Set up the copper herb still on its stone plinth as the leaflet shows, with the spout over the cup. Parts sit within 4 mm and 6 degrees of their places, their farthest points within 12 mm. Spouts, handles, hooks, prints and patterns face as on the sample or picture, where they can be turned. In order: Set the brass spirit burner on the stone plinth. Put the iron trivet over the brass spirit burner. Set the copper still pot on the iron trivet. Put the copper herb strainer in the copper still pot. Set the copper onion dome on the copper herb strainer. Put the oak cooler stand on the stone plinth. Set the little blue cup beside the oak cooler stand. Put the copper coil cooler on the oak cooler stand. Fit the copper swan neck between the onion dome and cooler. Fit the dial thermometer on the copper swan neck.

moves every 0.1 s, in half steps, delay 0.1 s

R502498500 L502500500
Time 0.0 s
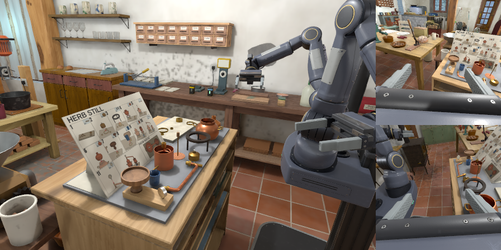C521 R575554528473538412405507532110e656495557 L566549364402519503504503600110e614482416

R502494500 L502494500e500494500
R502480500e500480500 L502480498e500480500
R502464498e500466500 L502464498e500466500
R500454498e500458498 L502454498e504458504
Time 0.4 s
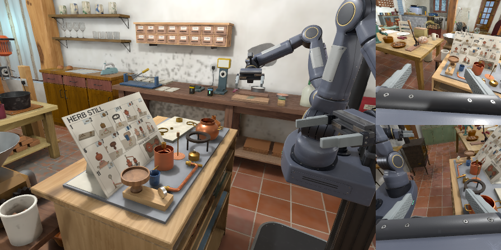C521 R575550528473538412405507532110e657491557 L566544364402519503504504600110e614478416

R500456500e500458500 L502456500e504458504
R502462500e500460502 L500462500e496460496
R502478500e498472502 L500478500e493472491
hold
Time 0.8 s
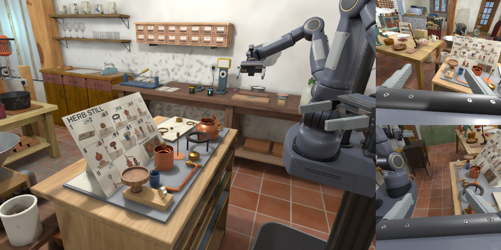C521 R575542528473538412405507532110e656483557 L566537364402519503504504600110e614470416

hold
hold
hold
hold
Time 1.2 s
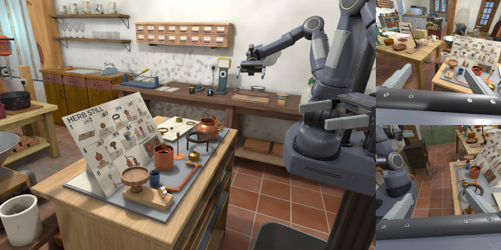C521 R575542528473538412405507532110e656483557 L566537364402519503504503600110e614470415

B501503501
B504510502
B507520504
B510530506
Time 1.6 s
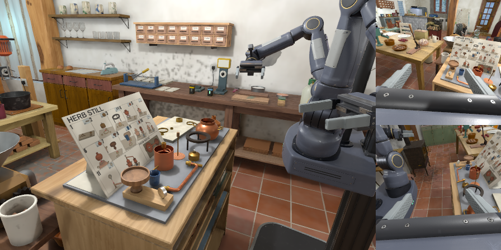C521 R572542525473538411405507531110e652483554 L564536361402519502503504600110e611470412

B514539508
B517548510
B518554512
B520559513
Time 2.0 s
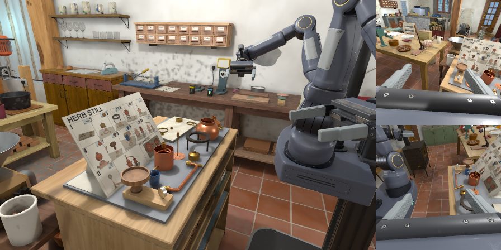C521 R554542509476538411404507528110e634483540 L551537344402519500500504600110e597470398

B521562513
B522563513
B521562514
B521562514
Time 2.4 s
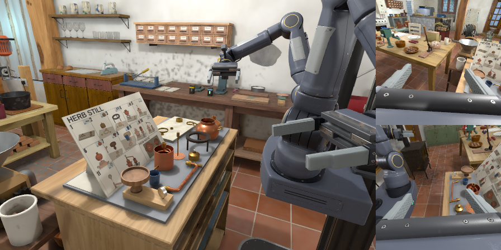C521 R530542485480538410403507525110e609483520 L534537321402519496496504600110e577470376

B520557512
B519554511
B516545510
B513538508
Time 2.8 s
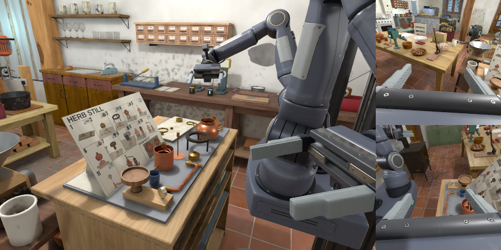C521 R509542463483539409402507521110e588483503 L519537299402519492493503600110e562470358

B510530506
B507520504
B503509503
hold
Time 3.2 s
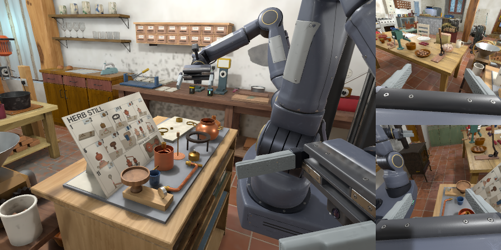C521 R503542456484539409402507520110e580483495 L515537292402519491491503600110e556470350

hold
hold
hold
hold
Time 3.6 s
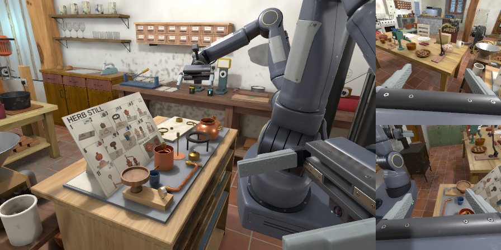C521 R503542456484538409402507520110e580483496 L515537292402519491491503600110e556470350

hold
hold
R504514502504500498462
R503530506508502499500
R507552511518506496500
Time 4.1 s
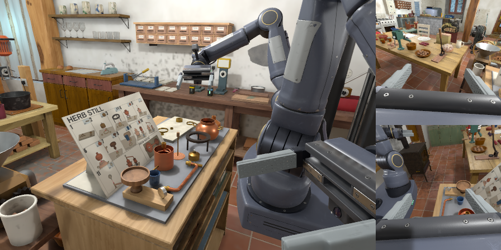C521 R504545457484541410402507520110e580483496 L515537292402519491491503600110e556470350

R509566517529510492500
R510574521535510491500
R510576523537510489500
R512576523535510489500
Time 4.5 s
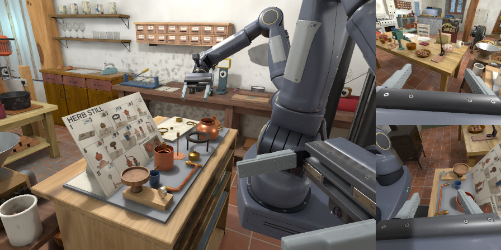C521 R505559461482559421404507528072e580482494 L515537292402519491491504600110e556470350

R512576523537510489500
R510576523537512489500
R508574519537512491500
R509576517537510491500
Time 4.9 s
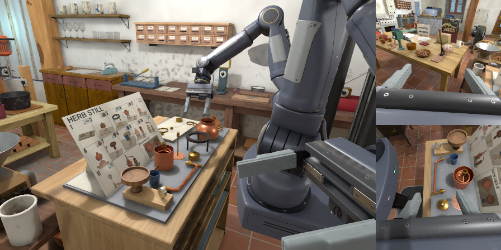C521 R507578466481581445408506539072e579481491 L515537293402519491491504600110e556470350

R507574515537510489500
R505574512535510489500
R503580506533510491500
R500584500520506496500
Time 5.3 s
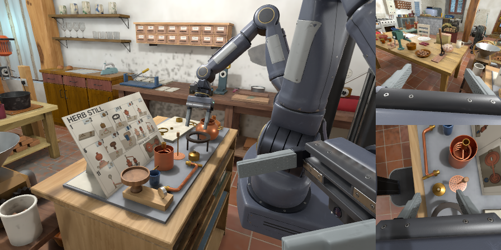C521 R508595469485594469411501546072e569481488 L515537292402519491491503600110e556470350

R497584494508502499500
R499566494
R500544496
R500520498
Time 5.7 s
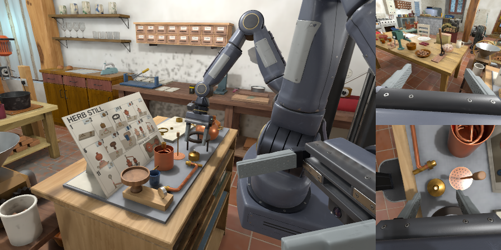C521 R508609468486595472412500547072e558487489 L515537293402519491491504600110e556470350

hold
hold
hold
hold
R502498500
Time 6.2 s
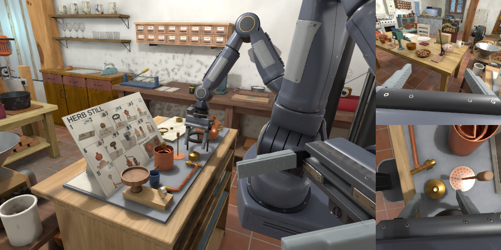C521 R507610467485595472412500547072e557488489 L515537292402519491491503600110e556470350

R504496500
hold
hold
hold
R498512498
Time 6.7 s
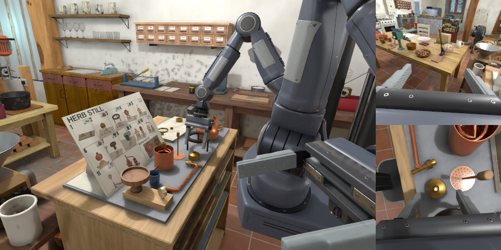C521 R508610467485595472412500547072e557488489 L515537292402519491491503600110e556470350

R496528496502500500500
R497544494
R497552492
R497544492
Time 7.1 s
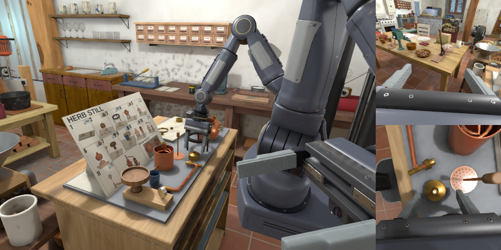C521 R507619466486595473412500547072e550493490 L515537292402519491491503600110e556470350

R499526494
R500512498
hold
hold
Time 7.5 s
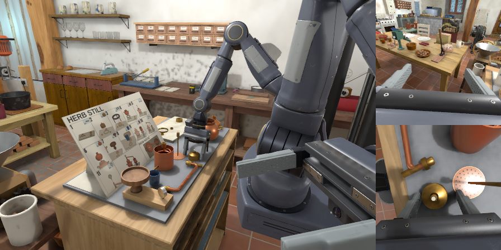C521 R506622465485595473412500547072e547496491 L515537292402519491491503600110e556470350

R502500500500502500460
R502500500500502498460
R502500500500500498460
hold
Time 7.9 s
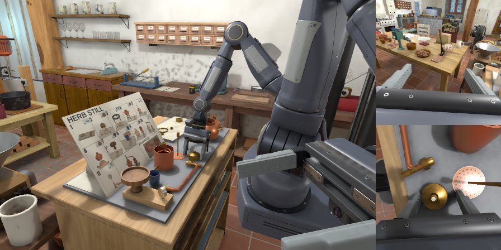C521 R506622465486595473412500548071e547496490 L515537292402519491491503600110e556470350

hold
R502500500500500500460
R502498500500500500490
R502498500500500500490
R500498500500500502490
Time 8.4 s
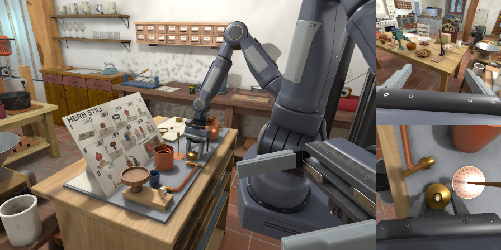C521 R506622465486595473412500547048e547496491 L515537292402519491491503600110e556470350

hold
R502498500500500500500
hold
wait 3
R502484500
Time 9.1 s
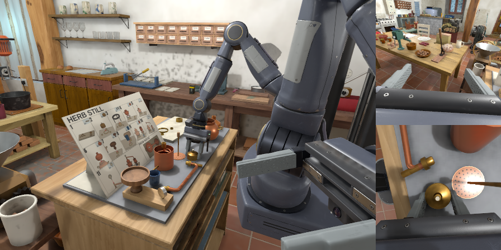C521 R506622465486595473412500547048e547496491 L515537292402519491491504600110e556470350

R502464500
R500434500500502500500e547458486
R497412506500504500500
R486408525500514500500
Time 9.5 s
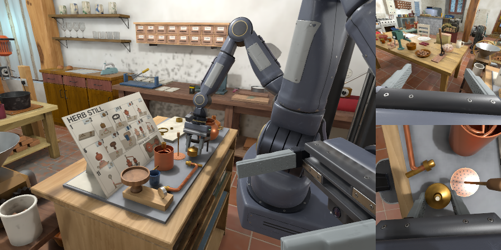C521 R506612466485595473412500548048e556488488 L515537292402519491491503600110e556470350

R472416548500524500500
R456444572500530500500
R446474590500532500500
R441496599500532500500
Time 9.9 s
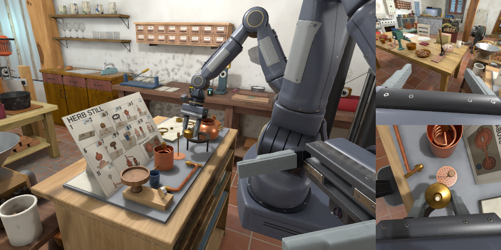C521 R497597480480595477425500566048e562484487 L515537292402519491491503600110e556470350

R443510595500532502500
R443516597502534502500
R441518597502534502500
R443520595500532500500
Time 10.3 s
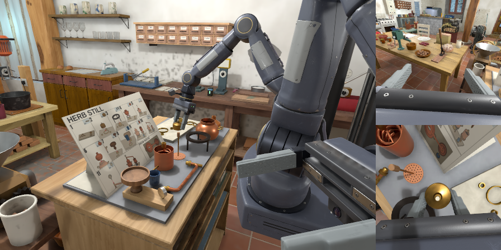C521 R485600499476595482441500581048e553492491 L515537293402519491491504600110e556470350

R445522596500532500500
R445524596502532502500
R446524594502532502500
R448528588502530502500
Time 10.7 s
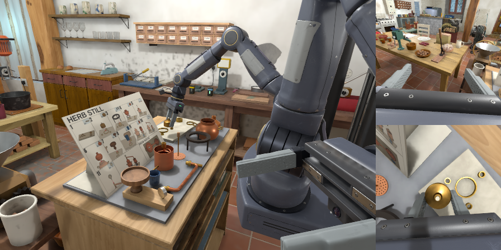C521 R473605520472595488462500592048e542504496 L515537293402519491491504600110e556470350

R457532573502524502500
R472532548502514500500
R488528523500506500500
R497516506
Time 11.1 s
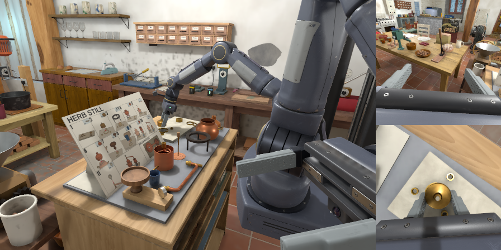C521 R465612533471595493476500597048e536515499 L515537293402519491491504600110e556470350

R502504500
hold
hold
R511496493
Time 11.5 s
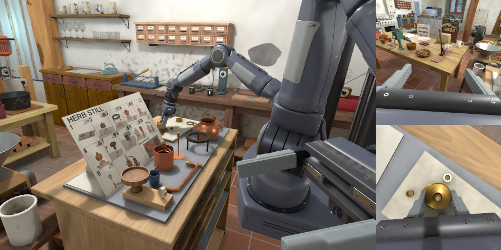C521 R464614534470595493476500597048e536516500 L515537293402519491491504600110e556470350

R523496486
R542496474
R555500463e534456499
R562502459
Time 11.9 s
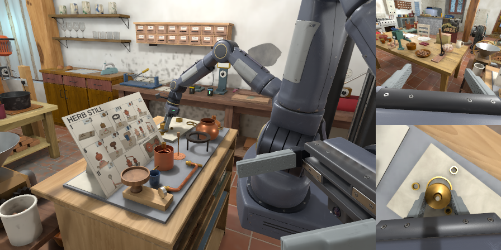C521 R472614529470595493476500597048e541509499 L515537293402519491491504600110e556470350

R559506465
R538510475
R519514488498500500500
R508514495
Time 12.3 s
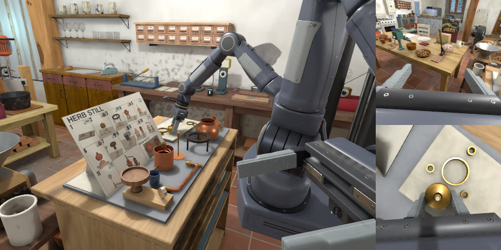C521 R481616523470595493476500597048e545504499 L515537293402519491491504600110e556470350

R504514498500500500514
hold
hold
hold
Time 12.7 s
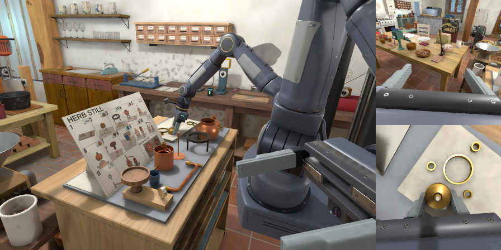C521 R481618523470595493476500597056e545505500 L515537293402519491491504600110e556470350

hold
hold
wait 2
R500492500
R496488498
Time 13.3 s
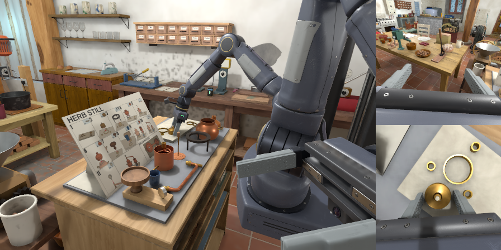C521 R481618523470595493476500597062e545505500 L515537293402519491491504600110e556470350

R494488497
R498490498
hold
hold
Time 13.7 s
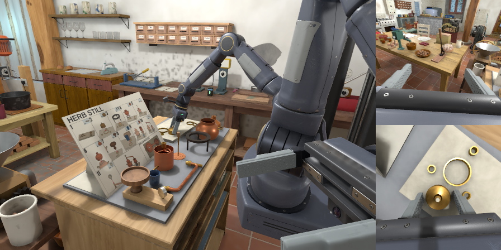C521 R480616523470595493476500597062e545504499 L515537293402519491491504600110e556470350

R500498498500498500460
R500498500500498500460
R502500500500500502460
R502500498500500502460
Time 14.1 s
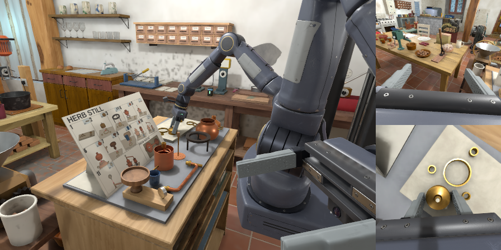C521 R480616523470595493476500597048e545504499 L515537293402519491491504600110e556470350

R502500498500500500490
R502500500500500500490
R502500500500500500490
hold
hold
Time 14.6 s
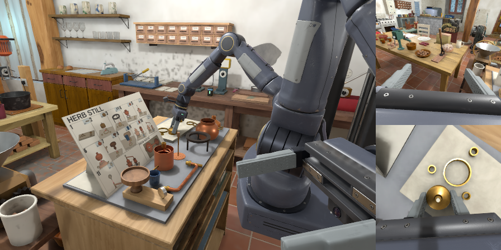C521 R480616523470595492476500597048e545504499 L515537293402519491491504600110e556470350

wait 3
R502488498
R502474500
R496456502
R487446507
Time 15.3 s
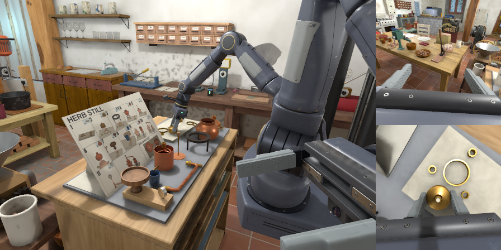C521 R480611523470595492476500597048e546502498 L515537293402519491491504600110e556470350

R466458519
R447480529
R443506531
R451522528
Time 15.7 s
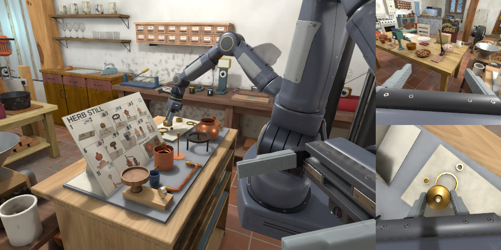C521 R470607529470595492475500597048e541507497 L515537293402519491491504600110e556470350

R475528516
R493524505
R500512500
hold
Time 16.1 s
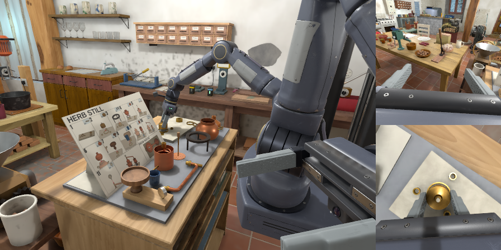C521 R466612531470595492476500597048e538512499 L515537293402519491491504600110e556470350

hold
hold
R502502500
R502508500
R500512500
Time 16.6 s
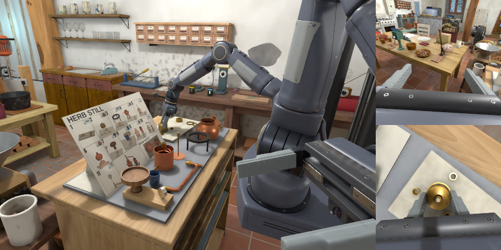C521 R466613531470595492476500597048e537513499 L515537293402519491491504600110e556470350

R500512500
R502510500
R502508498
R502504498
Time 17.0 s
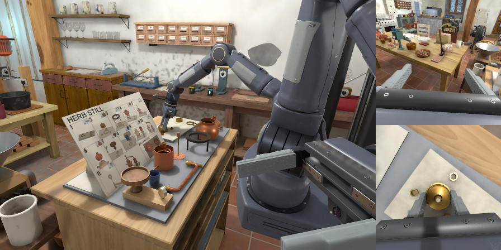C521 R466616531470595492476500597048e537515500 L515537293402519491491504600110e556470350

hold
hold
R502500500500500500517
hold
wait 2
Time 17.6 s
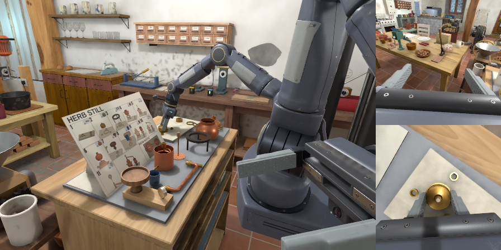C521 R466616531470595492476500597062e537515500 L515537293402519491491504600110e556470350

hold
hold
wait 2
R504484500
R510470499
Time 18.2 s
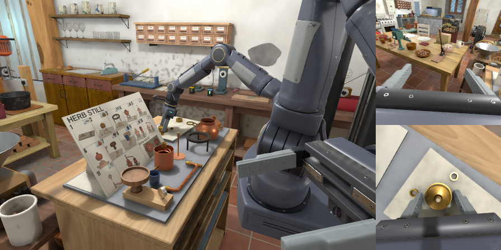C521 R466614531470595492476500597065e537514500 L515537293402519491491504600110e556470350

R523458490498500502500
R536452477497498506474
R554456457497494512500
R568466438495492516500
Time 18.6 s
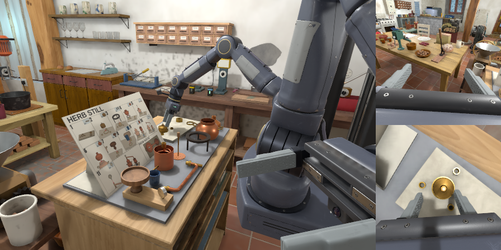C521 R473606526466594490474500596065e546503499 L515537293402519491491504600110e556470350

R577474428492492517500
R577480428492492517500
R577484428492492519500
R579484427492492519500
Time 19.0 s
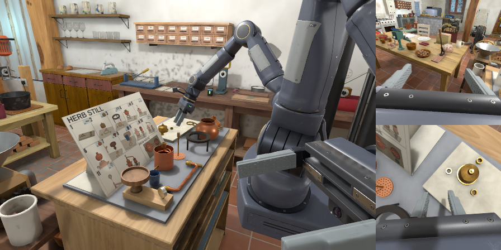C521 R492601509452586483467501595039e565492501 L515537293402519491491504600110e556470350

R579484425492490517500e600484527
R577486426492490517500e598494527
R577488426492492519500
R573490428492492517500
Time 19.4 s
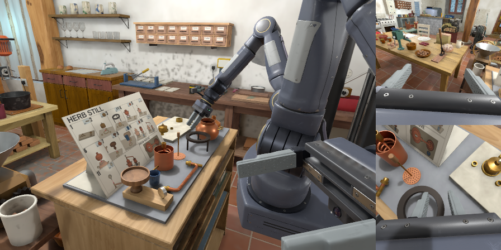C521 R506598495443579476462500593039e587490507 L515537293402519491491503600110e556470350

R568496430493492515500
R564500433493492515500
R542506452495494512500
R523510470
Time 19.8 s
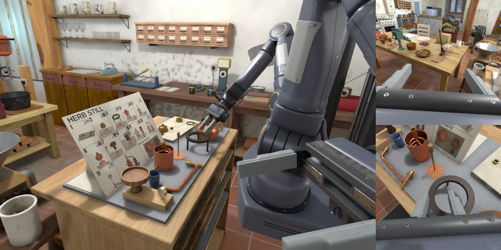C521 R519599481437571470457500591039e605497514 L515537293402519491491504600110e556470350

R507508485500498502500
hold
hold
hold
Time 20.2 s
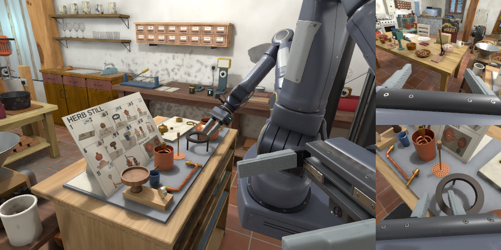C521 R520600480437571470457500590039e606500516 L515537293402519491491504600110e556470350

hold
hold
R500500500
hold
R500500500
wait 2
R496510498
R492522495
R486536495
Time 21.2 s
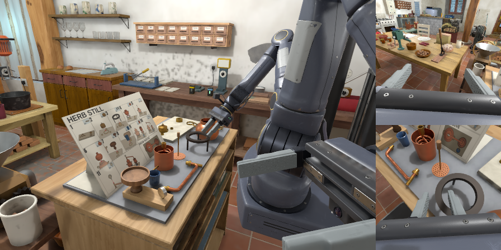C521 R519601479437571470457500590039e606504520 L515537292402519491491503600110e556470350

R485544493498500502500
R487538493
R492524495500500500500
R496512498
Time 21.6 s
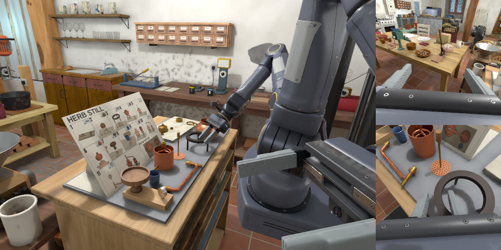C521 R516609478436570469457501590039e604519528 L515537293402519491491504600110e556470350

hold
hold
R500498498500500500462
hold
hold
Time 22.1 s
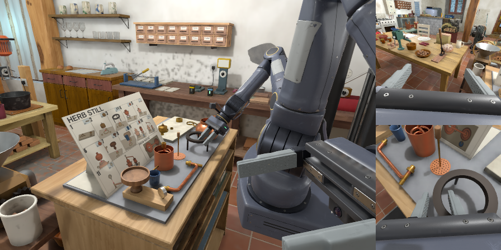C521 R516610478436570469457500590039e604519529 L515537293402519491491504600110e556470350

hold
hold
hold
hold
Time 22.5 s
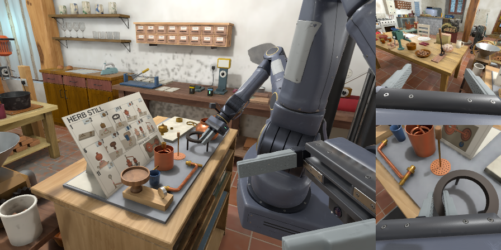C521 R516610478436571469456500590019e604519529 L515537293402519491491504600110e556470350

hold
R500486502
R493472505500504500500
R472460520502512500500
R449454536500522502500
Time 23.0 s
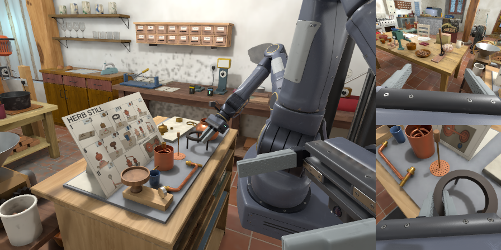C521 R513606480435571472461501592019e602512526 L515537293402519491491504600110e556470350

R431458550500530502500e480490496
R423464557502536502500
R418468561502538500500
R420470561502538500500
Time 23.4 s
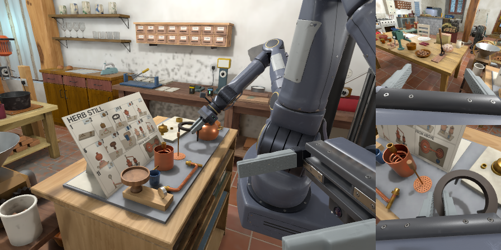C521 R499599490431571486481501598019e596511525 L515537293402519491491504600110e556470350

R423472559502536502500
R420474561502538502500
R420476561502538500500
R420480561502536500500e438524503
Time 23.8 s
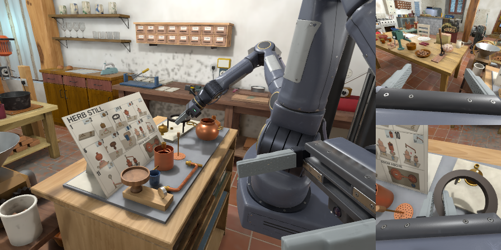C521 R482594503430571506510501600019e584514526 L515537293402519491491504600110e556470350

R420488561502538502500
R424498562502538502500
R433516554502534500500
R450534542502528500500
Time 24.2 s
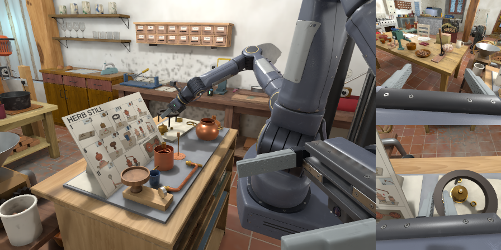C521 R464593517434571525537501593019e569522526 L515537293402519491491504600110e556470350

R474538522502516500500
R493532509502506500500
R502516502
hold
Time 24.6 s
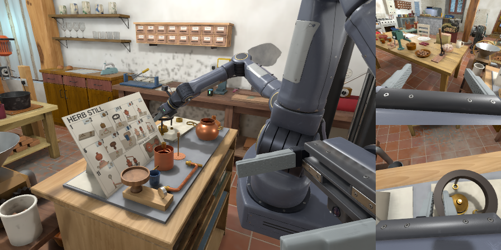C521 R459600521437571532546501589019e563528527 L515537293402519491491504600110e556470350

hold
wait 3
R504496498
R504496498502502500500
hold
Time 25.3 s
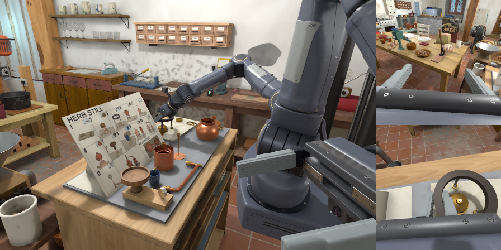C521 R459601521437571532546501589019e563528527 L515537293402519491491504600110e556470350

hold
hold
R500502498502498496500
R500510498503498494500
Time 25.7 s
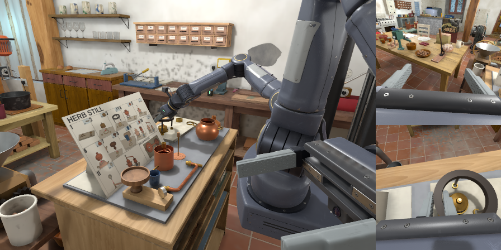C521 R459602521438572533546499589019e563528526 L515537293402519491491504600110e556470350

R500514500
R502514500502500498500
R502514498
R502512498
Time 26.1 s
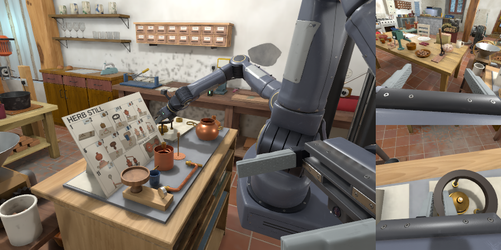C521 R459606521439572533546498589019e561530526 L515537293402519491491504600110e556470350

R502506498
R502500500502500500500
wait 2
R502498498
hold
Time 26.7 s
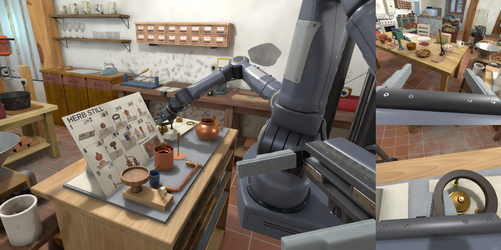C521 R459606521439572533546498589019e561530526 L515537293402519491491504600110e556470350

hold
hold
R502498500500500500517
hold
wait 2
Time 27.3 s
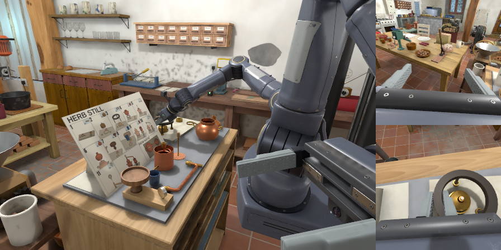C521 R459606521439572533546498589025e561530526 L515537293402519491491504600110e556470350

hold
hold
hold
hold
R508488497
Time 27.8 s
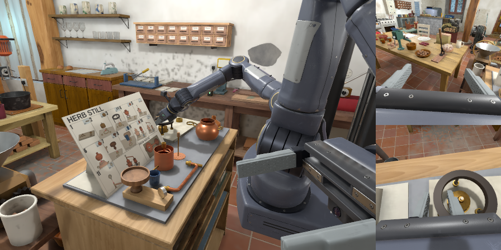C521 R459606521439572533546498589036e561530526 L515537293402519491491504600110e556470350

R517474493
R537462489500506500500
R557454489500514500540
R579458491498524500540
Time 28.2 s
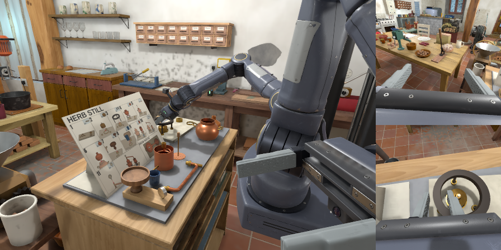C521 R464600519440572535548498587036e566523526 L515537293402519491491504600110e556470350

R599466497496532498540
R606472499496536498540e549456492
R608476499496538498540
R610480500496540498537
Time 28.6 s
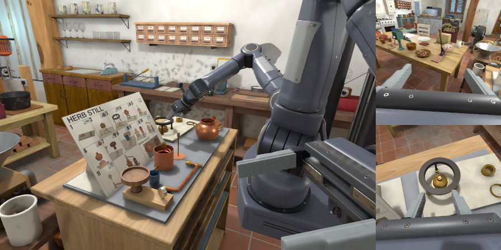C521 R485593519450574546568499574068e577513524 L515537293402519491491503600110e556470350

R610482500496538498500
R613484498496538498500e548456480
R612486500496538498500e548458478
R606490501498536498500e546460474
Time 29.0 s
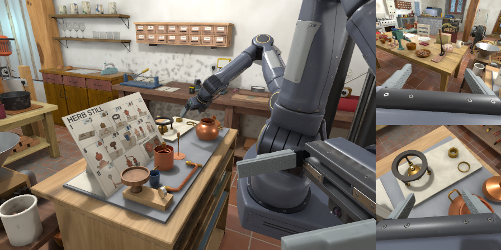C521 R512589519468576557587500549098e587503519 L515537293402519491491504600110e556470350

R592496502498530498500e540468475
R566504506498522498500
R538510505
R516510503500504500500
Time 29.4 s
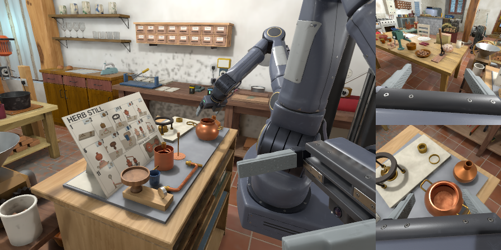C521 R526590520478576561594500535098e594498516 L515537292402519491491504600110e556470350

hold
hold
hold
hold
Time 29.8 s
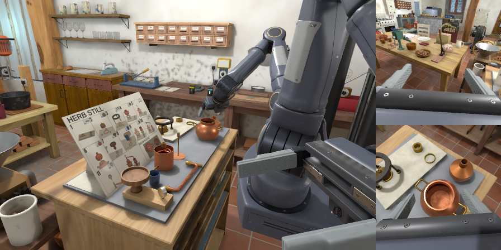C521 R527590520478576561594500534098e594499516 L515537293402519491491504600110e556470350

hold
R500500500
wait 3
R500510504
R499522508498500500500
R497536514
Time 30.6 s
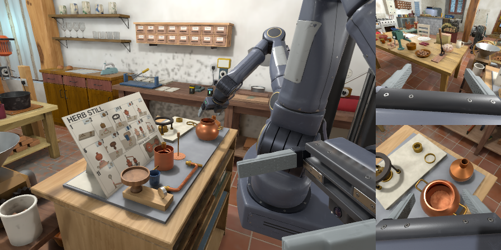C521 R527592520478576561594500534098e593501518 L515537292402519491491503600110e556470350

R497542516
R497536512
R497522508
R500508504
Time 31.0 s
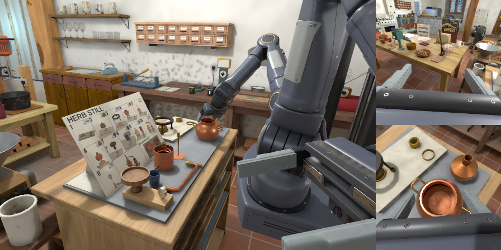C521 R526600523478577560594500534098e590507522 L515537293402519491491504600110e556470350

R502502500
hold
R500500498500500500460
R500498498500500500460
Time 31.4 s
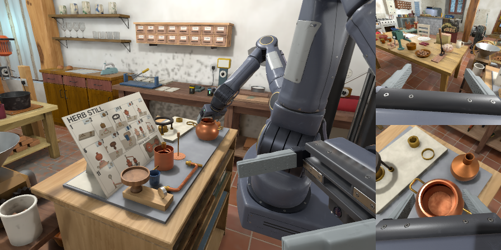C521 R526601524478577560594500534098e590507523 L515537293402519491491504600110e556470350

R500498500500500500460
hold
hold
R502500498500500500460
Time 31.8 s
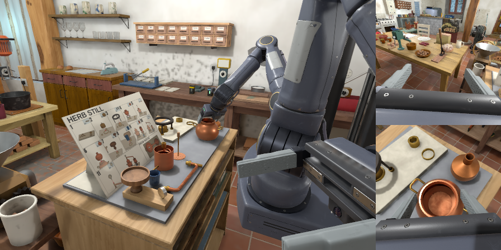C521 R526600524478577560594500534077e590507523 L515537293402519491491504600110e556470350

R502500498500500500490
R502500498500500500490
R502500498500500500490
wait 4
R500486498
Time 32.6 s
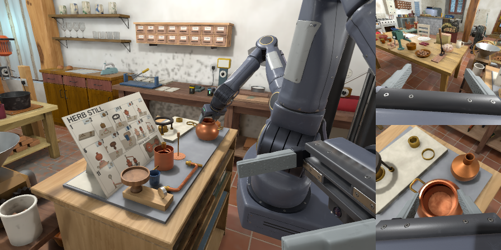C521 R526600524478577560594500534076e590507523 L515537293402519491491504600110e556470350

R496470498500496500500
R482450498500484500500e528462474
R470440495500474500500e535458467
R459440492502466502500
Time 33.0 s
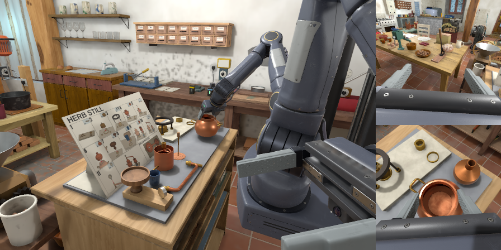C521 R522592523473578557590500544076e595500517 L515537293402519491491504600110e556470350

R455446492502462502500
R452452494502462500500
R450454494502464500500
R446456493500462502500
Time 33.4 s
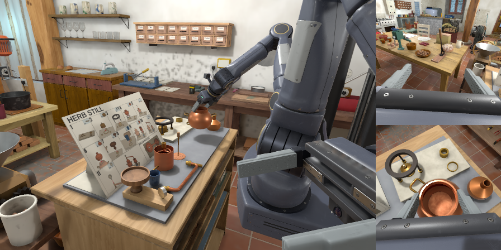C521 R512582522457577547574500567076e600494511 L515537293402519491491504600110e556470350

R446460495500462502500
R444464501502462500500e503512512
R440470503502462500500e496524524
R439476507500464502500e491532531
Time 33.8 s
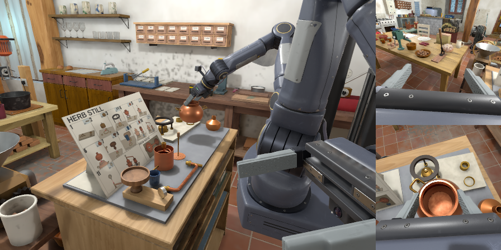C521 R499575522446577533552500585076e601496513 L515537293402519491491504600110e556470350

R439480511500462502500
R441484513502462500500
R441490513502462500500
R440492515500462502500
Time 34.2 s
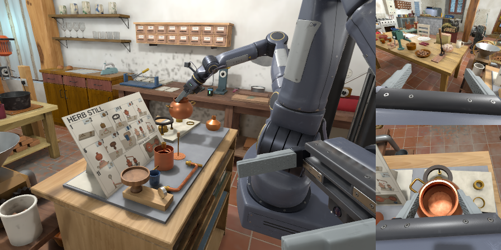C521 R484572525438577514523501597076e597506522 L515537293402519491491504600110e556470350

R444496517500462502500
R444498517502462502500
R444502517502464500500
R444508517502466500500
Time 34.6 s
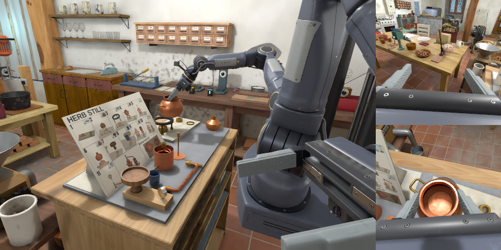C521 R473572529436577499499501600076e588523531 L515537293402519491491504600110e556470350

R450514516500470502500
R469520509500480502500
R488522503
R498512498502498500500
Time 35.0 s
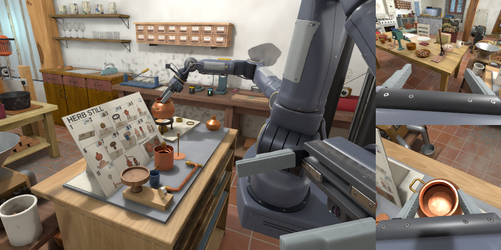C521 R465578531437577489483501599076e580533533 L515537293402519491491504600110e556470350

hold
hold
R502496500500500502500
hold
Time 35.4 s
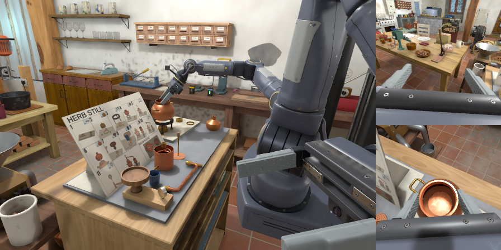C521 R465578531437577489483500598076e580534533 L515537293402519491491504600110e556470350

hold
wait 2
R504494496
hold
hold
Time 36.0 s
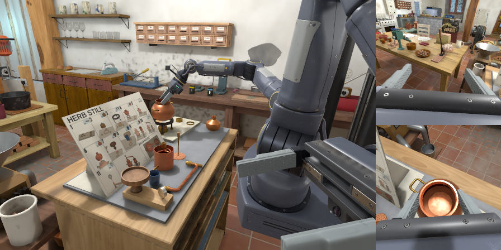C521 R465578531437577489483500599076e580534533 L515537293402519491491504600110e556470350

hold
R500500498
R500506496
R500510496
R502512498
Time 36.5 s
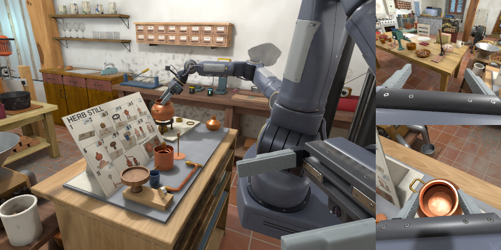C521 R465579531437577489483500599076e580534533 L515537293402519491491504600110e556470350

R502510498
R502508498
R502502498
hold
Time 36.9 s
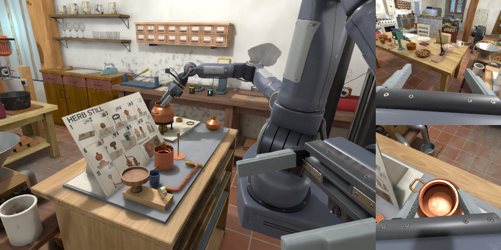C521 R465582531437577489483500598076e580535534 L515537293402519491491504600110e556470350

hold
R502500498500500500517
hold
hold
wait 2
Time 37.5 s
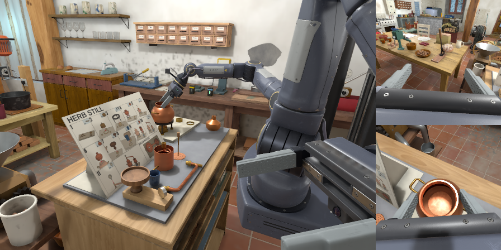C521 R465582531437577489483500598093e580535534 L515537293402519491491504600110e556470350

hold
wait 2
R506486499
R514474499
R523464490500498500500
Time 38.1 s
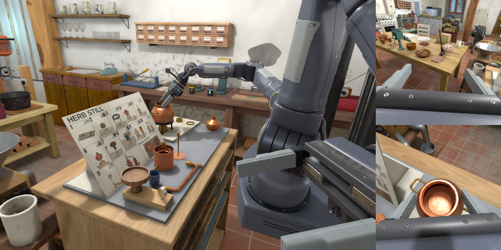C521 R466579531437577489483500598093e581534533 L515537293402519491491504600110e556470350

R532462475
R541470449500494500500e536476497
R545482424500490500460e539476495
R546492410500488498460e535476495
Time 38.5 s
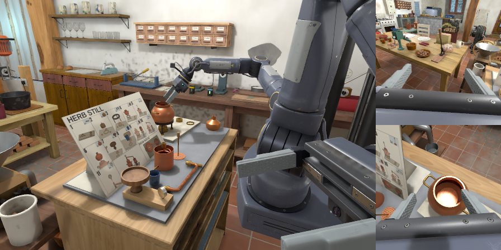C521 R474574520437577486478500598093e589528533 L515537293402519491491504600110e556470350

R544496408500488500460
R545500404500488500500
R543502403500488500460
R541506401500486500462
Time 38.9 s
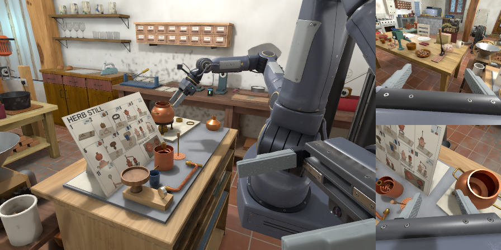C521 R483574500439577481470500595056e595522531 L515537293402519491491504600110e556470350

R539510403498486500500
R537518403498488500500
R532524406500488500500
R523536416500488500500
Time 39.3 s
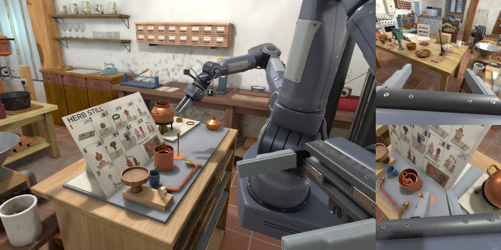C521 R491577480441577475461500592033e594517528 L515537293402519491491504600110e556470350

R514546431500490500500
R504542458500494500500
R496530480
R497514494e488516505
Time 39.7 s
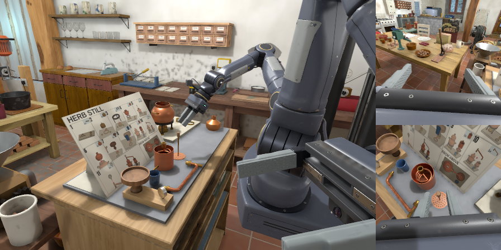C521 R492586469442577473457500590033e587516528 L515537293402519491491504600110e556470350

R500502498500498500500e499512506
hold
hold
hold
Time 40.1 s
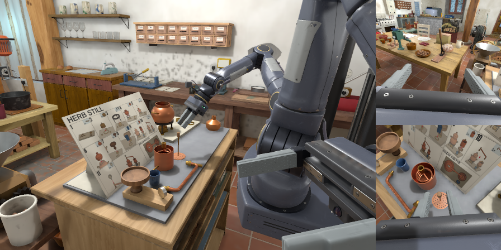C521 R492587469442577472456500590033e587518528 L515537293402519491491504600110e556470350

hold
R500500502
hold
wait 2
R498510498
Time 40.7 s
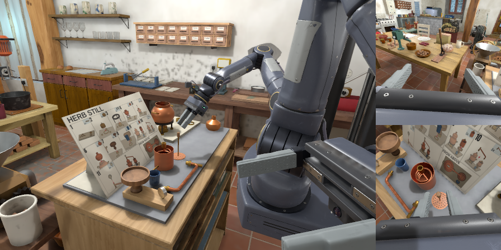C521 R492587469442577472456500590033e587518528 L515537293402519491491504600110e556470350

R492524495
R488536495498502500500
R487544493
R489538493
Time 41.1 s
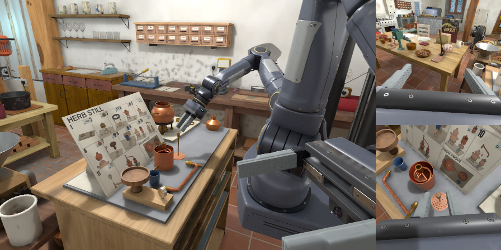C521 R490593469442577472457501590033e581521529 L515537293402519491491504600110e556470350

R493524493
R498510498
hold
hold
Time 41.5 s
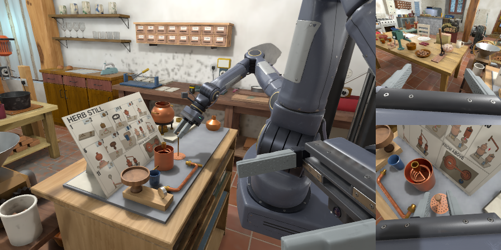C521 R488598468442577472457501590033e579523530 L515537293402519491491504600110e556470350

R502500498500500500468
hold
hold
R500498500
hold
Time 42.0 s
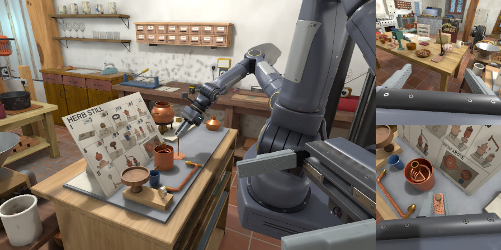C521 R488598468442577472457501590012e579524530 L515537293402519491491504600110e556470350

hold
hold
hold
R502484500
R502464500500502500500
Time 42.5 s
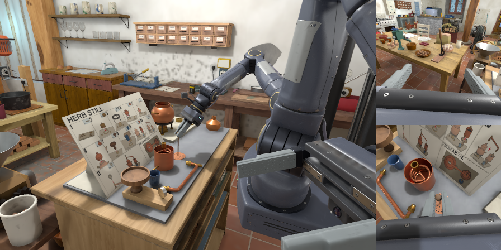C521 R488596468442577472457501590012e579523529 L515537293402519491491504600110e556470350

R502436504500508500500e521460486
R501410508502512500500e530448479
R503396516502518500500e540440473
R506392527500522502500
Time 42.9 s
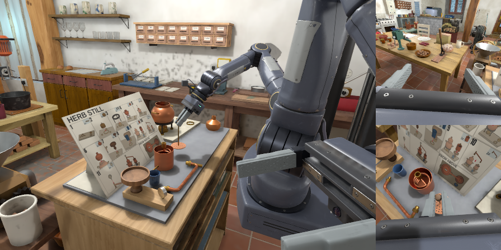C521 R488579470441577478465500594012e586512525 L515537293402519491491504600110e556470350

R508404547500522502500
R510416567500522500500
R504434587500522500500
R496450596500522502500
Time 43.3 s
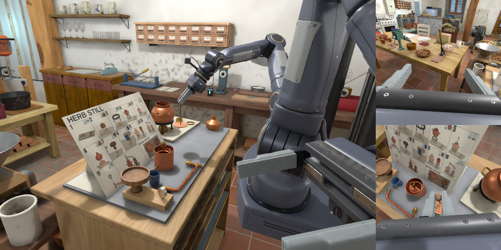C521 R490561484438577488482500598012e598505521 L515537292402519491491503600110e556470350

R479460601500522502500
R465466603500522500500
R451470600500522500500
R444472593502524500500
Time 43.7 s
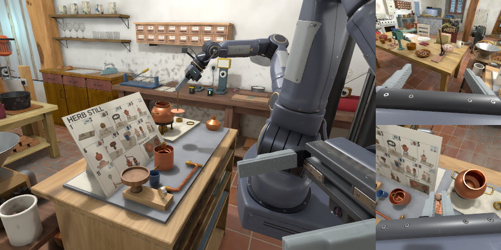C521 R483553506436577498498501600012e597506522 L515537293402519491491504600110e556470350

R440474591502524500500
R438476591502522502500
R442486583502518502500
R450496572500516500500
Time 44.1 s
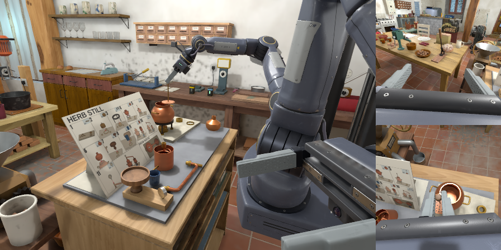C521 R470549525437577508513500599012e585509523 L515537293402519491491504600110e556470350

R466510545500510500500
R484518521502504502500e483520509
R498512504
R502504498
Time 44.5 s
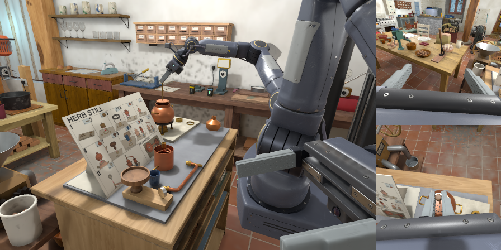C521 R465552532437577511518500598012e580513525 L515537293402519491491504600110e556470350

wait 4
R502496498
hold
R502496496
hold
hold
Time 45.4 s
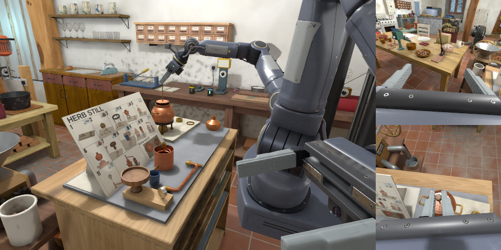C521 R465552531437577511518500598012e580513525 L515537293402519491491504600110e556470350

hold
R502504498
R504510498
R504516498
R502518498
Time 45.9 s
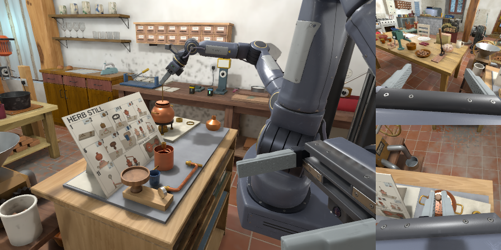C521 R465554531437577511518500598012e580513525 L515537293402519491491504600110e556470350

R502528498
R502540498
R502552498
R502558498
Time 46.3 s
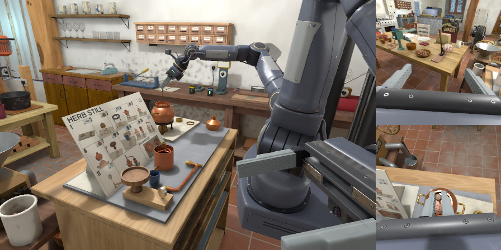C521 R465562531437577511518500598012e580516526 L515537293402519491491504600110e556470350

R502558498
R502552498
R502538498
R502526498
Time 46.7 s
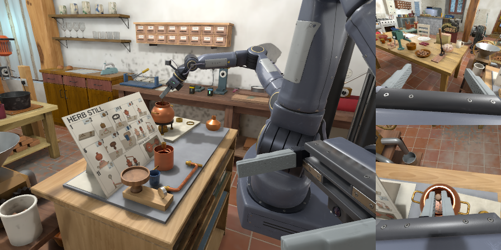C521 R465574531437577511518500598012e580520528 L515537293402519491491504600110e556470350

R502514498
R502512498
hold
hold
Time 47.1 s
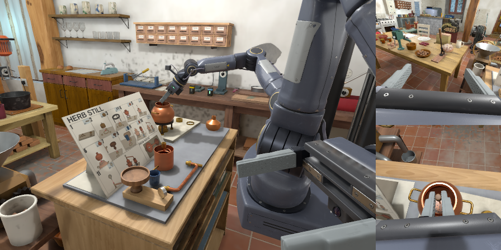C521 R465578531437577511518500598012e579521529 L515537293402519491491504600110e556470350

hold
R502498498500500500517
hold
hold
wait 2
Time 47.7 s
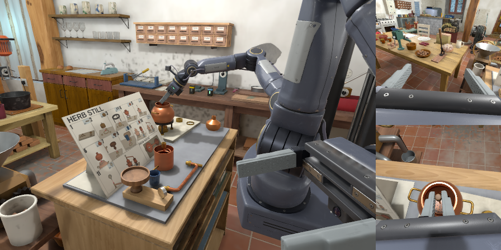C521 R465578531437577511518500598027e579521529 L515537293402519491491504600110e556470350

hold
hold
hold
R508486499
R518474498500502500500
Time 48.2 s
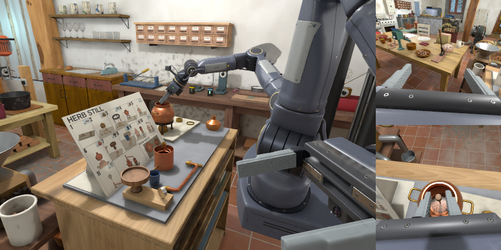C521 R465577531437577511518500598029e580520528 L515537293402519491491504600110e556470350

R536468499500506500500
R554470503500510500516e549470492
R577486515500520500500e564460485
R594508522500528500500
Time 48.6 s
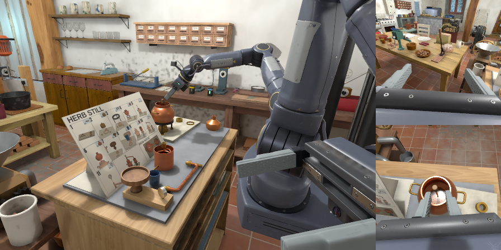C521 R479573533439577519529500596029e590513526 L515537293402519491491504600110e556470350

R602522525500534500500
R604526527500536500500
R604530529500536500500
R602532527500536500500e544460462
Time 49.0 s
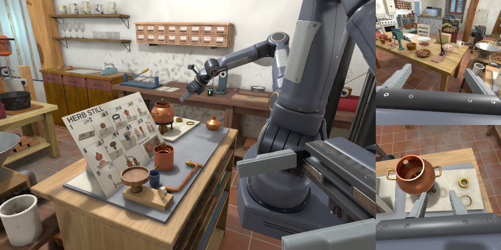C521 R499578539444576533551500586045e603501517 L515537293402519491491504600110e556470350

R602532527500536500500e539468465
R602534529500536500500e535474469
R604536529500536500500e530482475
R602538529500536500500e532492483
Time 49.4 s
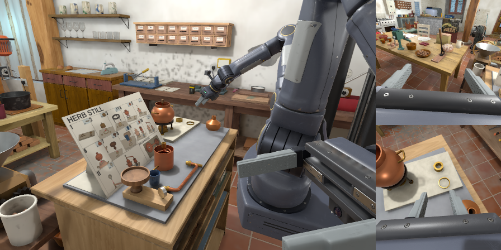C521 R524586546456576548574500567045e611495511 L515537293402519491491504600110e556470350

R594538528500534500500e529504494
R580538525500528498500e526512504
R553534519498518498500
R527526512498510500500
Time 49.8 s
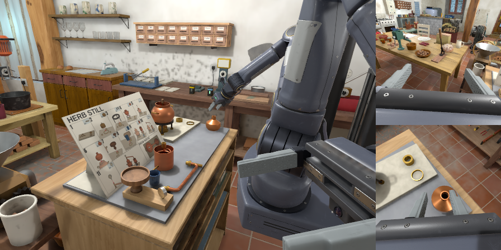C521 R538594551465577554584500554045e617497511 L515537293402519491491504600110e556470350

R509514507
hold
R500498498
hold
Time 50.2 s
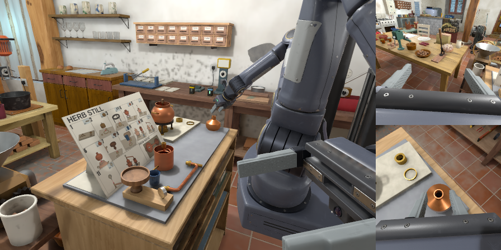C521 R539596552466577554585500552045e617499512 L515537293402519491491504600110e556470350

R500500500
R498510504
R495520508502500500500
R491534511
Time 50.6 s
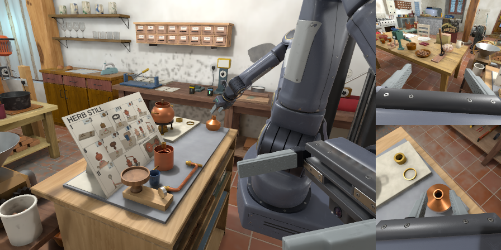C521 R539598552466577555585500552045e617501515 L515537293402519491491504600110e556470350

R491542513
R491536511
R495522506
R498510502
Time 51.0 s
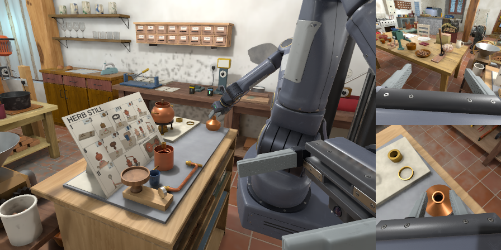C521 R537606555466576555585500552045e617510521 L515537293402519491491504600110e556470350

hold
hold
R500498498500500498460
R500498498500500498460
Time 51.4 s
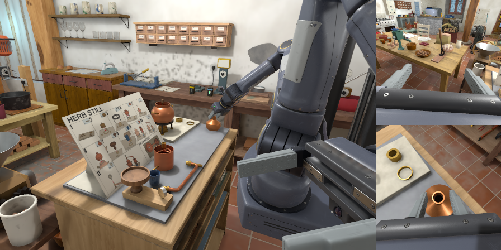C521 R537606555467577555585500552045e616510521 L515537293402519491491504600110e556470350

R500498500500500500460
hold
R502498498500500500467
hold
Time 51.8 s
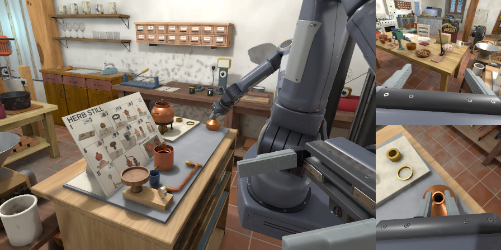C521 R537606555467577555585499552025e616510521 L515537293402519491491504600110e556470350

hold
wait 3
R498486500
R494470497500498500500
R475446492502496500500e488460475
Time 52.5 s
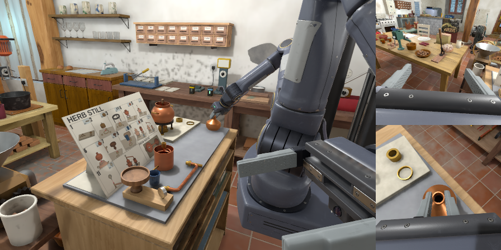C521 R537603555467577554585500553025e616507520 L515537293402519491491504600110e556470350

R453428482502492500500e478454472
R436422476502488500500e468454473
R426422475502486502500
R422428475500486502500
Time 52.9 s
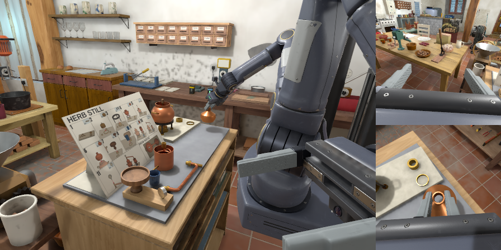C521 R524588551463577552581499559025e610498514 L515537293402519491491504600110e556470350

R420428473500486502500
R422430473502488500500
R420430473502486500500e467504507
R418430473500486502500
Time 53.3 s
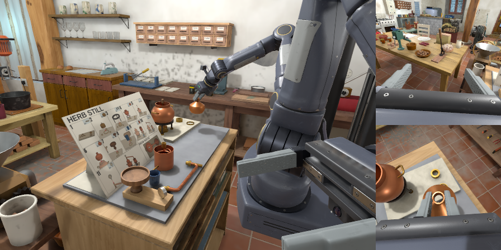C521 R505572544457577547573499568025e603496513 L515537293402519491491504600110e556470350

R418432473500486502500
R420432473502486502500
R420432471502486502500
R418434471500486500500
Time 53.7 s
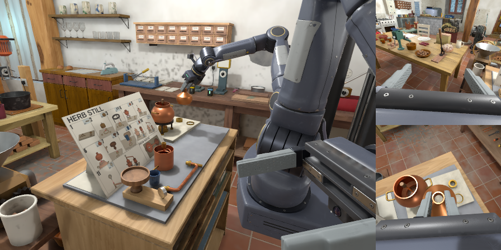C521 R489560539452577543567499574025e593498516 L515537293402519491491504600110e556470350

R416442471500486500500
R416456471500488502500
R422476473502490502500
R440510479502490502500
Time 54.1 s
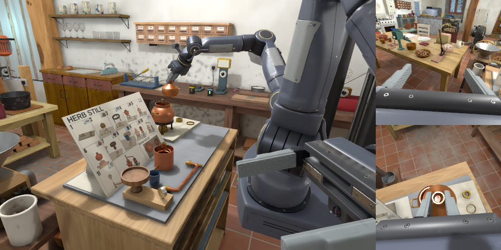C521 R471551533449577539560499580025e579503518 L515537293402519491491504600110e556470350

R461540485500492502500e465534515
R485544493
R498532498500498500500
R504514498
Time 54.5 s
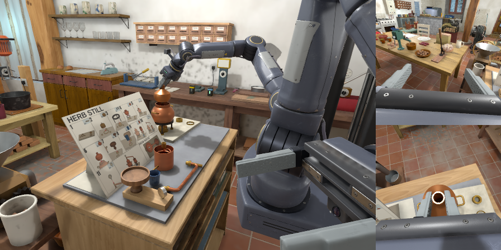C521 R465560532447577536556500583025e573508520 L515537293402519491491504600110e556470350

hold
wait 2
R502498500
R502500502502500502500
R502504502
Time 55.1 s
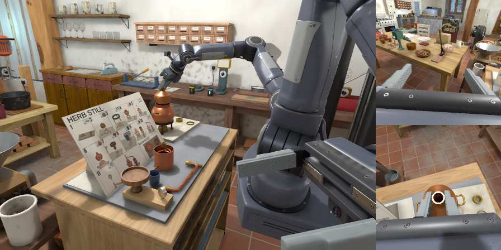C521 R465561532447577537556500583025e573509520 L515537293402519491491504600110e556470350

R504506500
R504508498
R502510498
R502510498
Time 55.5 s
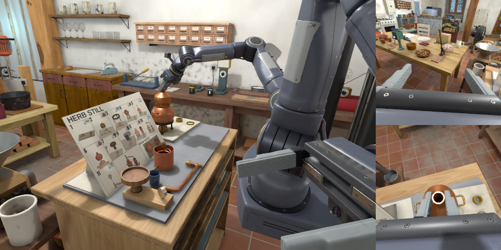C521 R465563532447576537556500583025e574509521 L515537293402519491491504600110e556470350

R502510498
hold
R502500498
hold
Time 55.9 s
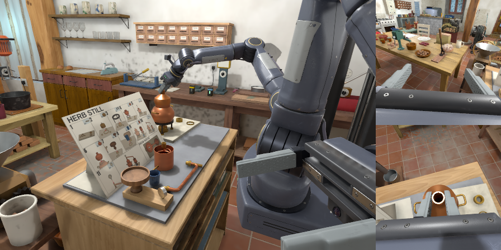C521 R465565532447576537556499583025e573510521 L515537293402519491491504600110e556470350

hold
R502500498500500500517
hold
hold
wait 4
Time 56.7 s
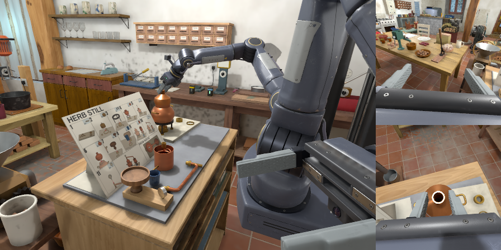C521 R465565532447576537556499583042e573510521 L515537293402519491491504600110e556470350

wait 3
R508484495
R513472487
R517468467500496500500
R515474445500490500540
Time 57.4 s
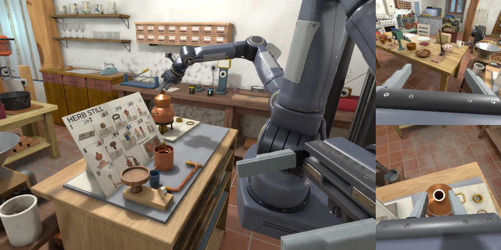C521 R467561529446576536555499583042e575507520 L515537293402519491491504600110e556470350

R507490416500482500540
R499508396500474502540e498496498
R494520389500470502540e490506503
R494526389500468502540e484510503
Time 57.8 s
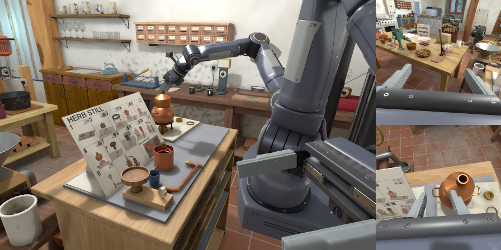C521 R467562508440576526540500592063e575505518 L515537293402519491491504600110e556470350

R492530389498466502540
R492530387498466502533
R492530387500466502500
R494532387500466504500
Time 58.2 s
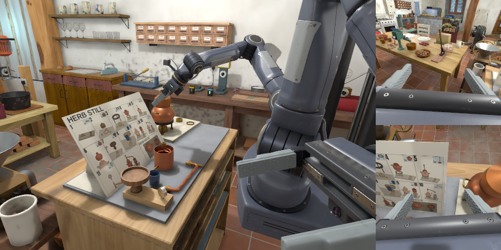C521 R465568484434575510516500599110e569507518 L515537293402519491491504600110e556470350

R494532385500466504500e452528498
R494530389498466502500e448532495
R494530389498466502500e445530491
R496530389500468502500e441530485
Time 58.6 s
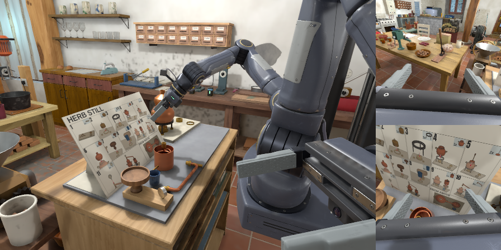C521 R464576459432573493490501600110e558513517 L515537293402519491491504600110e556470350

R496530389500468502500e439532481
R496530389500466502500e438534476
R496530387500466502500e436536472
R496532389500466504500
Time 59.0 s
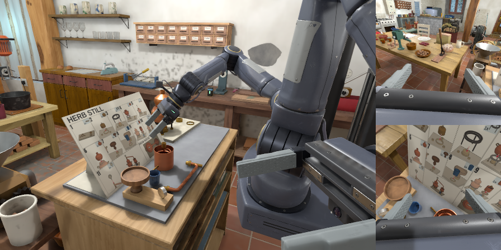C521 R462582435435573476466501594110e544521511 L515537292402519491491504600110e556470350

R498534387498466504500
R495534391498468502500
R495534399500472502500
R496536413500476502500e450540453
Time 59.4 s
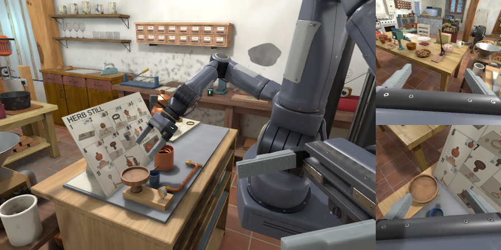C521 R461591409442571460443500582110e530528501 L515537292402519491491503600110e556470350

R495530439500484502500e465536469
R497522466
R499510486
hold
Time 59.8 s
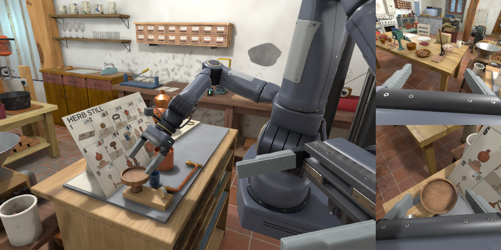C521 R460596402444571457439500579110e525534495 L515537292402519491491503600110e556470350

R502498502
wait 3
R504498502500498500500
R504498504
hold
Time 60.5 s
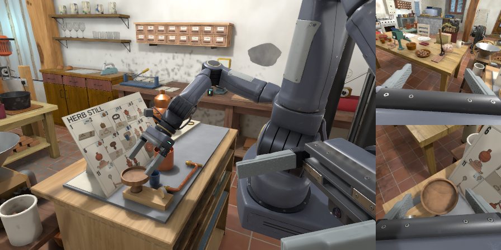C521 R460596402445571457438500579110e525534496 L515537292402519491491503600110e556470350

hold
hold
R498508498
R493522493
R487536489500502500500
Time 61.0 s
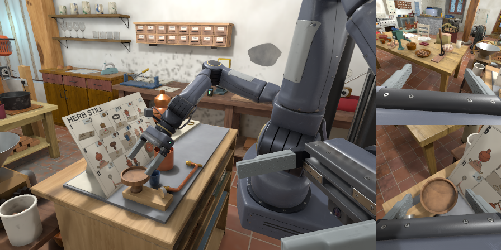C521 R459597402444571457438500579110e524535495 L515537292402519491491503600110e556470350

R485544487
R489536489
R494522495
R498510498
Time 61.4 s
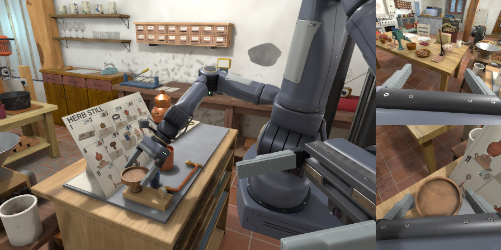C521 R456606400444571457439500579110e521541492 L515537292402519491491503600110e556470350

hold
hold
R502498502500500502460
R502498502500500502460
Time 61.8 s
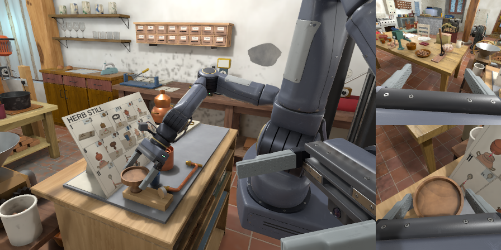C521 R456607399444571457439500579110e521541492 L515537292402519491491503600110e556470350

R504498500498500500460
R504498500498500500460
R502498500500500500460
R502498500500500500490
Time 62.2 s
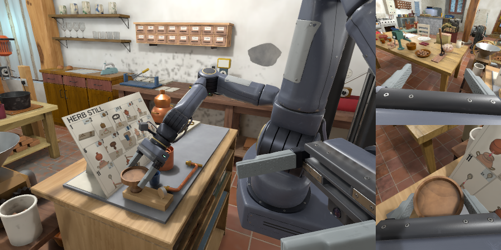C521 R456607400444571457439500579092e521541492 L515537292402519491491503600110e556470350

R502498500500500500490
R502498500500500500490
hold
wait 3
R504484500
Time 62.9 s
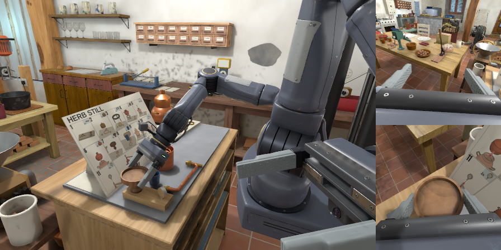C521 R456607399444571457439500579092e521541492 L515537292402519491491503600110e556470350

R504468502
R506444505e510468505
R509426511500502500500e517458512
R525422534500508500500
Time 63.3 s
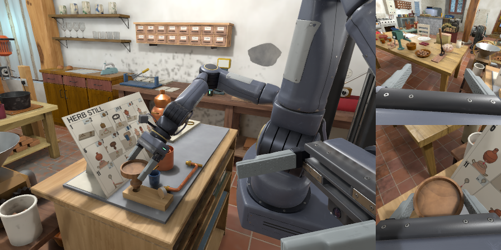C521 R456596400444571457440500580092e523535493 L515537292402519491491503600110e556470350

R543432560500512500500
R555448577500514502500
R563466588500516500500e571460562
R564482590500518500500e575470563
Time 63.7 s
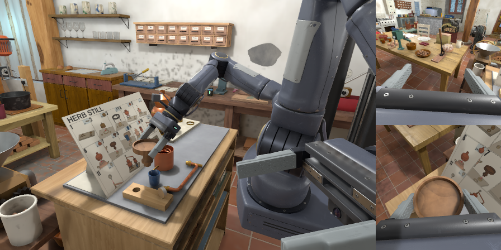C521 R467585416439570463448500585092e536524505 L515537292402519491491503600110e556470350

R566488592500518500500e581472559
R564492592500518500500e586474554
R566494594500518500500e596472551
R566494594500518500500e602472545
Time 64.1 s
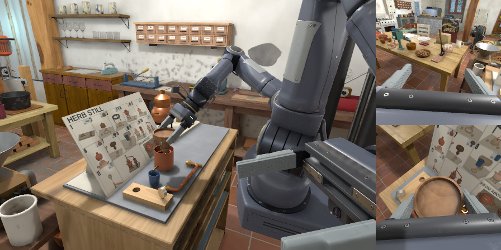C521 R481583436435570472460500592092e555517518 L515537292402519491491503600110e556470350

R564494592500518500500e607472536
R558496595500518498500e612470526
R554496599500518498500e619468514
R545494602500518500500
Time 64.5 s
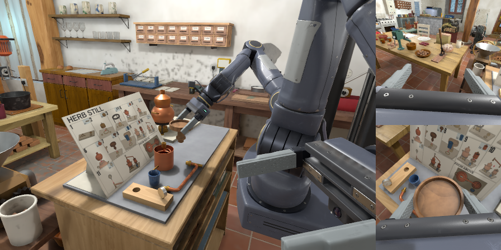C521 R493582456432571481473500596092e579511523 L515537293402519491491503600110e556470350

R539494608500520500500
R529494609500518500500
R518494610500518500500e578474479
R508494611500518500500
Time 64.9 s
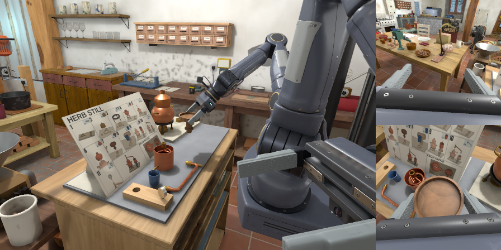C521 R500580483430571491488501599092e601503520 L515537292402519491491504600110e556470350

R500494614502518500500
R492494610502518500500e526506498
R486494611500520500500e519524514
R482496613500520500500
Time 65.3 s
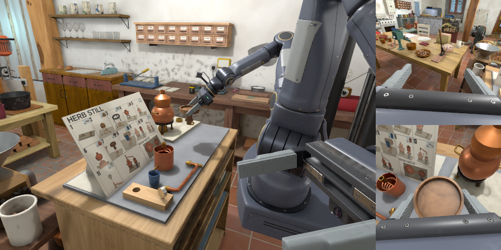C521 R498580504429571500500501600092e608504519 L515537293402519491491503600110e556470350

R480494615500518500500
R480494609502518500500
R480494611502518500500
R480494611502518500500
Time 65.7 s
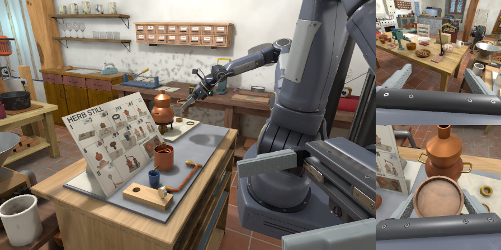C521 R493579529430571509513500599092e608512524 L515537293402519491491504600110e556470350

R480496611500520502500
R480500609500520502500
R480508609502518500500e474544524
R483522607502518500500
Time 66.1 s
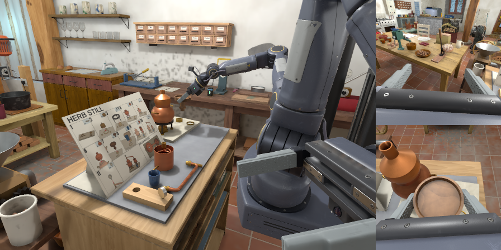C521 R488580556432571520528500596092e604520529 L515537293402519491491503600110e556470350

R483538599500518500500
R487558577500514500500
R492570549502510500500
R496560524502508500500
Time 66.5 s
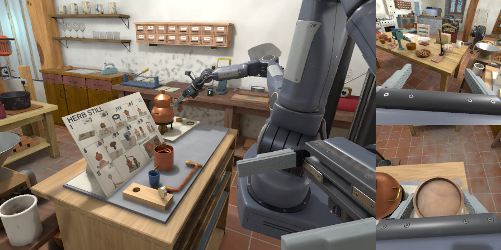C521 R486592570434571525537501593092e597531534 L515537293402519491491504600110e556470350

R499538506
R500518498
hold
hold
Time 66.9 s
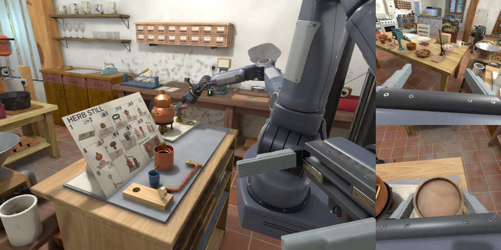C521 R485597571435571527538500592092e596533534 L515537293402519491491504600110e556470350

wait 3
R502498496
hold
R500496496
R500496498
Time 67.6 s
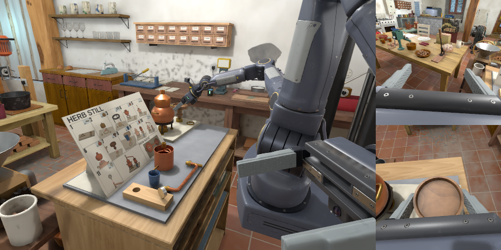C521 R485597571435571527538500592092e596533534 L515537293402519491491504600110e556470350

hold
hold
R500500498
R498502500
R498508500
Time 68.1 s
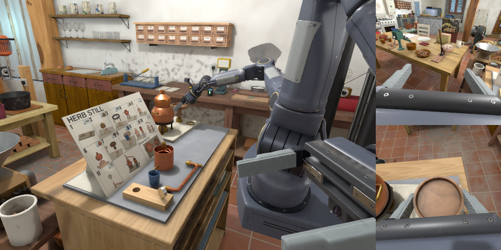C521 R485598571435571527538500592092e595533534 L515537293402519491491504600110e556470350

R500512498
R502516498502500502500
R502516498
R502516498
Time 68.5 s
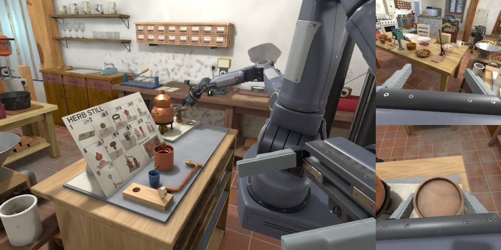C521 R485601571434570527538500592092e595535535 L515537293402519491491504600110e556470350

R500514498
R500508498
hold
hold
R502500498500500500517
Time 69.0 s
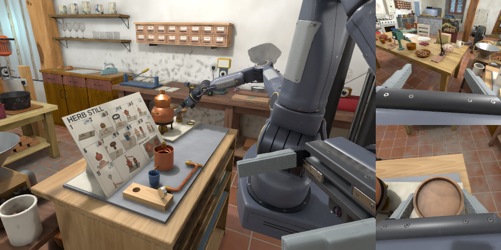C521 R485603571434570527538500592092e595536535 L515537293402519491491504600110e556470350

hold
hold
hold
hold
hold
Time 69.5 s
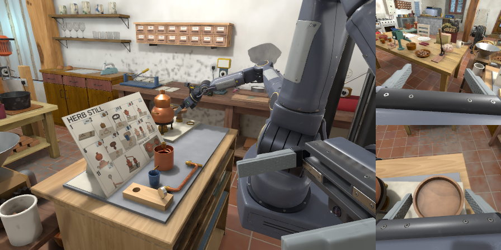C521 R485604571434570527538500592109e595536535 L515537293402519491491504600110e556470350

R500498498
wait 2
R506484497
R515468491
R527444484
R535430471500498498460
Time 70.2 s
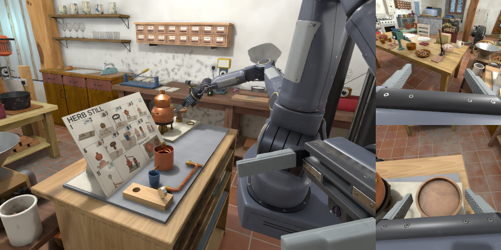C521 R488597569434570527538500592109e598531533 L515537293402519491491504600110e556470350

R525440442498494498460e536446479
R512458413498492498460e520448478
R501474394500490498500e506446476
R494484389500488498465e496452480
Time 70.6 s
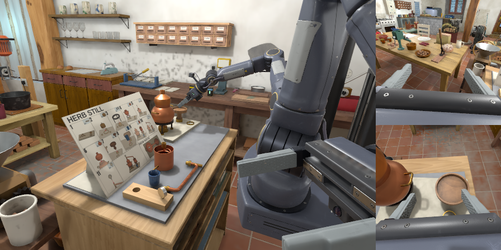C521 R491587553434571524533499594079e603518528 L515537293402519491491504600110e556470350

R492492387500486498500e488460481
R490498387498486498500e483468484
R488498385498486498500e479476488
R488498387500486498500e477484492
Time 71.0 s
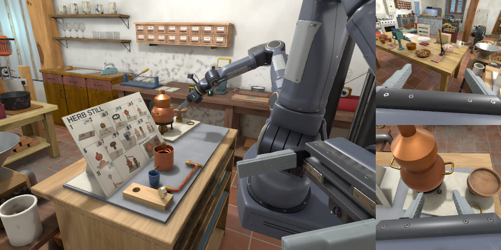C521 R489586529433572517524500597059e599511525 L515537293402519491491504600110e556470350

R490498385500486498500e472490496
R490498387498486498500e468496499
R488498385498486498500e460500500
R488500388500486498500e454506502
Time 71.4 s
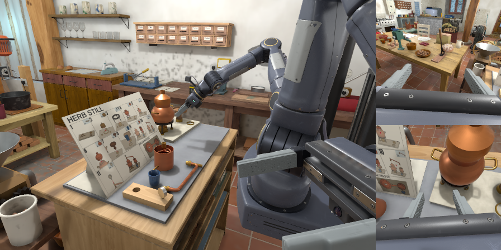C521 R486586501433573509513499599059e592510524 L515537293402519491491503600110e556470350

R490498389500486498500e448508499
R490498387498486498500e440508499
R490498387498486498500e432510494
R490500391500486498500e427510490
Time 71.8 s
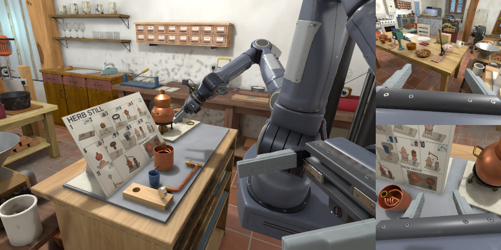C521 R484586477433574502502500600059e579512524 L515537293402519491491504600110e556470350

R490500387500486498500e419512483
R490498389500486498500e416512477
R490498389500486498500e412512470
R490500389498488498500e411512462
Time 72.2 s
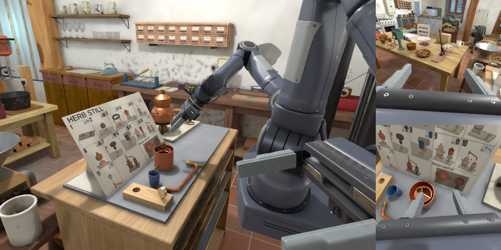C521 R482586452434575495492499600059e561514519 L515537293402519491491504600110e556470350

R488506387498486498500e408518454
R487514392500486498500e412524450
R483526396500486498500e411532444
R480540402498488498500e415540442
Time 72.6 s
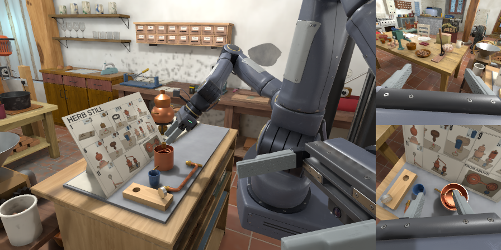C521 R479589431436576489483500599059e541519507 L515537292402519491491503600110e556470350

R477556424498490500500e428550450
R477566446500490500500e443556461
R483554468e464544479
R489536487e481532490
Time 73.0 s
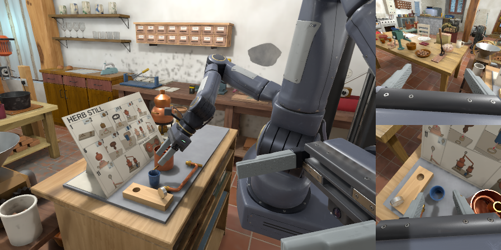C521 R473602418438577485477500597059e528530498 L515537292402519491491504600110e556470350

R496518498
R502506500500498500500
hold
R502498502
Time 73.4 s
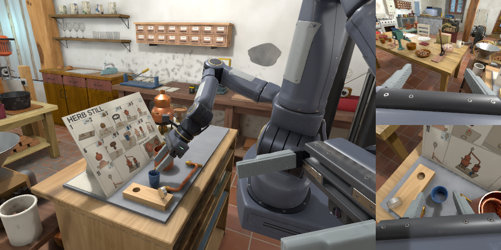C521 R473605418438577485476500597059e527532498 L515537292402519491491503600110e557470351

hold
R498508500
R494522499
R488536499
R484542499498502502500
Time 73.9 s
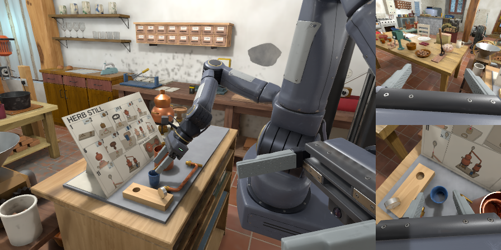C521 R471609418438577485476500597059e526535497 L515537292402519491491503600110e557470350

R486536497
R492524499
R498510500
hold
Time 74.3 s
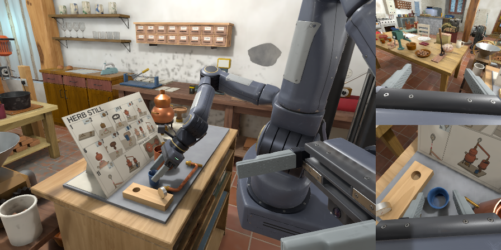C521 R468615417437576484477501597059e524540496 L515537292402519491491503600110e557470351

hold
R502498500500500500460
R502498500500500500460
R502498500500500500460
hold
R502498500500500500460
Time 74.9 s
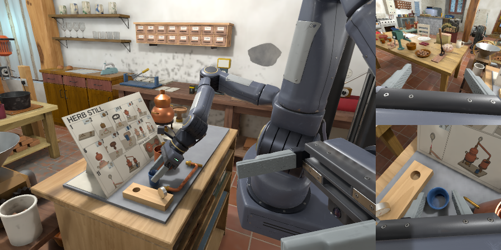C521 R468615417438577484477501597042e524540496 L515537292402519491491503600110e557470350

R502498500500500500490
R502498500500500500490
R504498500500500500490
hold
hold
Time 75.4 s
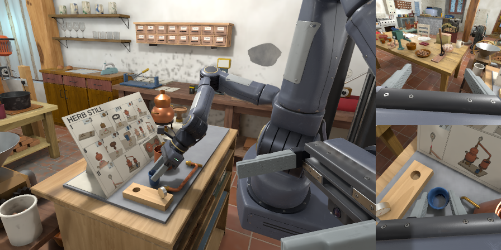C521 R469615417438577485477501597041e524540496 L515537292402519491491503600110e557470350

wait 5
R502498502
hold
hold
hold
R502484500
R502466502
R503438506500504500500
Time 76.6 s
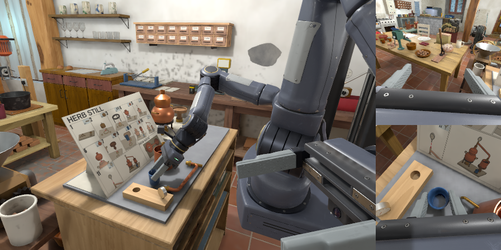C521 R468612418438577485477501597041e525537497 L515537292402519491491503600110e557470350

R505414512500508500500e522440506
R508402525500512500500e531436513
R512402543500516500500e544434522
R518418566500516500500e557442535
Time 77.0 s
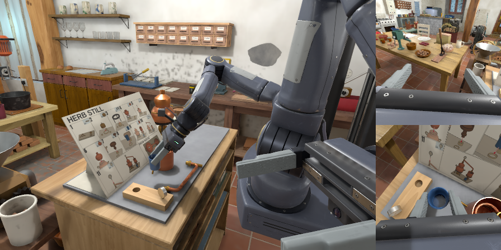C521 R470592423437577490485501599041e532524500 L515537292402519491491503600110e556470350

R521440584500516500500e568452546
R523462600500516500500e574464551
R527484607502518500500e576476553
R527500609502518500500e576486553
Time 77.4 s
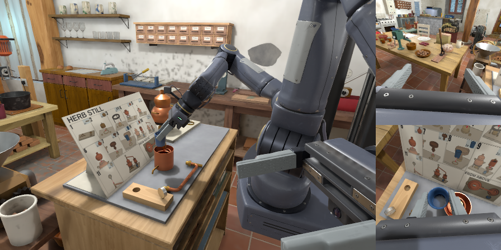C521 R474584441436577497496501600041e547515511 L515537292402519491491503600110e556470350

R527512609500518500500e576492549
R527516609500516500500e577494543
R527516607500516500500e575496537
R529516607500518500500e576496531
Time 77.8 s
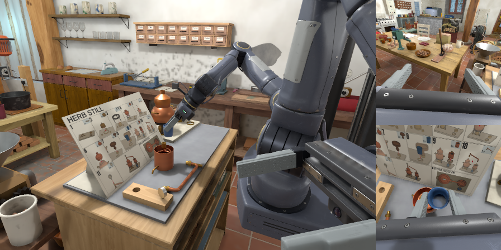C521 R480587468436577506510501599041e564514520 L515537293402519491491504600110e556470350

R527514607502518500500e574496527
R529514607502516500500
R527514605500516500500
R529516609500518500500
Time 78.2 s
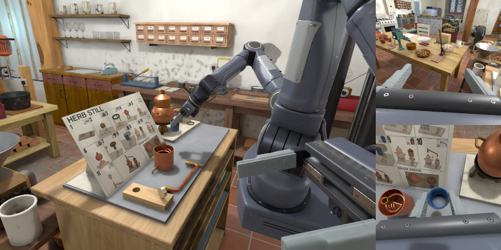C521 R485590488437577513521500598041e580513525 L515537293402519491491504600110e556470350

R529516607500518500500e561502511
R529516609502518500500e555506509
R527516607502518500500e548504506
R525514605500516500500e542504504
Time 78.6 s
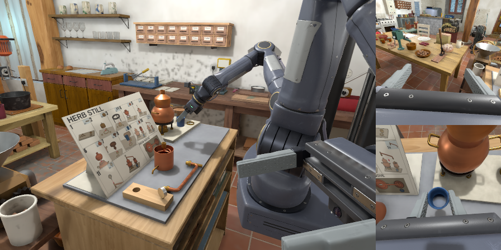C521 R491594512440577522534500594041e592514526 L515537293402519491491503600110e556470350

R527514607500516500500
R529516607500518500500
R527516605502518500500
R529518607502518500500e523516508
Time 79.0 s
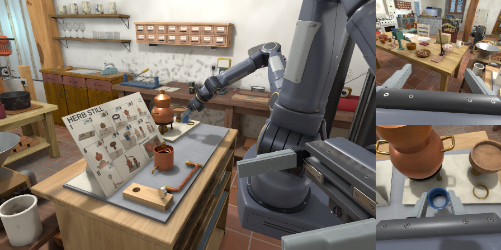C521 R496597535443577529546500589041e598515527 L515537293402519491491504600110e556470350

R527520603500516500500e521522510
R527526599500514500500e515526511
R523528586500510500500e509528513
R515530556500506500500
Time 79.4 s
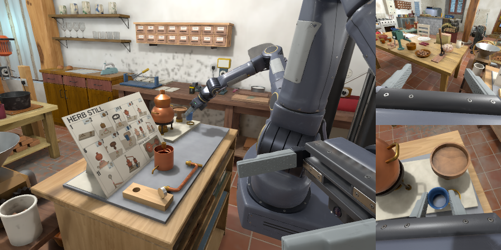C521 R502603557447577535555500583041e601520530 L515537293402519491491504600110e556470350

R508526525
R504514504
R500504498
hold
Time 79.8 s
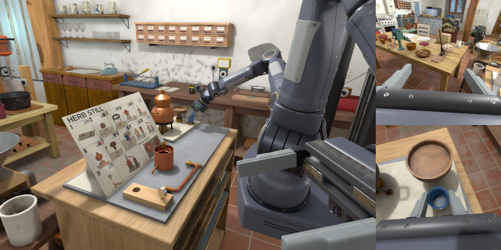C521 R503607563447577536557500582041e601523531 L515537293402519491491504600110e556470350

R500498498
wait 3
R500496496
hold
R500498498
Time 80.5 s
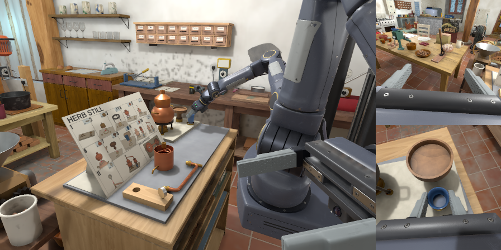C521 R503607562447577536557500582041e601523531 L515537293402519491491504600110e556470350

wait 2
R500502498502500502500
R498506496
R498510496
R500512498
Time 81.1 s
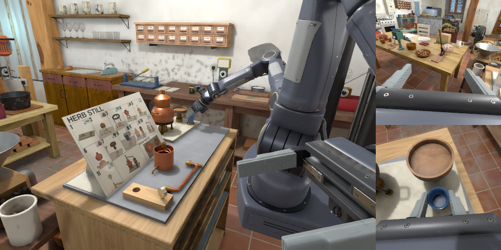C521 R503609562447576536556500583041e601525531 L515537293402519491491504600110e556470350

R500512498
R502510498
hold
hold
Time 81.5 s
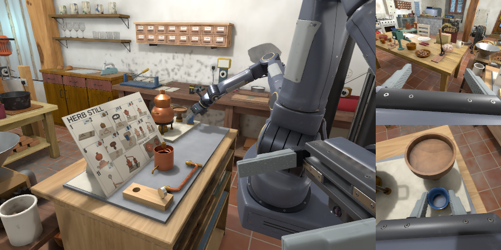C521 R503611562447576536556500583041e601526532 L515537293402519491491504600110e556470350

hold
R500502500500500500517
hold
hold
hold
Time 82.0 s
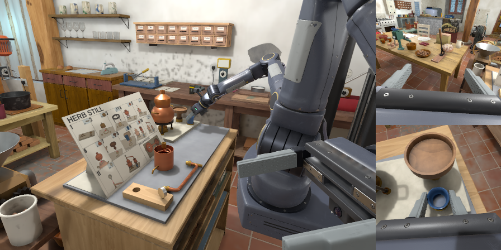C521 R503611562447576536556500583058e601527532 L515537293402519491491504600110e556470350

hold
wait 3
R507484495
R511468489
R516448473500502500500
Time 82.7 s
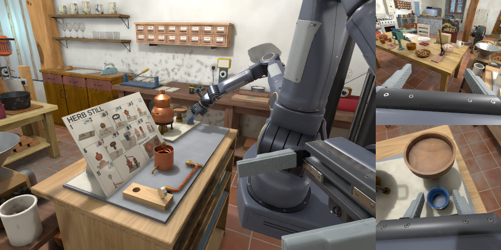C521 R503609561447576536556500583058e602524531 L515537293402519491491504600110e556470350

R518434455498506500540
R508438432498510498540
R496450411496514498540e488458477
R484466402496516496540e473474488
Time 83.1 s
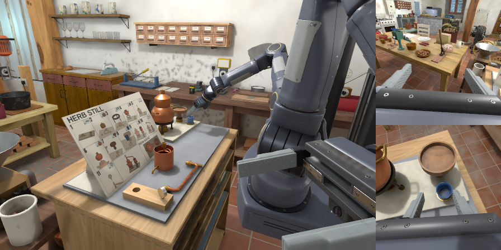C521 R505596547450577539562501578062e603512525 L515537293402519491491504600110e556470350

R481478400496516496538e456484494
R475486397496516498500e442492499
R473492395496516498500e430500500
R473494399496516496500e422506499
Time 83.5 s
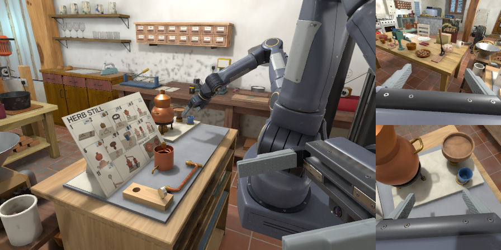C521 R501592528456579542570501571100e591510524 L515537293402519491491504600110e556470350

R471494397494516495500e412510494
R471494397494516497500e407510488
R471496395496516498500e399512481
R473496395496516498500e396516473
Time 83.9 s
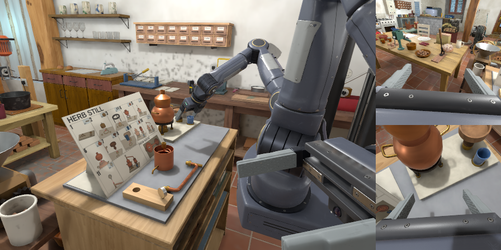C521 R495591506463582544579502562100e571512522 L515537293402519491491504600110e556470350

R473496395496516498500e397516463
R473494399496516496500e402516455
R473494397496516496500e402516447
R473494397496516498500e409516440
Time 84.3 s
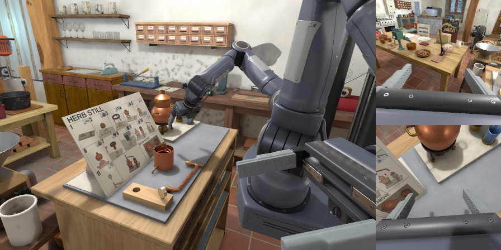C521 R489591484471584547586501552100e549515512 L515537293402519491491503600110e556470350

R473496395496516498500e413518434
R473498399496516498500
R473498399496516498500
R474502403496514498500
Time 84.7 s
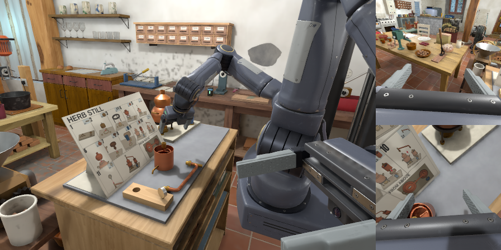C521 R483590461479585548591500540100e531519496 L515537292402519491491503600110e556470350

R475508414496510498500e446524429
R481512442498506500500e464524453
R489514469
R497510488
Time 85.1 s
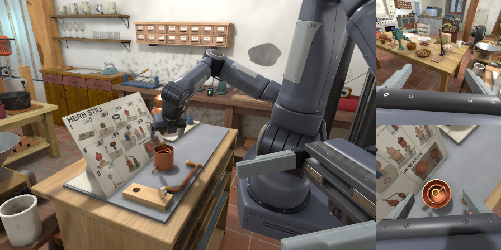C521 R477592445483586548594500534100e523523484 L515537292402519491491503600110e556470350

R502502498498500500500
R502498502
hold
hold
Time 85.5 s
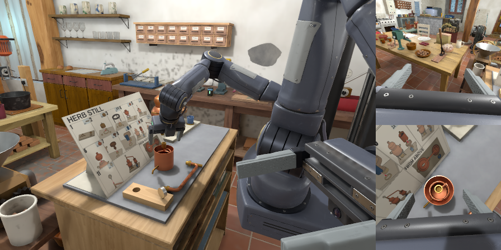C521 R477593444484587547594500534100e522524484 L515537292402519491491503600110e556470350

hold
R504500502
hold
R504498502
hold
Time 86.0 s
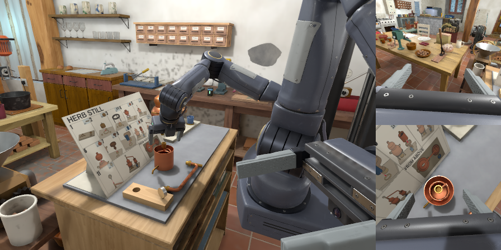C521 R477593444484587547594500534100e522524484 L515537292402519491491503600110e556470350

hold
hold
R502510504
R501522506
R499542512500500502500
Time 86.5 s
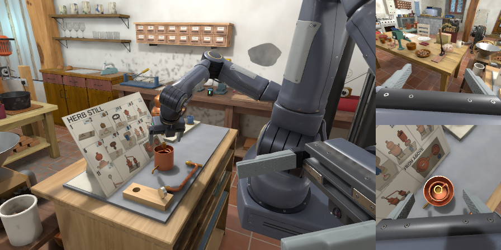C521 R477596445484587547594500534100e522525484 L515537292402519491491503600110e556470350

R496558518
R496560518
R497550516
R499536512
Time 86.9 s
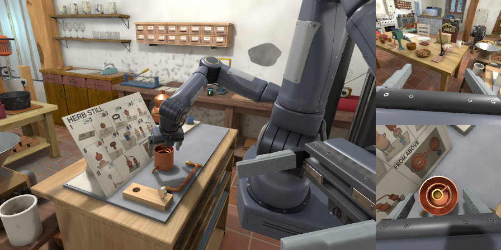C521 R476608448483587547594500534100e521531486 L515537292402519491491503600110e556470350

R501522508e497518506
Re498512504
hold
R502498500
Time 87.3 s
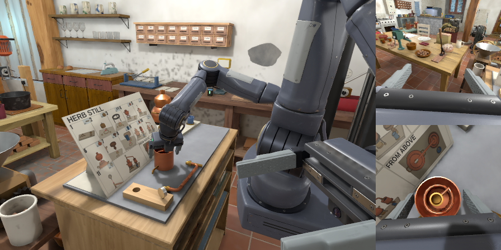C521 R476611450483587547594500534100e520533487 L515537292402519491491504600110e556470350

R502500500500500500460
R502498500500500500460
R502498500500500500460
hold
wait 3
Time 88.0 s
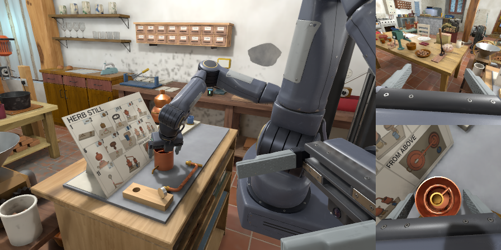C521 R475611449483587547594500534100e520533487 L515537292402519491491503600110e556470350

hold
R504498500500500500460
R504498500500500500460
R502498500500500500490
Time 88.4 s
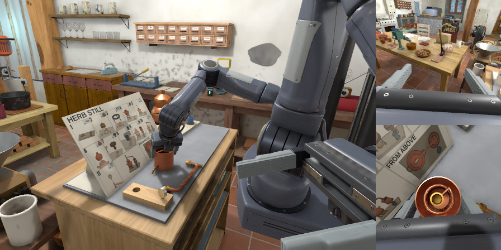C521 R476611449483587547594500534079e520533487 L515537292402519491491503600110e556470350

R502498500500500500490
R502498500500500500490
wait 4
R504484502
R509470509500498500500
R527456531500490502500
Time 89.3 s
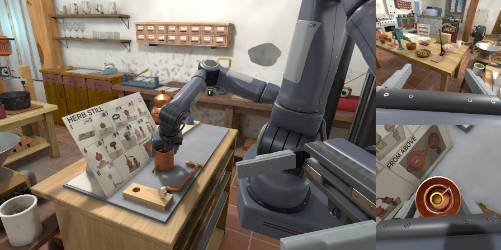C521 R476608450483587547594500534079e521531488 L515537292402519491491503600110e556470350

R546452552500482502500
R558458569500472500500e571456581
R564466574500466500500e587460586
R569470580502464500500e605456585
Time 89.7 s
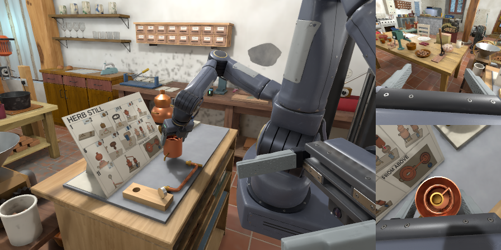C521 R489599466472587541584501555079e536522504 L515537292402519491491503600110e556470350

R569472582502462500500e622454579
R565474582500462498500e635456568
R559474585500464500500e648456555
R550474589500464500500e655460536
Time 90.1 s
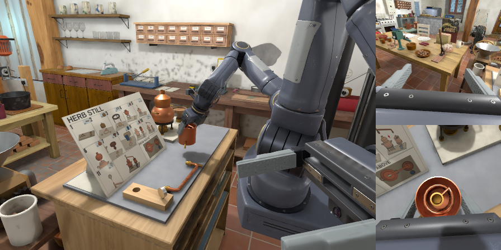C521 R501595482463587533568501574079e565512519 L515537293402519491491504600110e556470350

R542474596502462500500
R527474599502462500500
R517474604502462500500e627482495
R503476605500462500500e596506500
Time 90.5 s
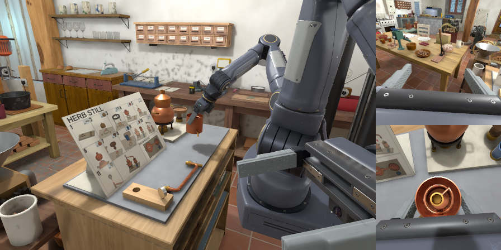C521 R507590503455587521544500590079e597505522 L515537293402519491491504600110e556470350

R491478604500464500500e567528512
R479478601502464500500e542550526
R471478600502462500500
R465480601502460502500
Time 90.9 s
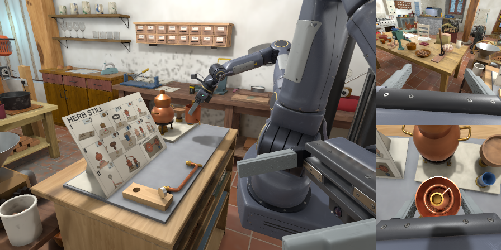C521 R503585525451587508518501598079e607515527 L515537293402519491491504600110e556470350

R463480599502460502500
R463480597504460500500
R464480595504462500500
R463480597502464502500
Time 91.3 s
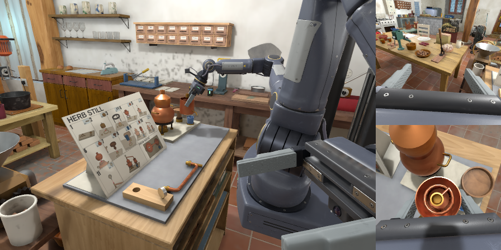C521 R495582547450587494489500599079e600531534 L515537293402519491491504600110e556470350

R465484599502464502500
R468492590502470500500
R471498578502478500500
R482510549502488500500
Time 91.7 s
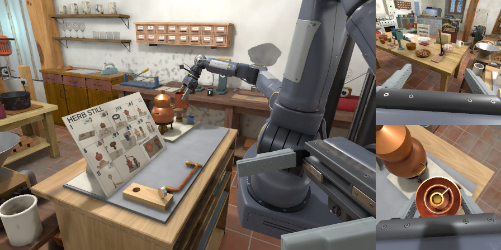C521 R487581566453586482466501594080e580541535 L515537293402519491491504600110e556470350

R494516524502494500500
R501508508
R502500502
hold
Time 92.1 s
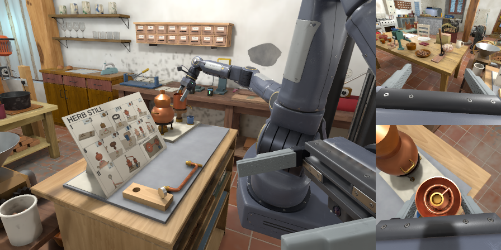C521 R486584570453586481464500593080e576543534 L515537293402519491491504600110e556470350

hold
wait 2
R500492496
R501492494
hold
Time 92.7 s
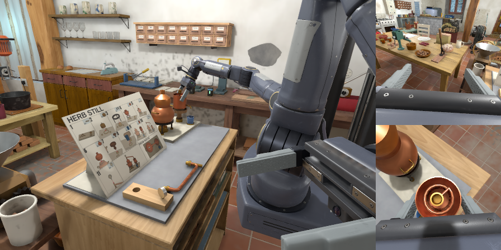C521 R486584569453586481464500593080e576543534 L515537293402519491491504600110e556470350

hold
hold
R500500498
R500508498
R500512498
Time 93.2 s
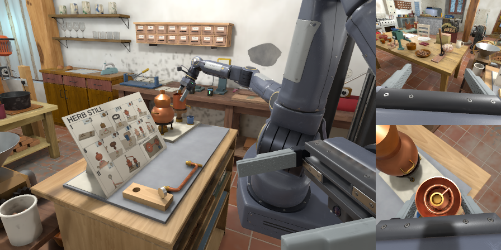C521 R486585569453586481464500593080e576543534 L515537293402519491491504600110e556470350

R502512498
R502510496
R502510496
R502504498
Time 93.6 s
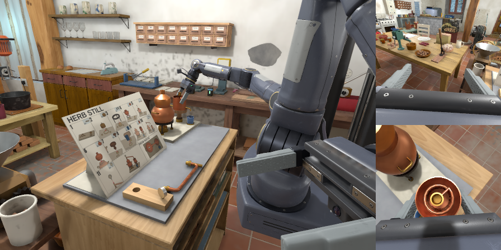C521 R486588569453586482464500593079e577545535 L515537293402519491491504600110e556470350

hold
R502498498
hold
R500500498500500500517
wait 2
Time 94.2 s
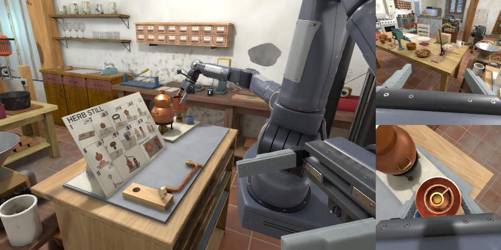C521 R486588569453587482464500593080e576545534 L515537293402519491491504600110e556470350

hold
hold
hold
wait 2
R506482499
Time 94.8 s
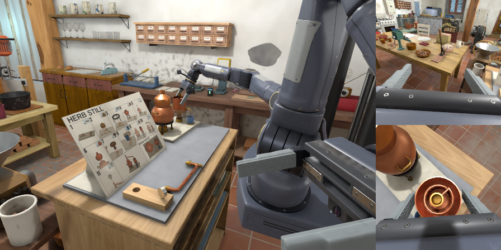C521 R486589569453586481464500593097e576545534 L515537293402519491491504600110e556470350

R510464501
R516436501502498500500
R524414498502496498460
R541404494502494498460
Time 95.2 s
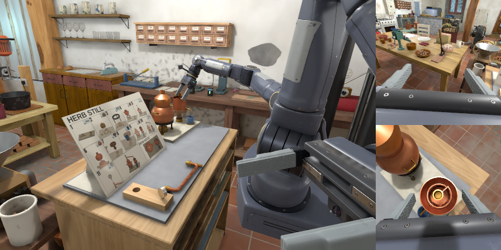C521 R490574570454587482462500592097e577539534 L515537293402519491491504600110e556470350

R557408487502490498460
R578428477502486498500
R591450466502486496460
R595476452502486496468
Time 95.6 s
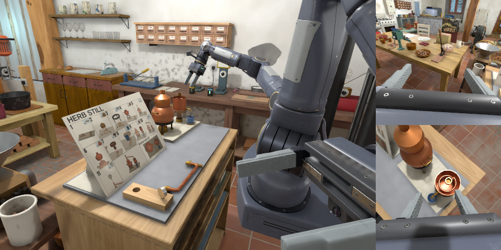C521 R504561566457588480455498589052e591529533 L515537293402519491491504600110e556470350

R592496440502486496500
R573514422502486496500
R555524404500486496500e582498485
R529528396500486498500
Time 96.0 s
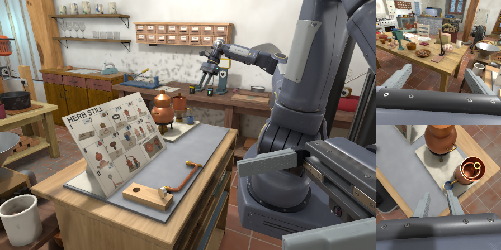C521 R520563550462590478446498584035e612526530 L515537293402519491491504600110e556470350

R509532394502486498500
R495534393502486496500
R487536394502486496500
R483536392502486496500
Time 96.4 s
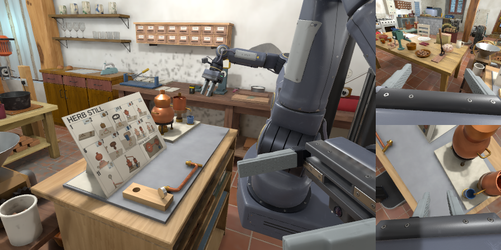C521 R520570527466591476437497578035e617525529 L515537293402519491491504600110e556470350

R481536396500486498500
R479536396500486498500
R479536394502486496500
R481534398502486496500
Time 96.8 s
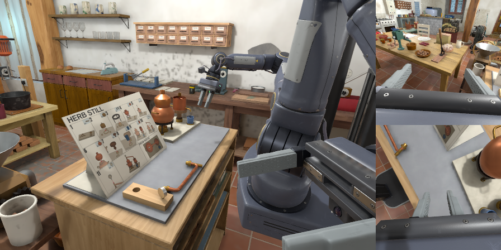C521 R516579504471592474430498571035e611524530 L515537293402519491491504600110e556470350

R479534396502486498500
R481534398502488498500e435502508
R481536396502488498500
R479534398502486498500
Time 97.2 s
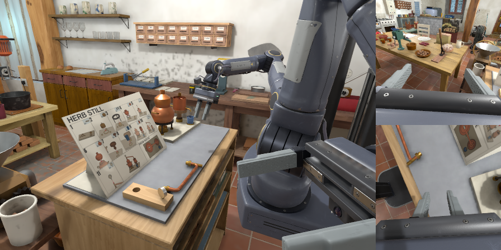C521 R511588479476593473422498563035e596523531 L515537293402519491491504600110e556470350

R479534396502486496500
R481534400502486496500
R481536398502486498500
R481534400502488498500e392514474
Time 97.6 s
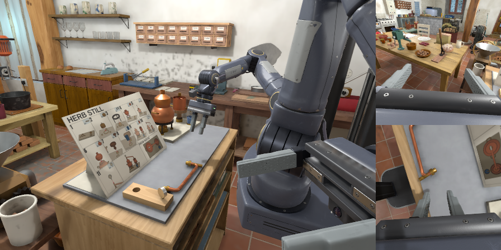C521 R507595460481594473417499555035e574523528 L515537293402519491491504600110e556470350

R481534400502488498500e389520466
R481536400502486498500e389522456
R481540398502486498500e390522446
R482540408502490498500e403526443
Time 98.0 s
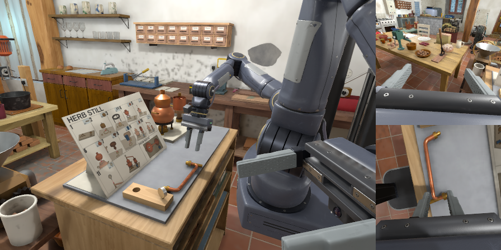C521 R502604435486595474411500546035e550528519 L515537293402519491491503600110e557470350

R483540414502492498500e413528442
R489534443
R495526467500498500500
R499514488
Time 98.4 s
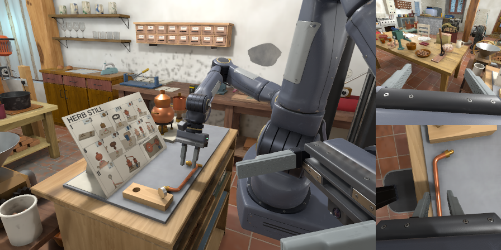C521 R500611424488596474410500543035e536533509 L515537292402519491491503600110e557470351

hold
hold
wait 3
R504500502
hold
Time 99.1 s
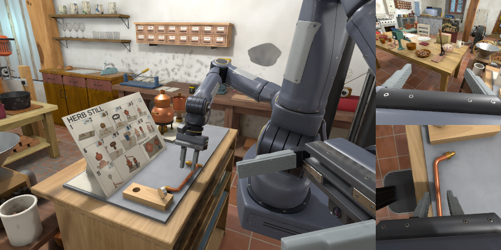C521 R500612424488596474410500543035e535533509 L515537292402519491491503600110e557470351

R502500502
hold
hold
R502510498
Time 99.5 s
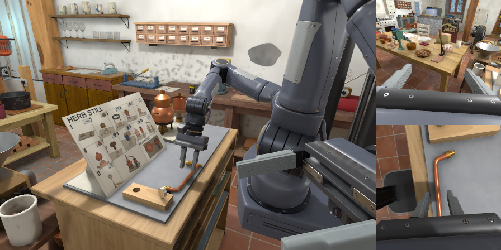C521 R500612424488596474410500543035e536533509 L515537292402519491491503600110e557470351

R503522494500498502500
R501536492
R499542492498498500500
R499536494
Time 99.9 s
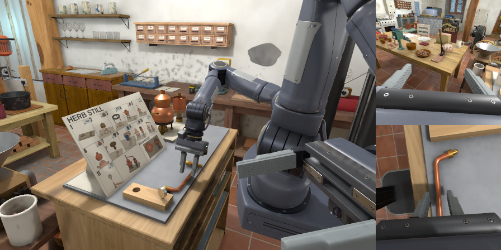C521 R500619423488596473409500542035e533537508 L515537292402519491491503600110e557470351

R500524496
R502512498
hold
hold
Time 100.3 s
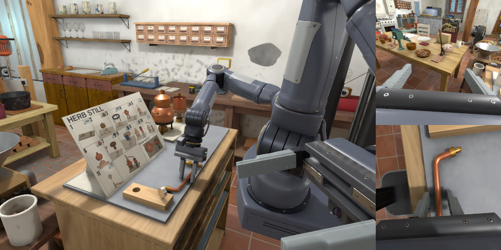C521 R499622422488595473409500542035e532539507 L515537292402519491491503600110e557470351

R502498500500500500466
hold
hold
hold
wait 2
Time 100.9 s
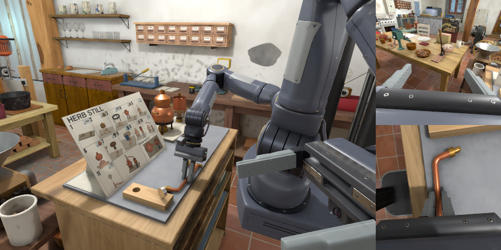C521 R499622422488595473409500542012e532539507 L515537292402519491491503600110e557470351

hold
hold
R502484502
R501466506502500500500e509482507
R500450526510492499500e515472509
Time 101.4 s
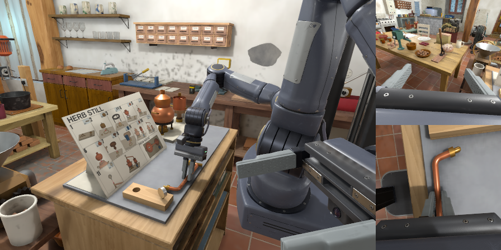C521 R499619423488596473409500542012e533537508 L515537292402519491491504600110e557470350

R500446548516484495500e519462508
R499450560523478492500
R499462562527476490500
R497466562529476489500
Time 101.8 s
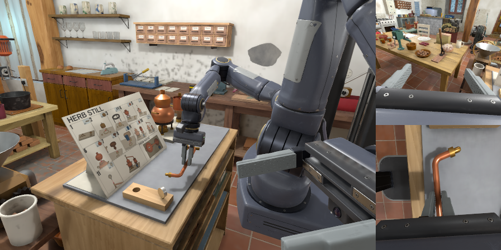C521 R499609435496599487404499528012e536529508 L515537292402519491491504600110e556470350

R497468562529474489500
R497470562527474490500
R496470564529474490500
R497470562529476490500
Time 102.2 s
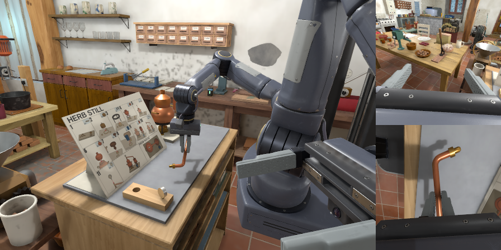C521 R498603448504600508400504509012e537523506 L515537292402519491491503600110e556470350

R497472560529476490500e499482488
R496472564529474490500
R494470564529474490500
R494468564529474490500
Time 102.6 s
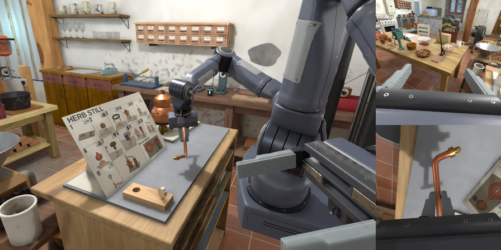C521 R496596463508594533401512489012e537518503 L515537292402519491491504600110e556470350

R494470564529474490500
R494470564529474490500
R495468562527476490500
R495468562529476490500
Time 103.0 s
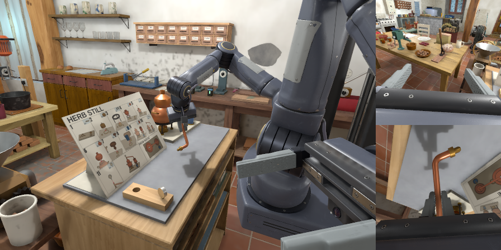C521 R494591476507586550406522475012e539514501 L515537292402519491491504600110e556470350

R493468560529474490500e508488497
R493468560529474490500e510482495
R492468564529474490500e515466485
R491466559527474490500e515464485
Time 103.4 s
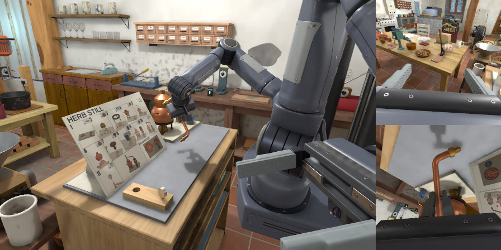C521 R492584489501573569414536464012e541509500 L515537293402519491491504600110e557470350

R491468557527476490500
R491466559529474490500
R493466560529474490500
R493466560529474490500
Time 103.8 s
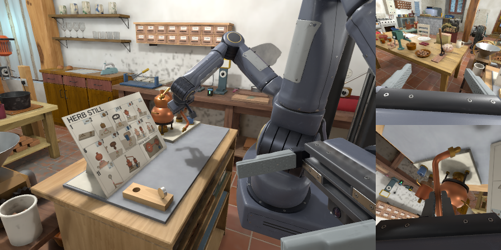C521 R490577503490555583426552457012e545504499 L515537292402519491491503600110e556470350

R491466559529474492500
R491466559527474492500
R489468557527476490500
R489468555527476490500
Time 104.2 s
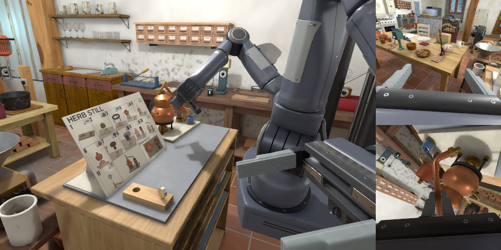C521 R487571515479541589438564456012e550500500 L515537293402519491491503600110e556470350

R489466555529474490500
R491466553527474490500e531490513
R491466553527474490500
R491468553527474492500
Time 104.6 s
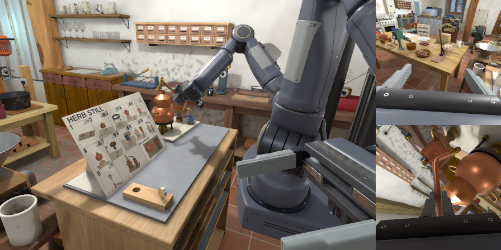C521 R484564527464524590452578459012e557498503 L515537293402519491491503600110e556470350

R489468555529474490500
R489470553529476490500
R489468553527476492500
R489470553527474490500
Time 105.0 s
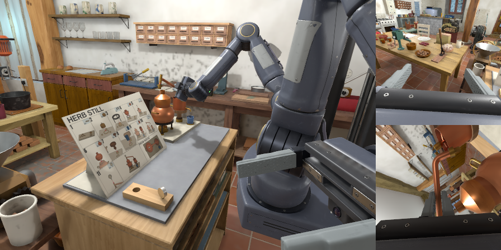C521 R481558539448509585465588469012e563495504 L515537293402519491491504600110e556470350

R489470555527474490500
R489474559525476492500
R491480559521482494500
R494496546514488495500
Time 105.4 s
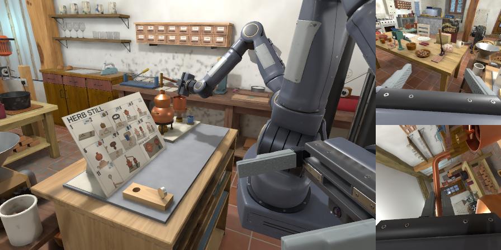C521 R478553553434497575476595482012e569495507 L515537293402519491491504600110e556470350

R496510524506494499500
R499510508
hold
R502498498
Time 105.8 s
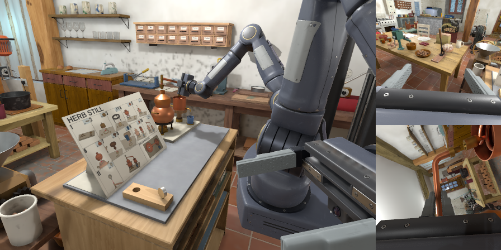C521 R478555555432497574477596483012e568497509 L515537293402519491491504600110e556470350

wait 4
R502496496
hold
hold
hold
R504500500500500502500e503506508
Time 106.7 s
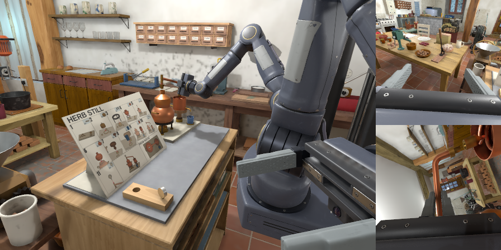C521 R478555555432497574477596483012e568497509 L515537293402519491491504600110e556470350

R506502501
R506506501500500502500
R502510500
R502514500
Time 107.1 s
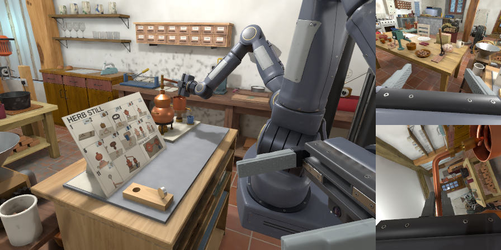C521 R478556555432496574476595483012e568498510 L515537293402519491491504600110e556470350

R502514500
R502514498
R502514498
hold
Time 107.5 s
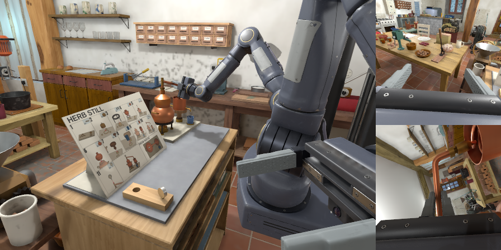C521 R478559555433496574476596483012e566500511 L515537293402519491491504600110e556470350

hold
hold
R500500498500500500517
hold
hold
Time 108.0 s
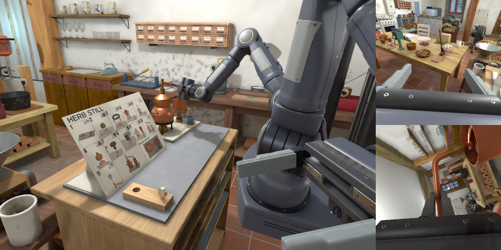C521 R478560555433496574476595483012e566501512 L515537293402519491491504600110e556470350

hold
R502498500
hold
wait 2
R511498489
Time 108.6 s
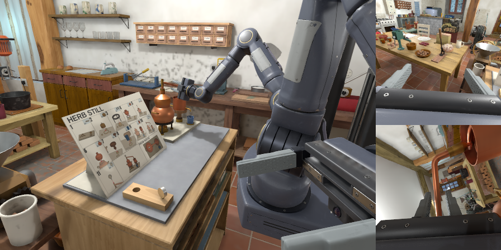C521 R478560555433496574476595483029e566501512 L515537293402519491491504600110e556470350

R522496478
R538492459504498498500
R551490444508494495500
R562484433511492489500
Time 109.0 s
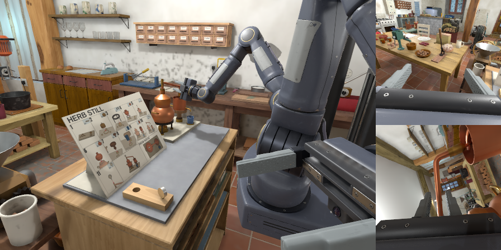C521 R484560548432495573477596485029e569497509 L515537293402519491491504600110e556470350

R566478432515490487500e544462476
R566472434515490487500
R559472445513492489500
R544478460511494493500
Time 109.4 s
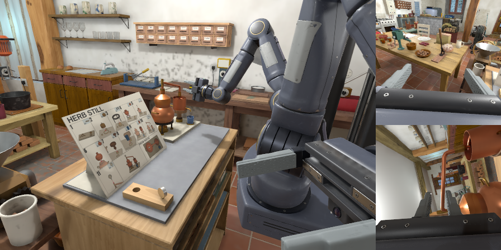C521 R498555535426495567487599493029e579488503 L515537293402519491491504600110e557470350

R526488474507496495500
R513494487
R504498496
hold
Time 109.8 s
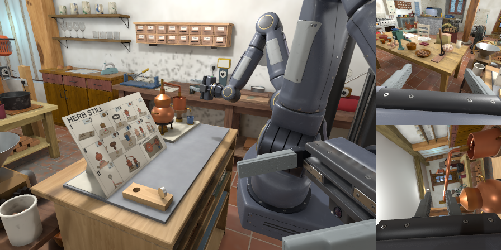C521 R503553530425495565490599497029e582486501 L515537292402519491491504600110e557470350

hold
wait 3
R500500500
hold
hold
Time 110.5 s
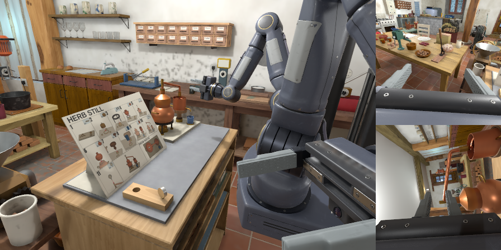C521 R503553530425495566490599497029e581486501 L515537293402519491491504600110e557470350

R502498500
hold
R495502493500496500500
R478508478498488498500
R456516454497478494500
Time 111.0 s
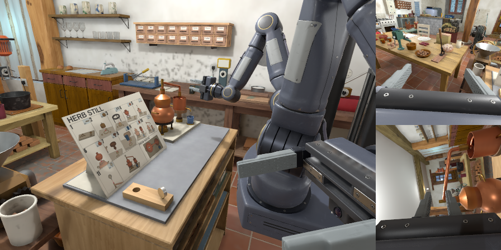C521 R501553528422496563491600496029e581487501 L515537293402519491491504600110e557470350

R436524426497466490500e483510511
R421530397497452488500e477516514
R415538368497442484500e469518513
R418544340502432480500e463520511
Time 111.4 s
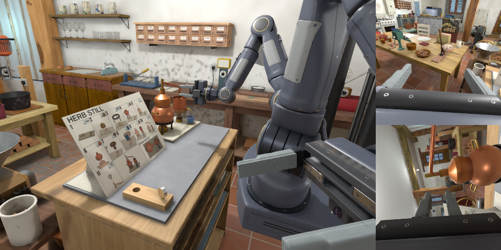C521 R485560507406505534502600492029e575490504 L515537293402519491491504600110e556470350

R429548307506422478500e455524508
R448552287512416477500e449526508
R477556279518412477500e445530505
R506562276526408478500e442534503
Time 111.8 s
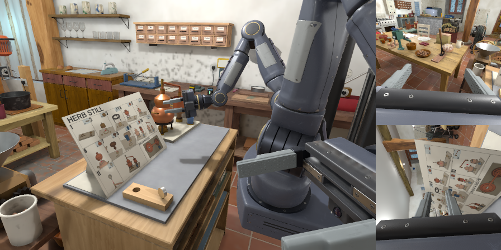C521 R473573457408523469520597512029e564495505 L515537292402519491491504600110e556470350

R533566284536406481500e440536499
R555568306543408488500e438538495
R568568337549414496500e437540490
R570570366554418503500e435544488
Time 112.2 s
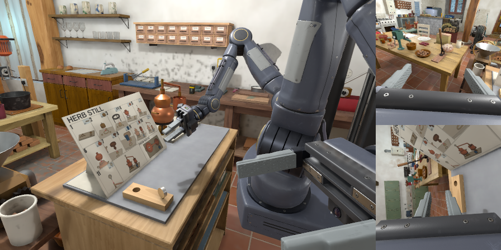C521 R483586421440544433509587549029e550503503 L515537292402519491491504600110e557470350

R561566397555424511500e439544485
R545562422557432519500e440546479
R527556440556442525500e442546475
R508544455552452531500e448544473
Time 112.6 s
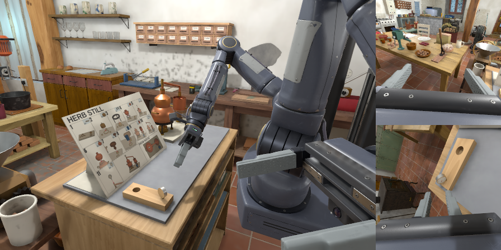C521 R492601402469570435463554576029e537512498 L515537292402519491491503600110e556470350

R491532467545462532500e454540472
R478520474539470534500e458534470
R472510477533476533500e464530471
R470502479527482531500e470528473
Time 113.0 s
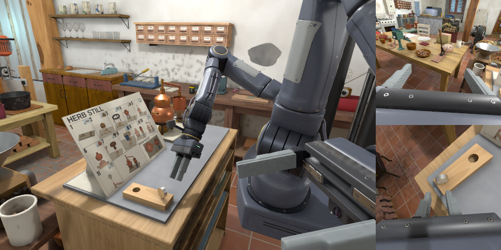C521 R488605396464577448439523576029e528520492 L515537292402519491491504600110e556470350

R471496483522488528500e478524480
R475492488516494523500e482518478
R483492490511496515500e487512485
R491494493507498509500e493506493
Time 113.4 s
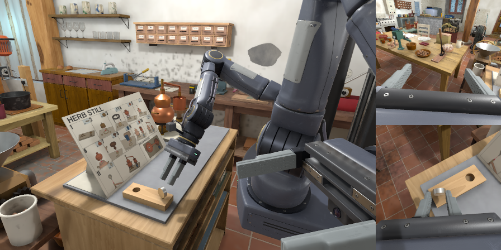C521 R482604393454577455432502573029e524524488 L515537292402519491491503600110e556470350

hold
R502498500500500502500
hold
hold
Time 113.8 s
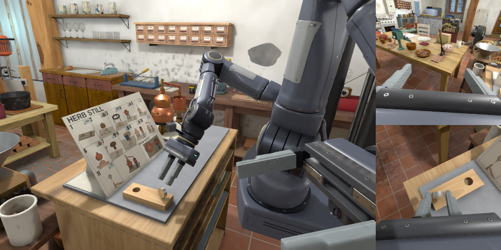C521 R482604393453577456432500573029e524525487 L515537292402519491491503600110e556470350

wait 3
R502498502
hold
hold
R500510498500500500524
R498522496
R495536492
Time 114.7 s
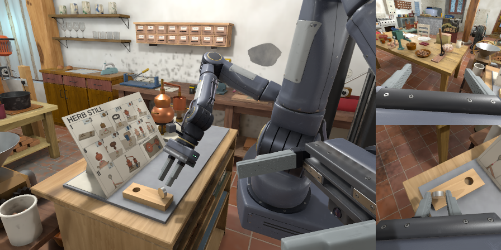C521 R481607392453577456431500573030e523526487 L515537292402519491491503600110e556470350

R491544489
R493538491
R497522494
R500508498
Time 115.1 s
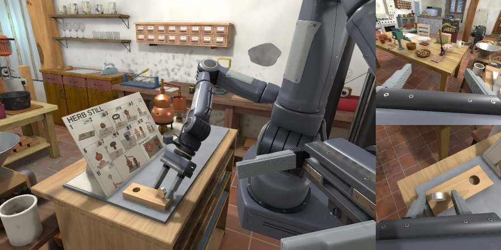C521 R479614390453577456431500573053e519533485 L515537292402519491491503600110e556470350

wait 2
R502498500500500500460
R502498500500500500460
R502498500500500500460
hold
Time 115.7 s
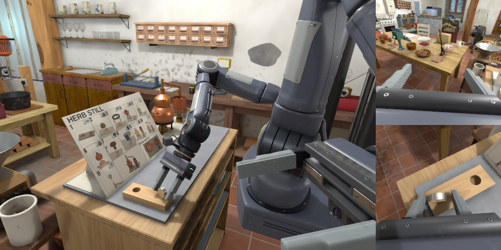C521 R479614390453577456432500573053e519533484 L515537292402519491491503600110e556470350

hold
R502500500500500500461
hold
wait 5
R502486500e504492504
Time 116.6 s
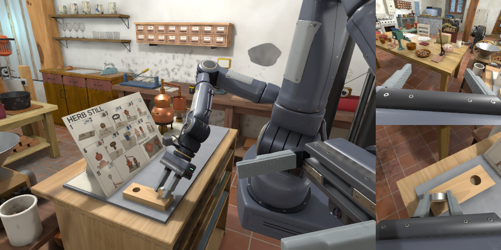C521 R479614390453577456432500573032e519533484 L515537292402519491491503600110e556470350

R502470500e508480503
R502446502e514460499
R502428504e522444504
R500418522500504500500
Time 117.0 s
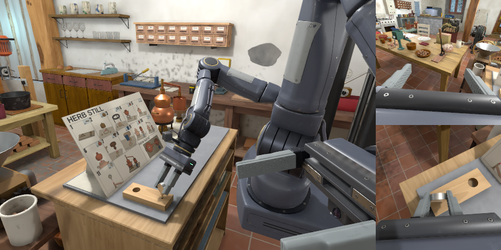C521 R479604391453577456432500573032e522525485 L515537292402519491491504600110e557470350

R498414544500510500500
R494424570500518500500
R490432587500522500500e562450550
R489444597500526500500e566458550
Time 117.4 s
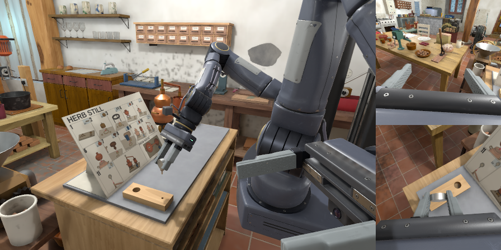C521 R478589402449577461439500579032e534511494 L515537292402519491491503600110e556470350

R491450602500528500500e568460544
R491452602502528502500e569464540
R489452605502528500500
R489454607500528500500
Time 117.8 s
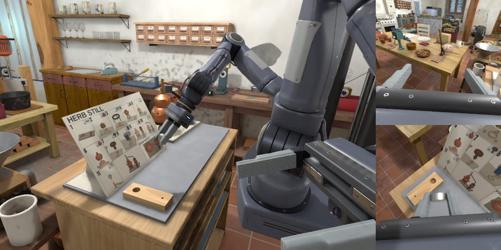C521 R475577427442577474459500591032e550503503 L515537292402519491491503600110e556470350

R489454603500528500500
R491454604500528500500
R491454606500528500500e563480518
R491454606500528500500e557486515
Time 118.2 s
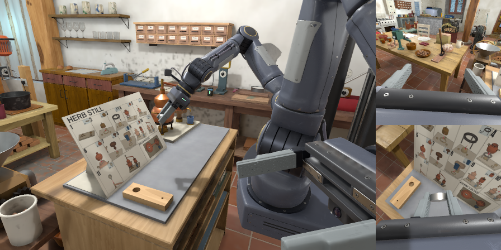C521 R472568447438577485476500597032e564497507 L515537292402519491491503600110e556470350

R491454606502528500500e551486511
R491454604502528502500
R491454606500528502500
R491454608500528500500
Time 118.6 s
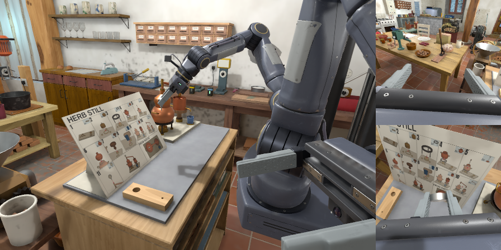C521 R470558470436577498497500600032e575494509 L515537292402519491491504600110e557470350

R491456604500528500500
R493454604502528500500
R493454604502528500500
R493454606500528500500e506502505
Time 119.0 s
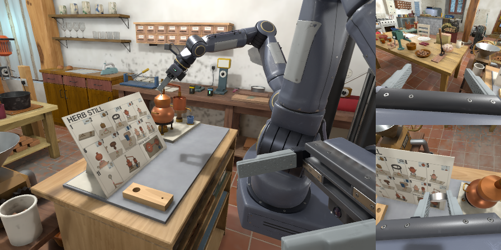C521 R468549493437577512518500598032e579493508 L515537293402519491491503600110e557470350

R493456604500528500500e499506508
R493456606500528500500e493508507
R493460604502526500500
R494468596502522500500
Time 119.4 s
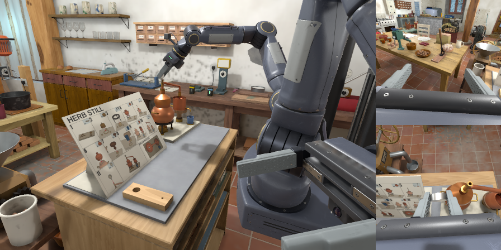C521 R466539516441577524538500593032e578495510 L515537293402519491491504600110e556470350

R495478584502516502500
R497496556
R500512528500504500500
R501510508
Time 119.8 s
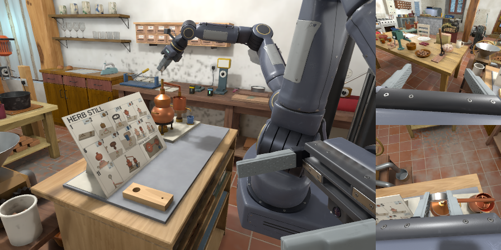C521 R465537531443577530547500589032e576497512 L515537293402519491491504600110e556470350

R502502500
hold
hold
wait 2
R500498496
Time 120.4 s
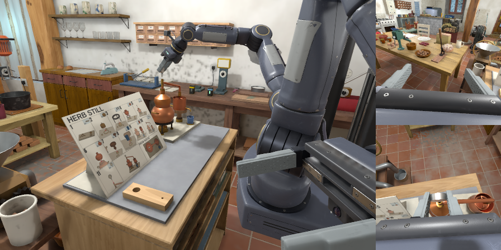C521 R465538532444577530547500588032e576497512 L515537293402519491491504600110e556470350

hold
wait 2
R504500498
R506504499502500500500
R506508499
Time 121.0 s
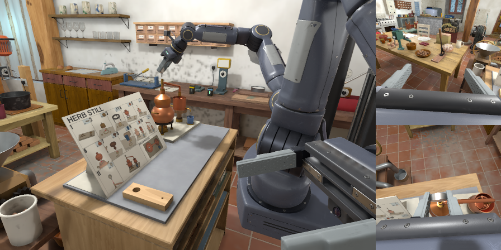C521 R465538532444577530547500588032e576497512 L515537293402519491491504600110e556470350

R504514500
R502518500
R502518500
R502518500
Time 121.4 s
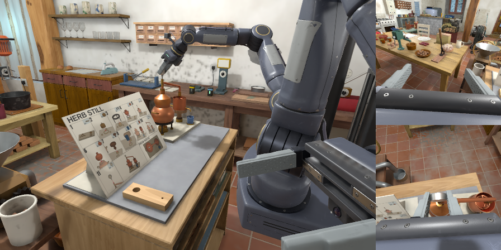C521 R465542532444577531547499588032e576497512 L515537293402519491491504600110e556470350

R502518498
hold
R502504498
hold
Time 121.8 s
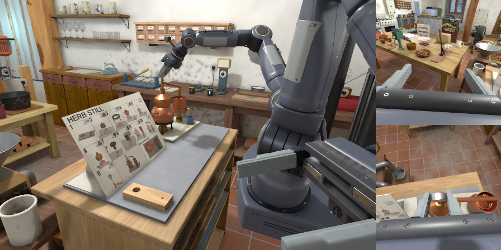C521 R465544532443576531547499588032e576497512 L515537293402519491491504600110e556470350

hold
R502498500500500500500
hold
hold
hold
R502498498500500500517
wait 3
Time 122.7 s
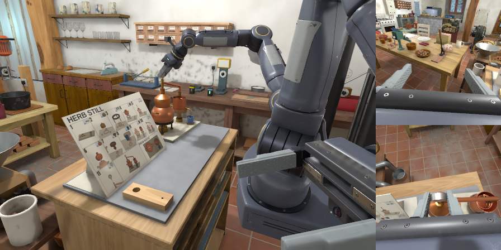C521 R465544532444577531547499588047e576497512 L515537293402519491491504600110e556470350

hold
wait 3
R507486495
R515470491
R527442484
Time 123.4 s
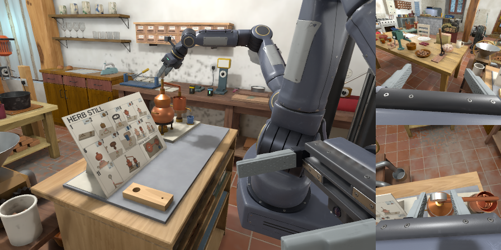C521 R466542531444577531547499588049e578496512 L515537293402519491491504600110e556470350

R538420479500500500540
R544408478500500500540
R542412478500500500540
R532432483500500500540
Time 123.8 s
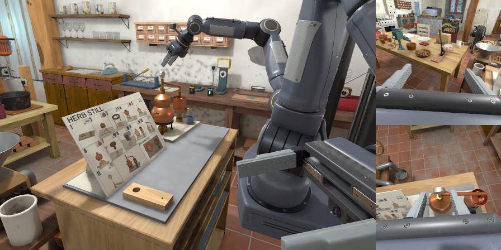C521 R474526527443576531547499588049e585489505 L515537293402519491491504600110e556470350

R519460490500500500540
R508480495500500500540
R502492498500500500534
hold
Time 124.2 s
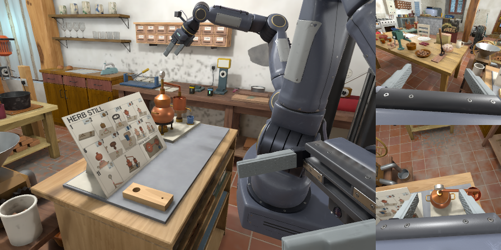C521 R477518525443576531547499588090e587487503 L515537293402519491491504600110e556470350

hold
R502500500
hold
hold
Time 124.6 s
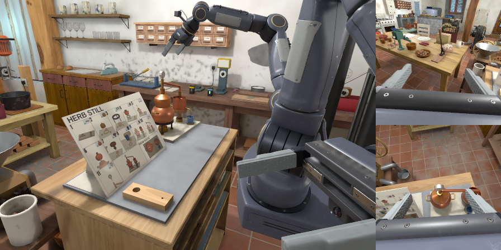C521 R477518525443576531547499588110e587487503 L515537293402519491491504600110e556470350

hold
hold
hold
hold
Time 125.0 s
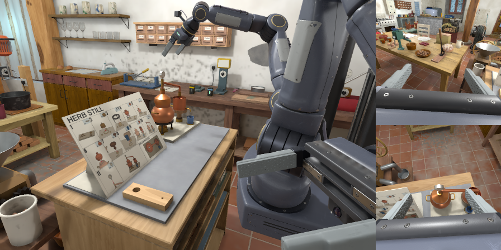C521 R477518525443576531547499588110e587487503 L515537293402519491491504600110e556470350

hold
hold
hold
hold
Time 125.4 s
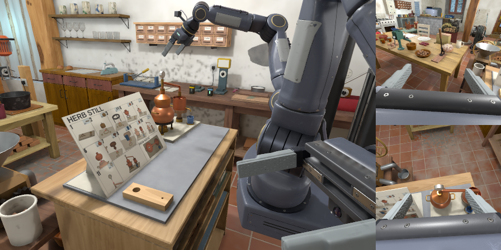C521 R477518525443576531547499588110e587487503 L515537293402519491491504600110e556470350

done
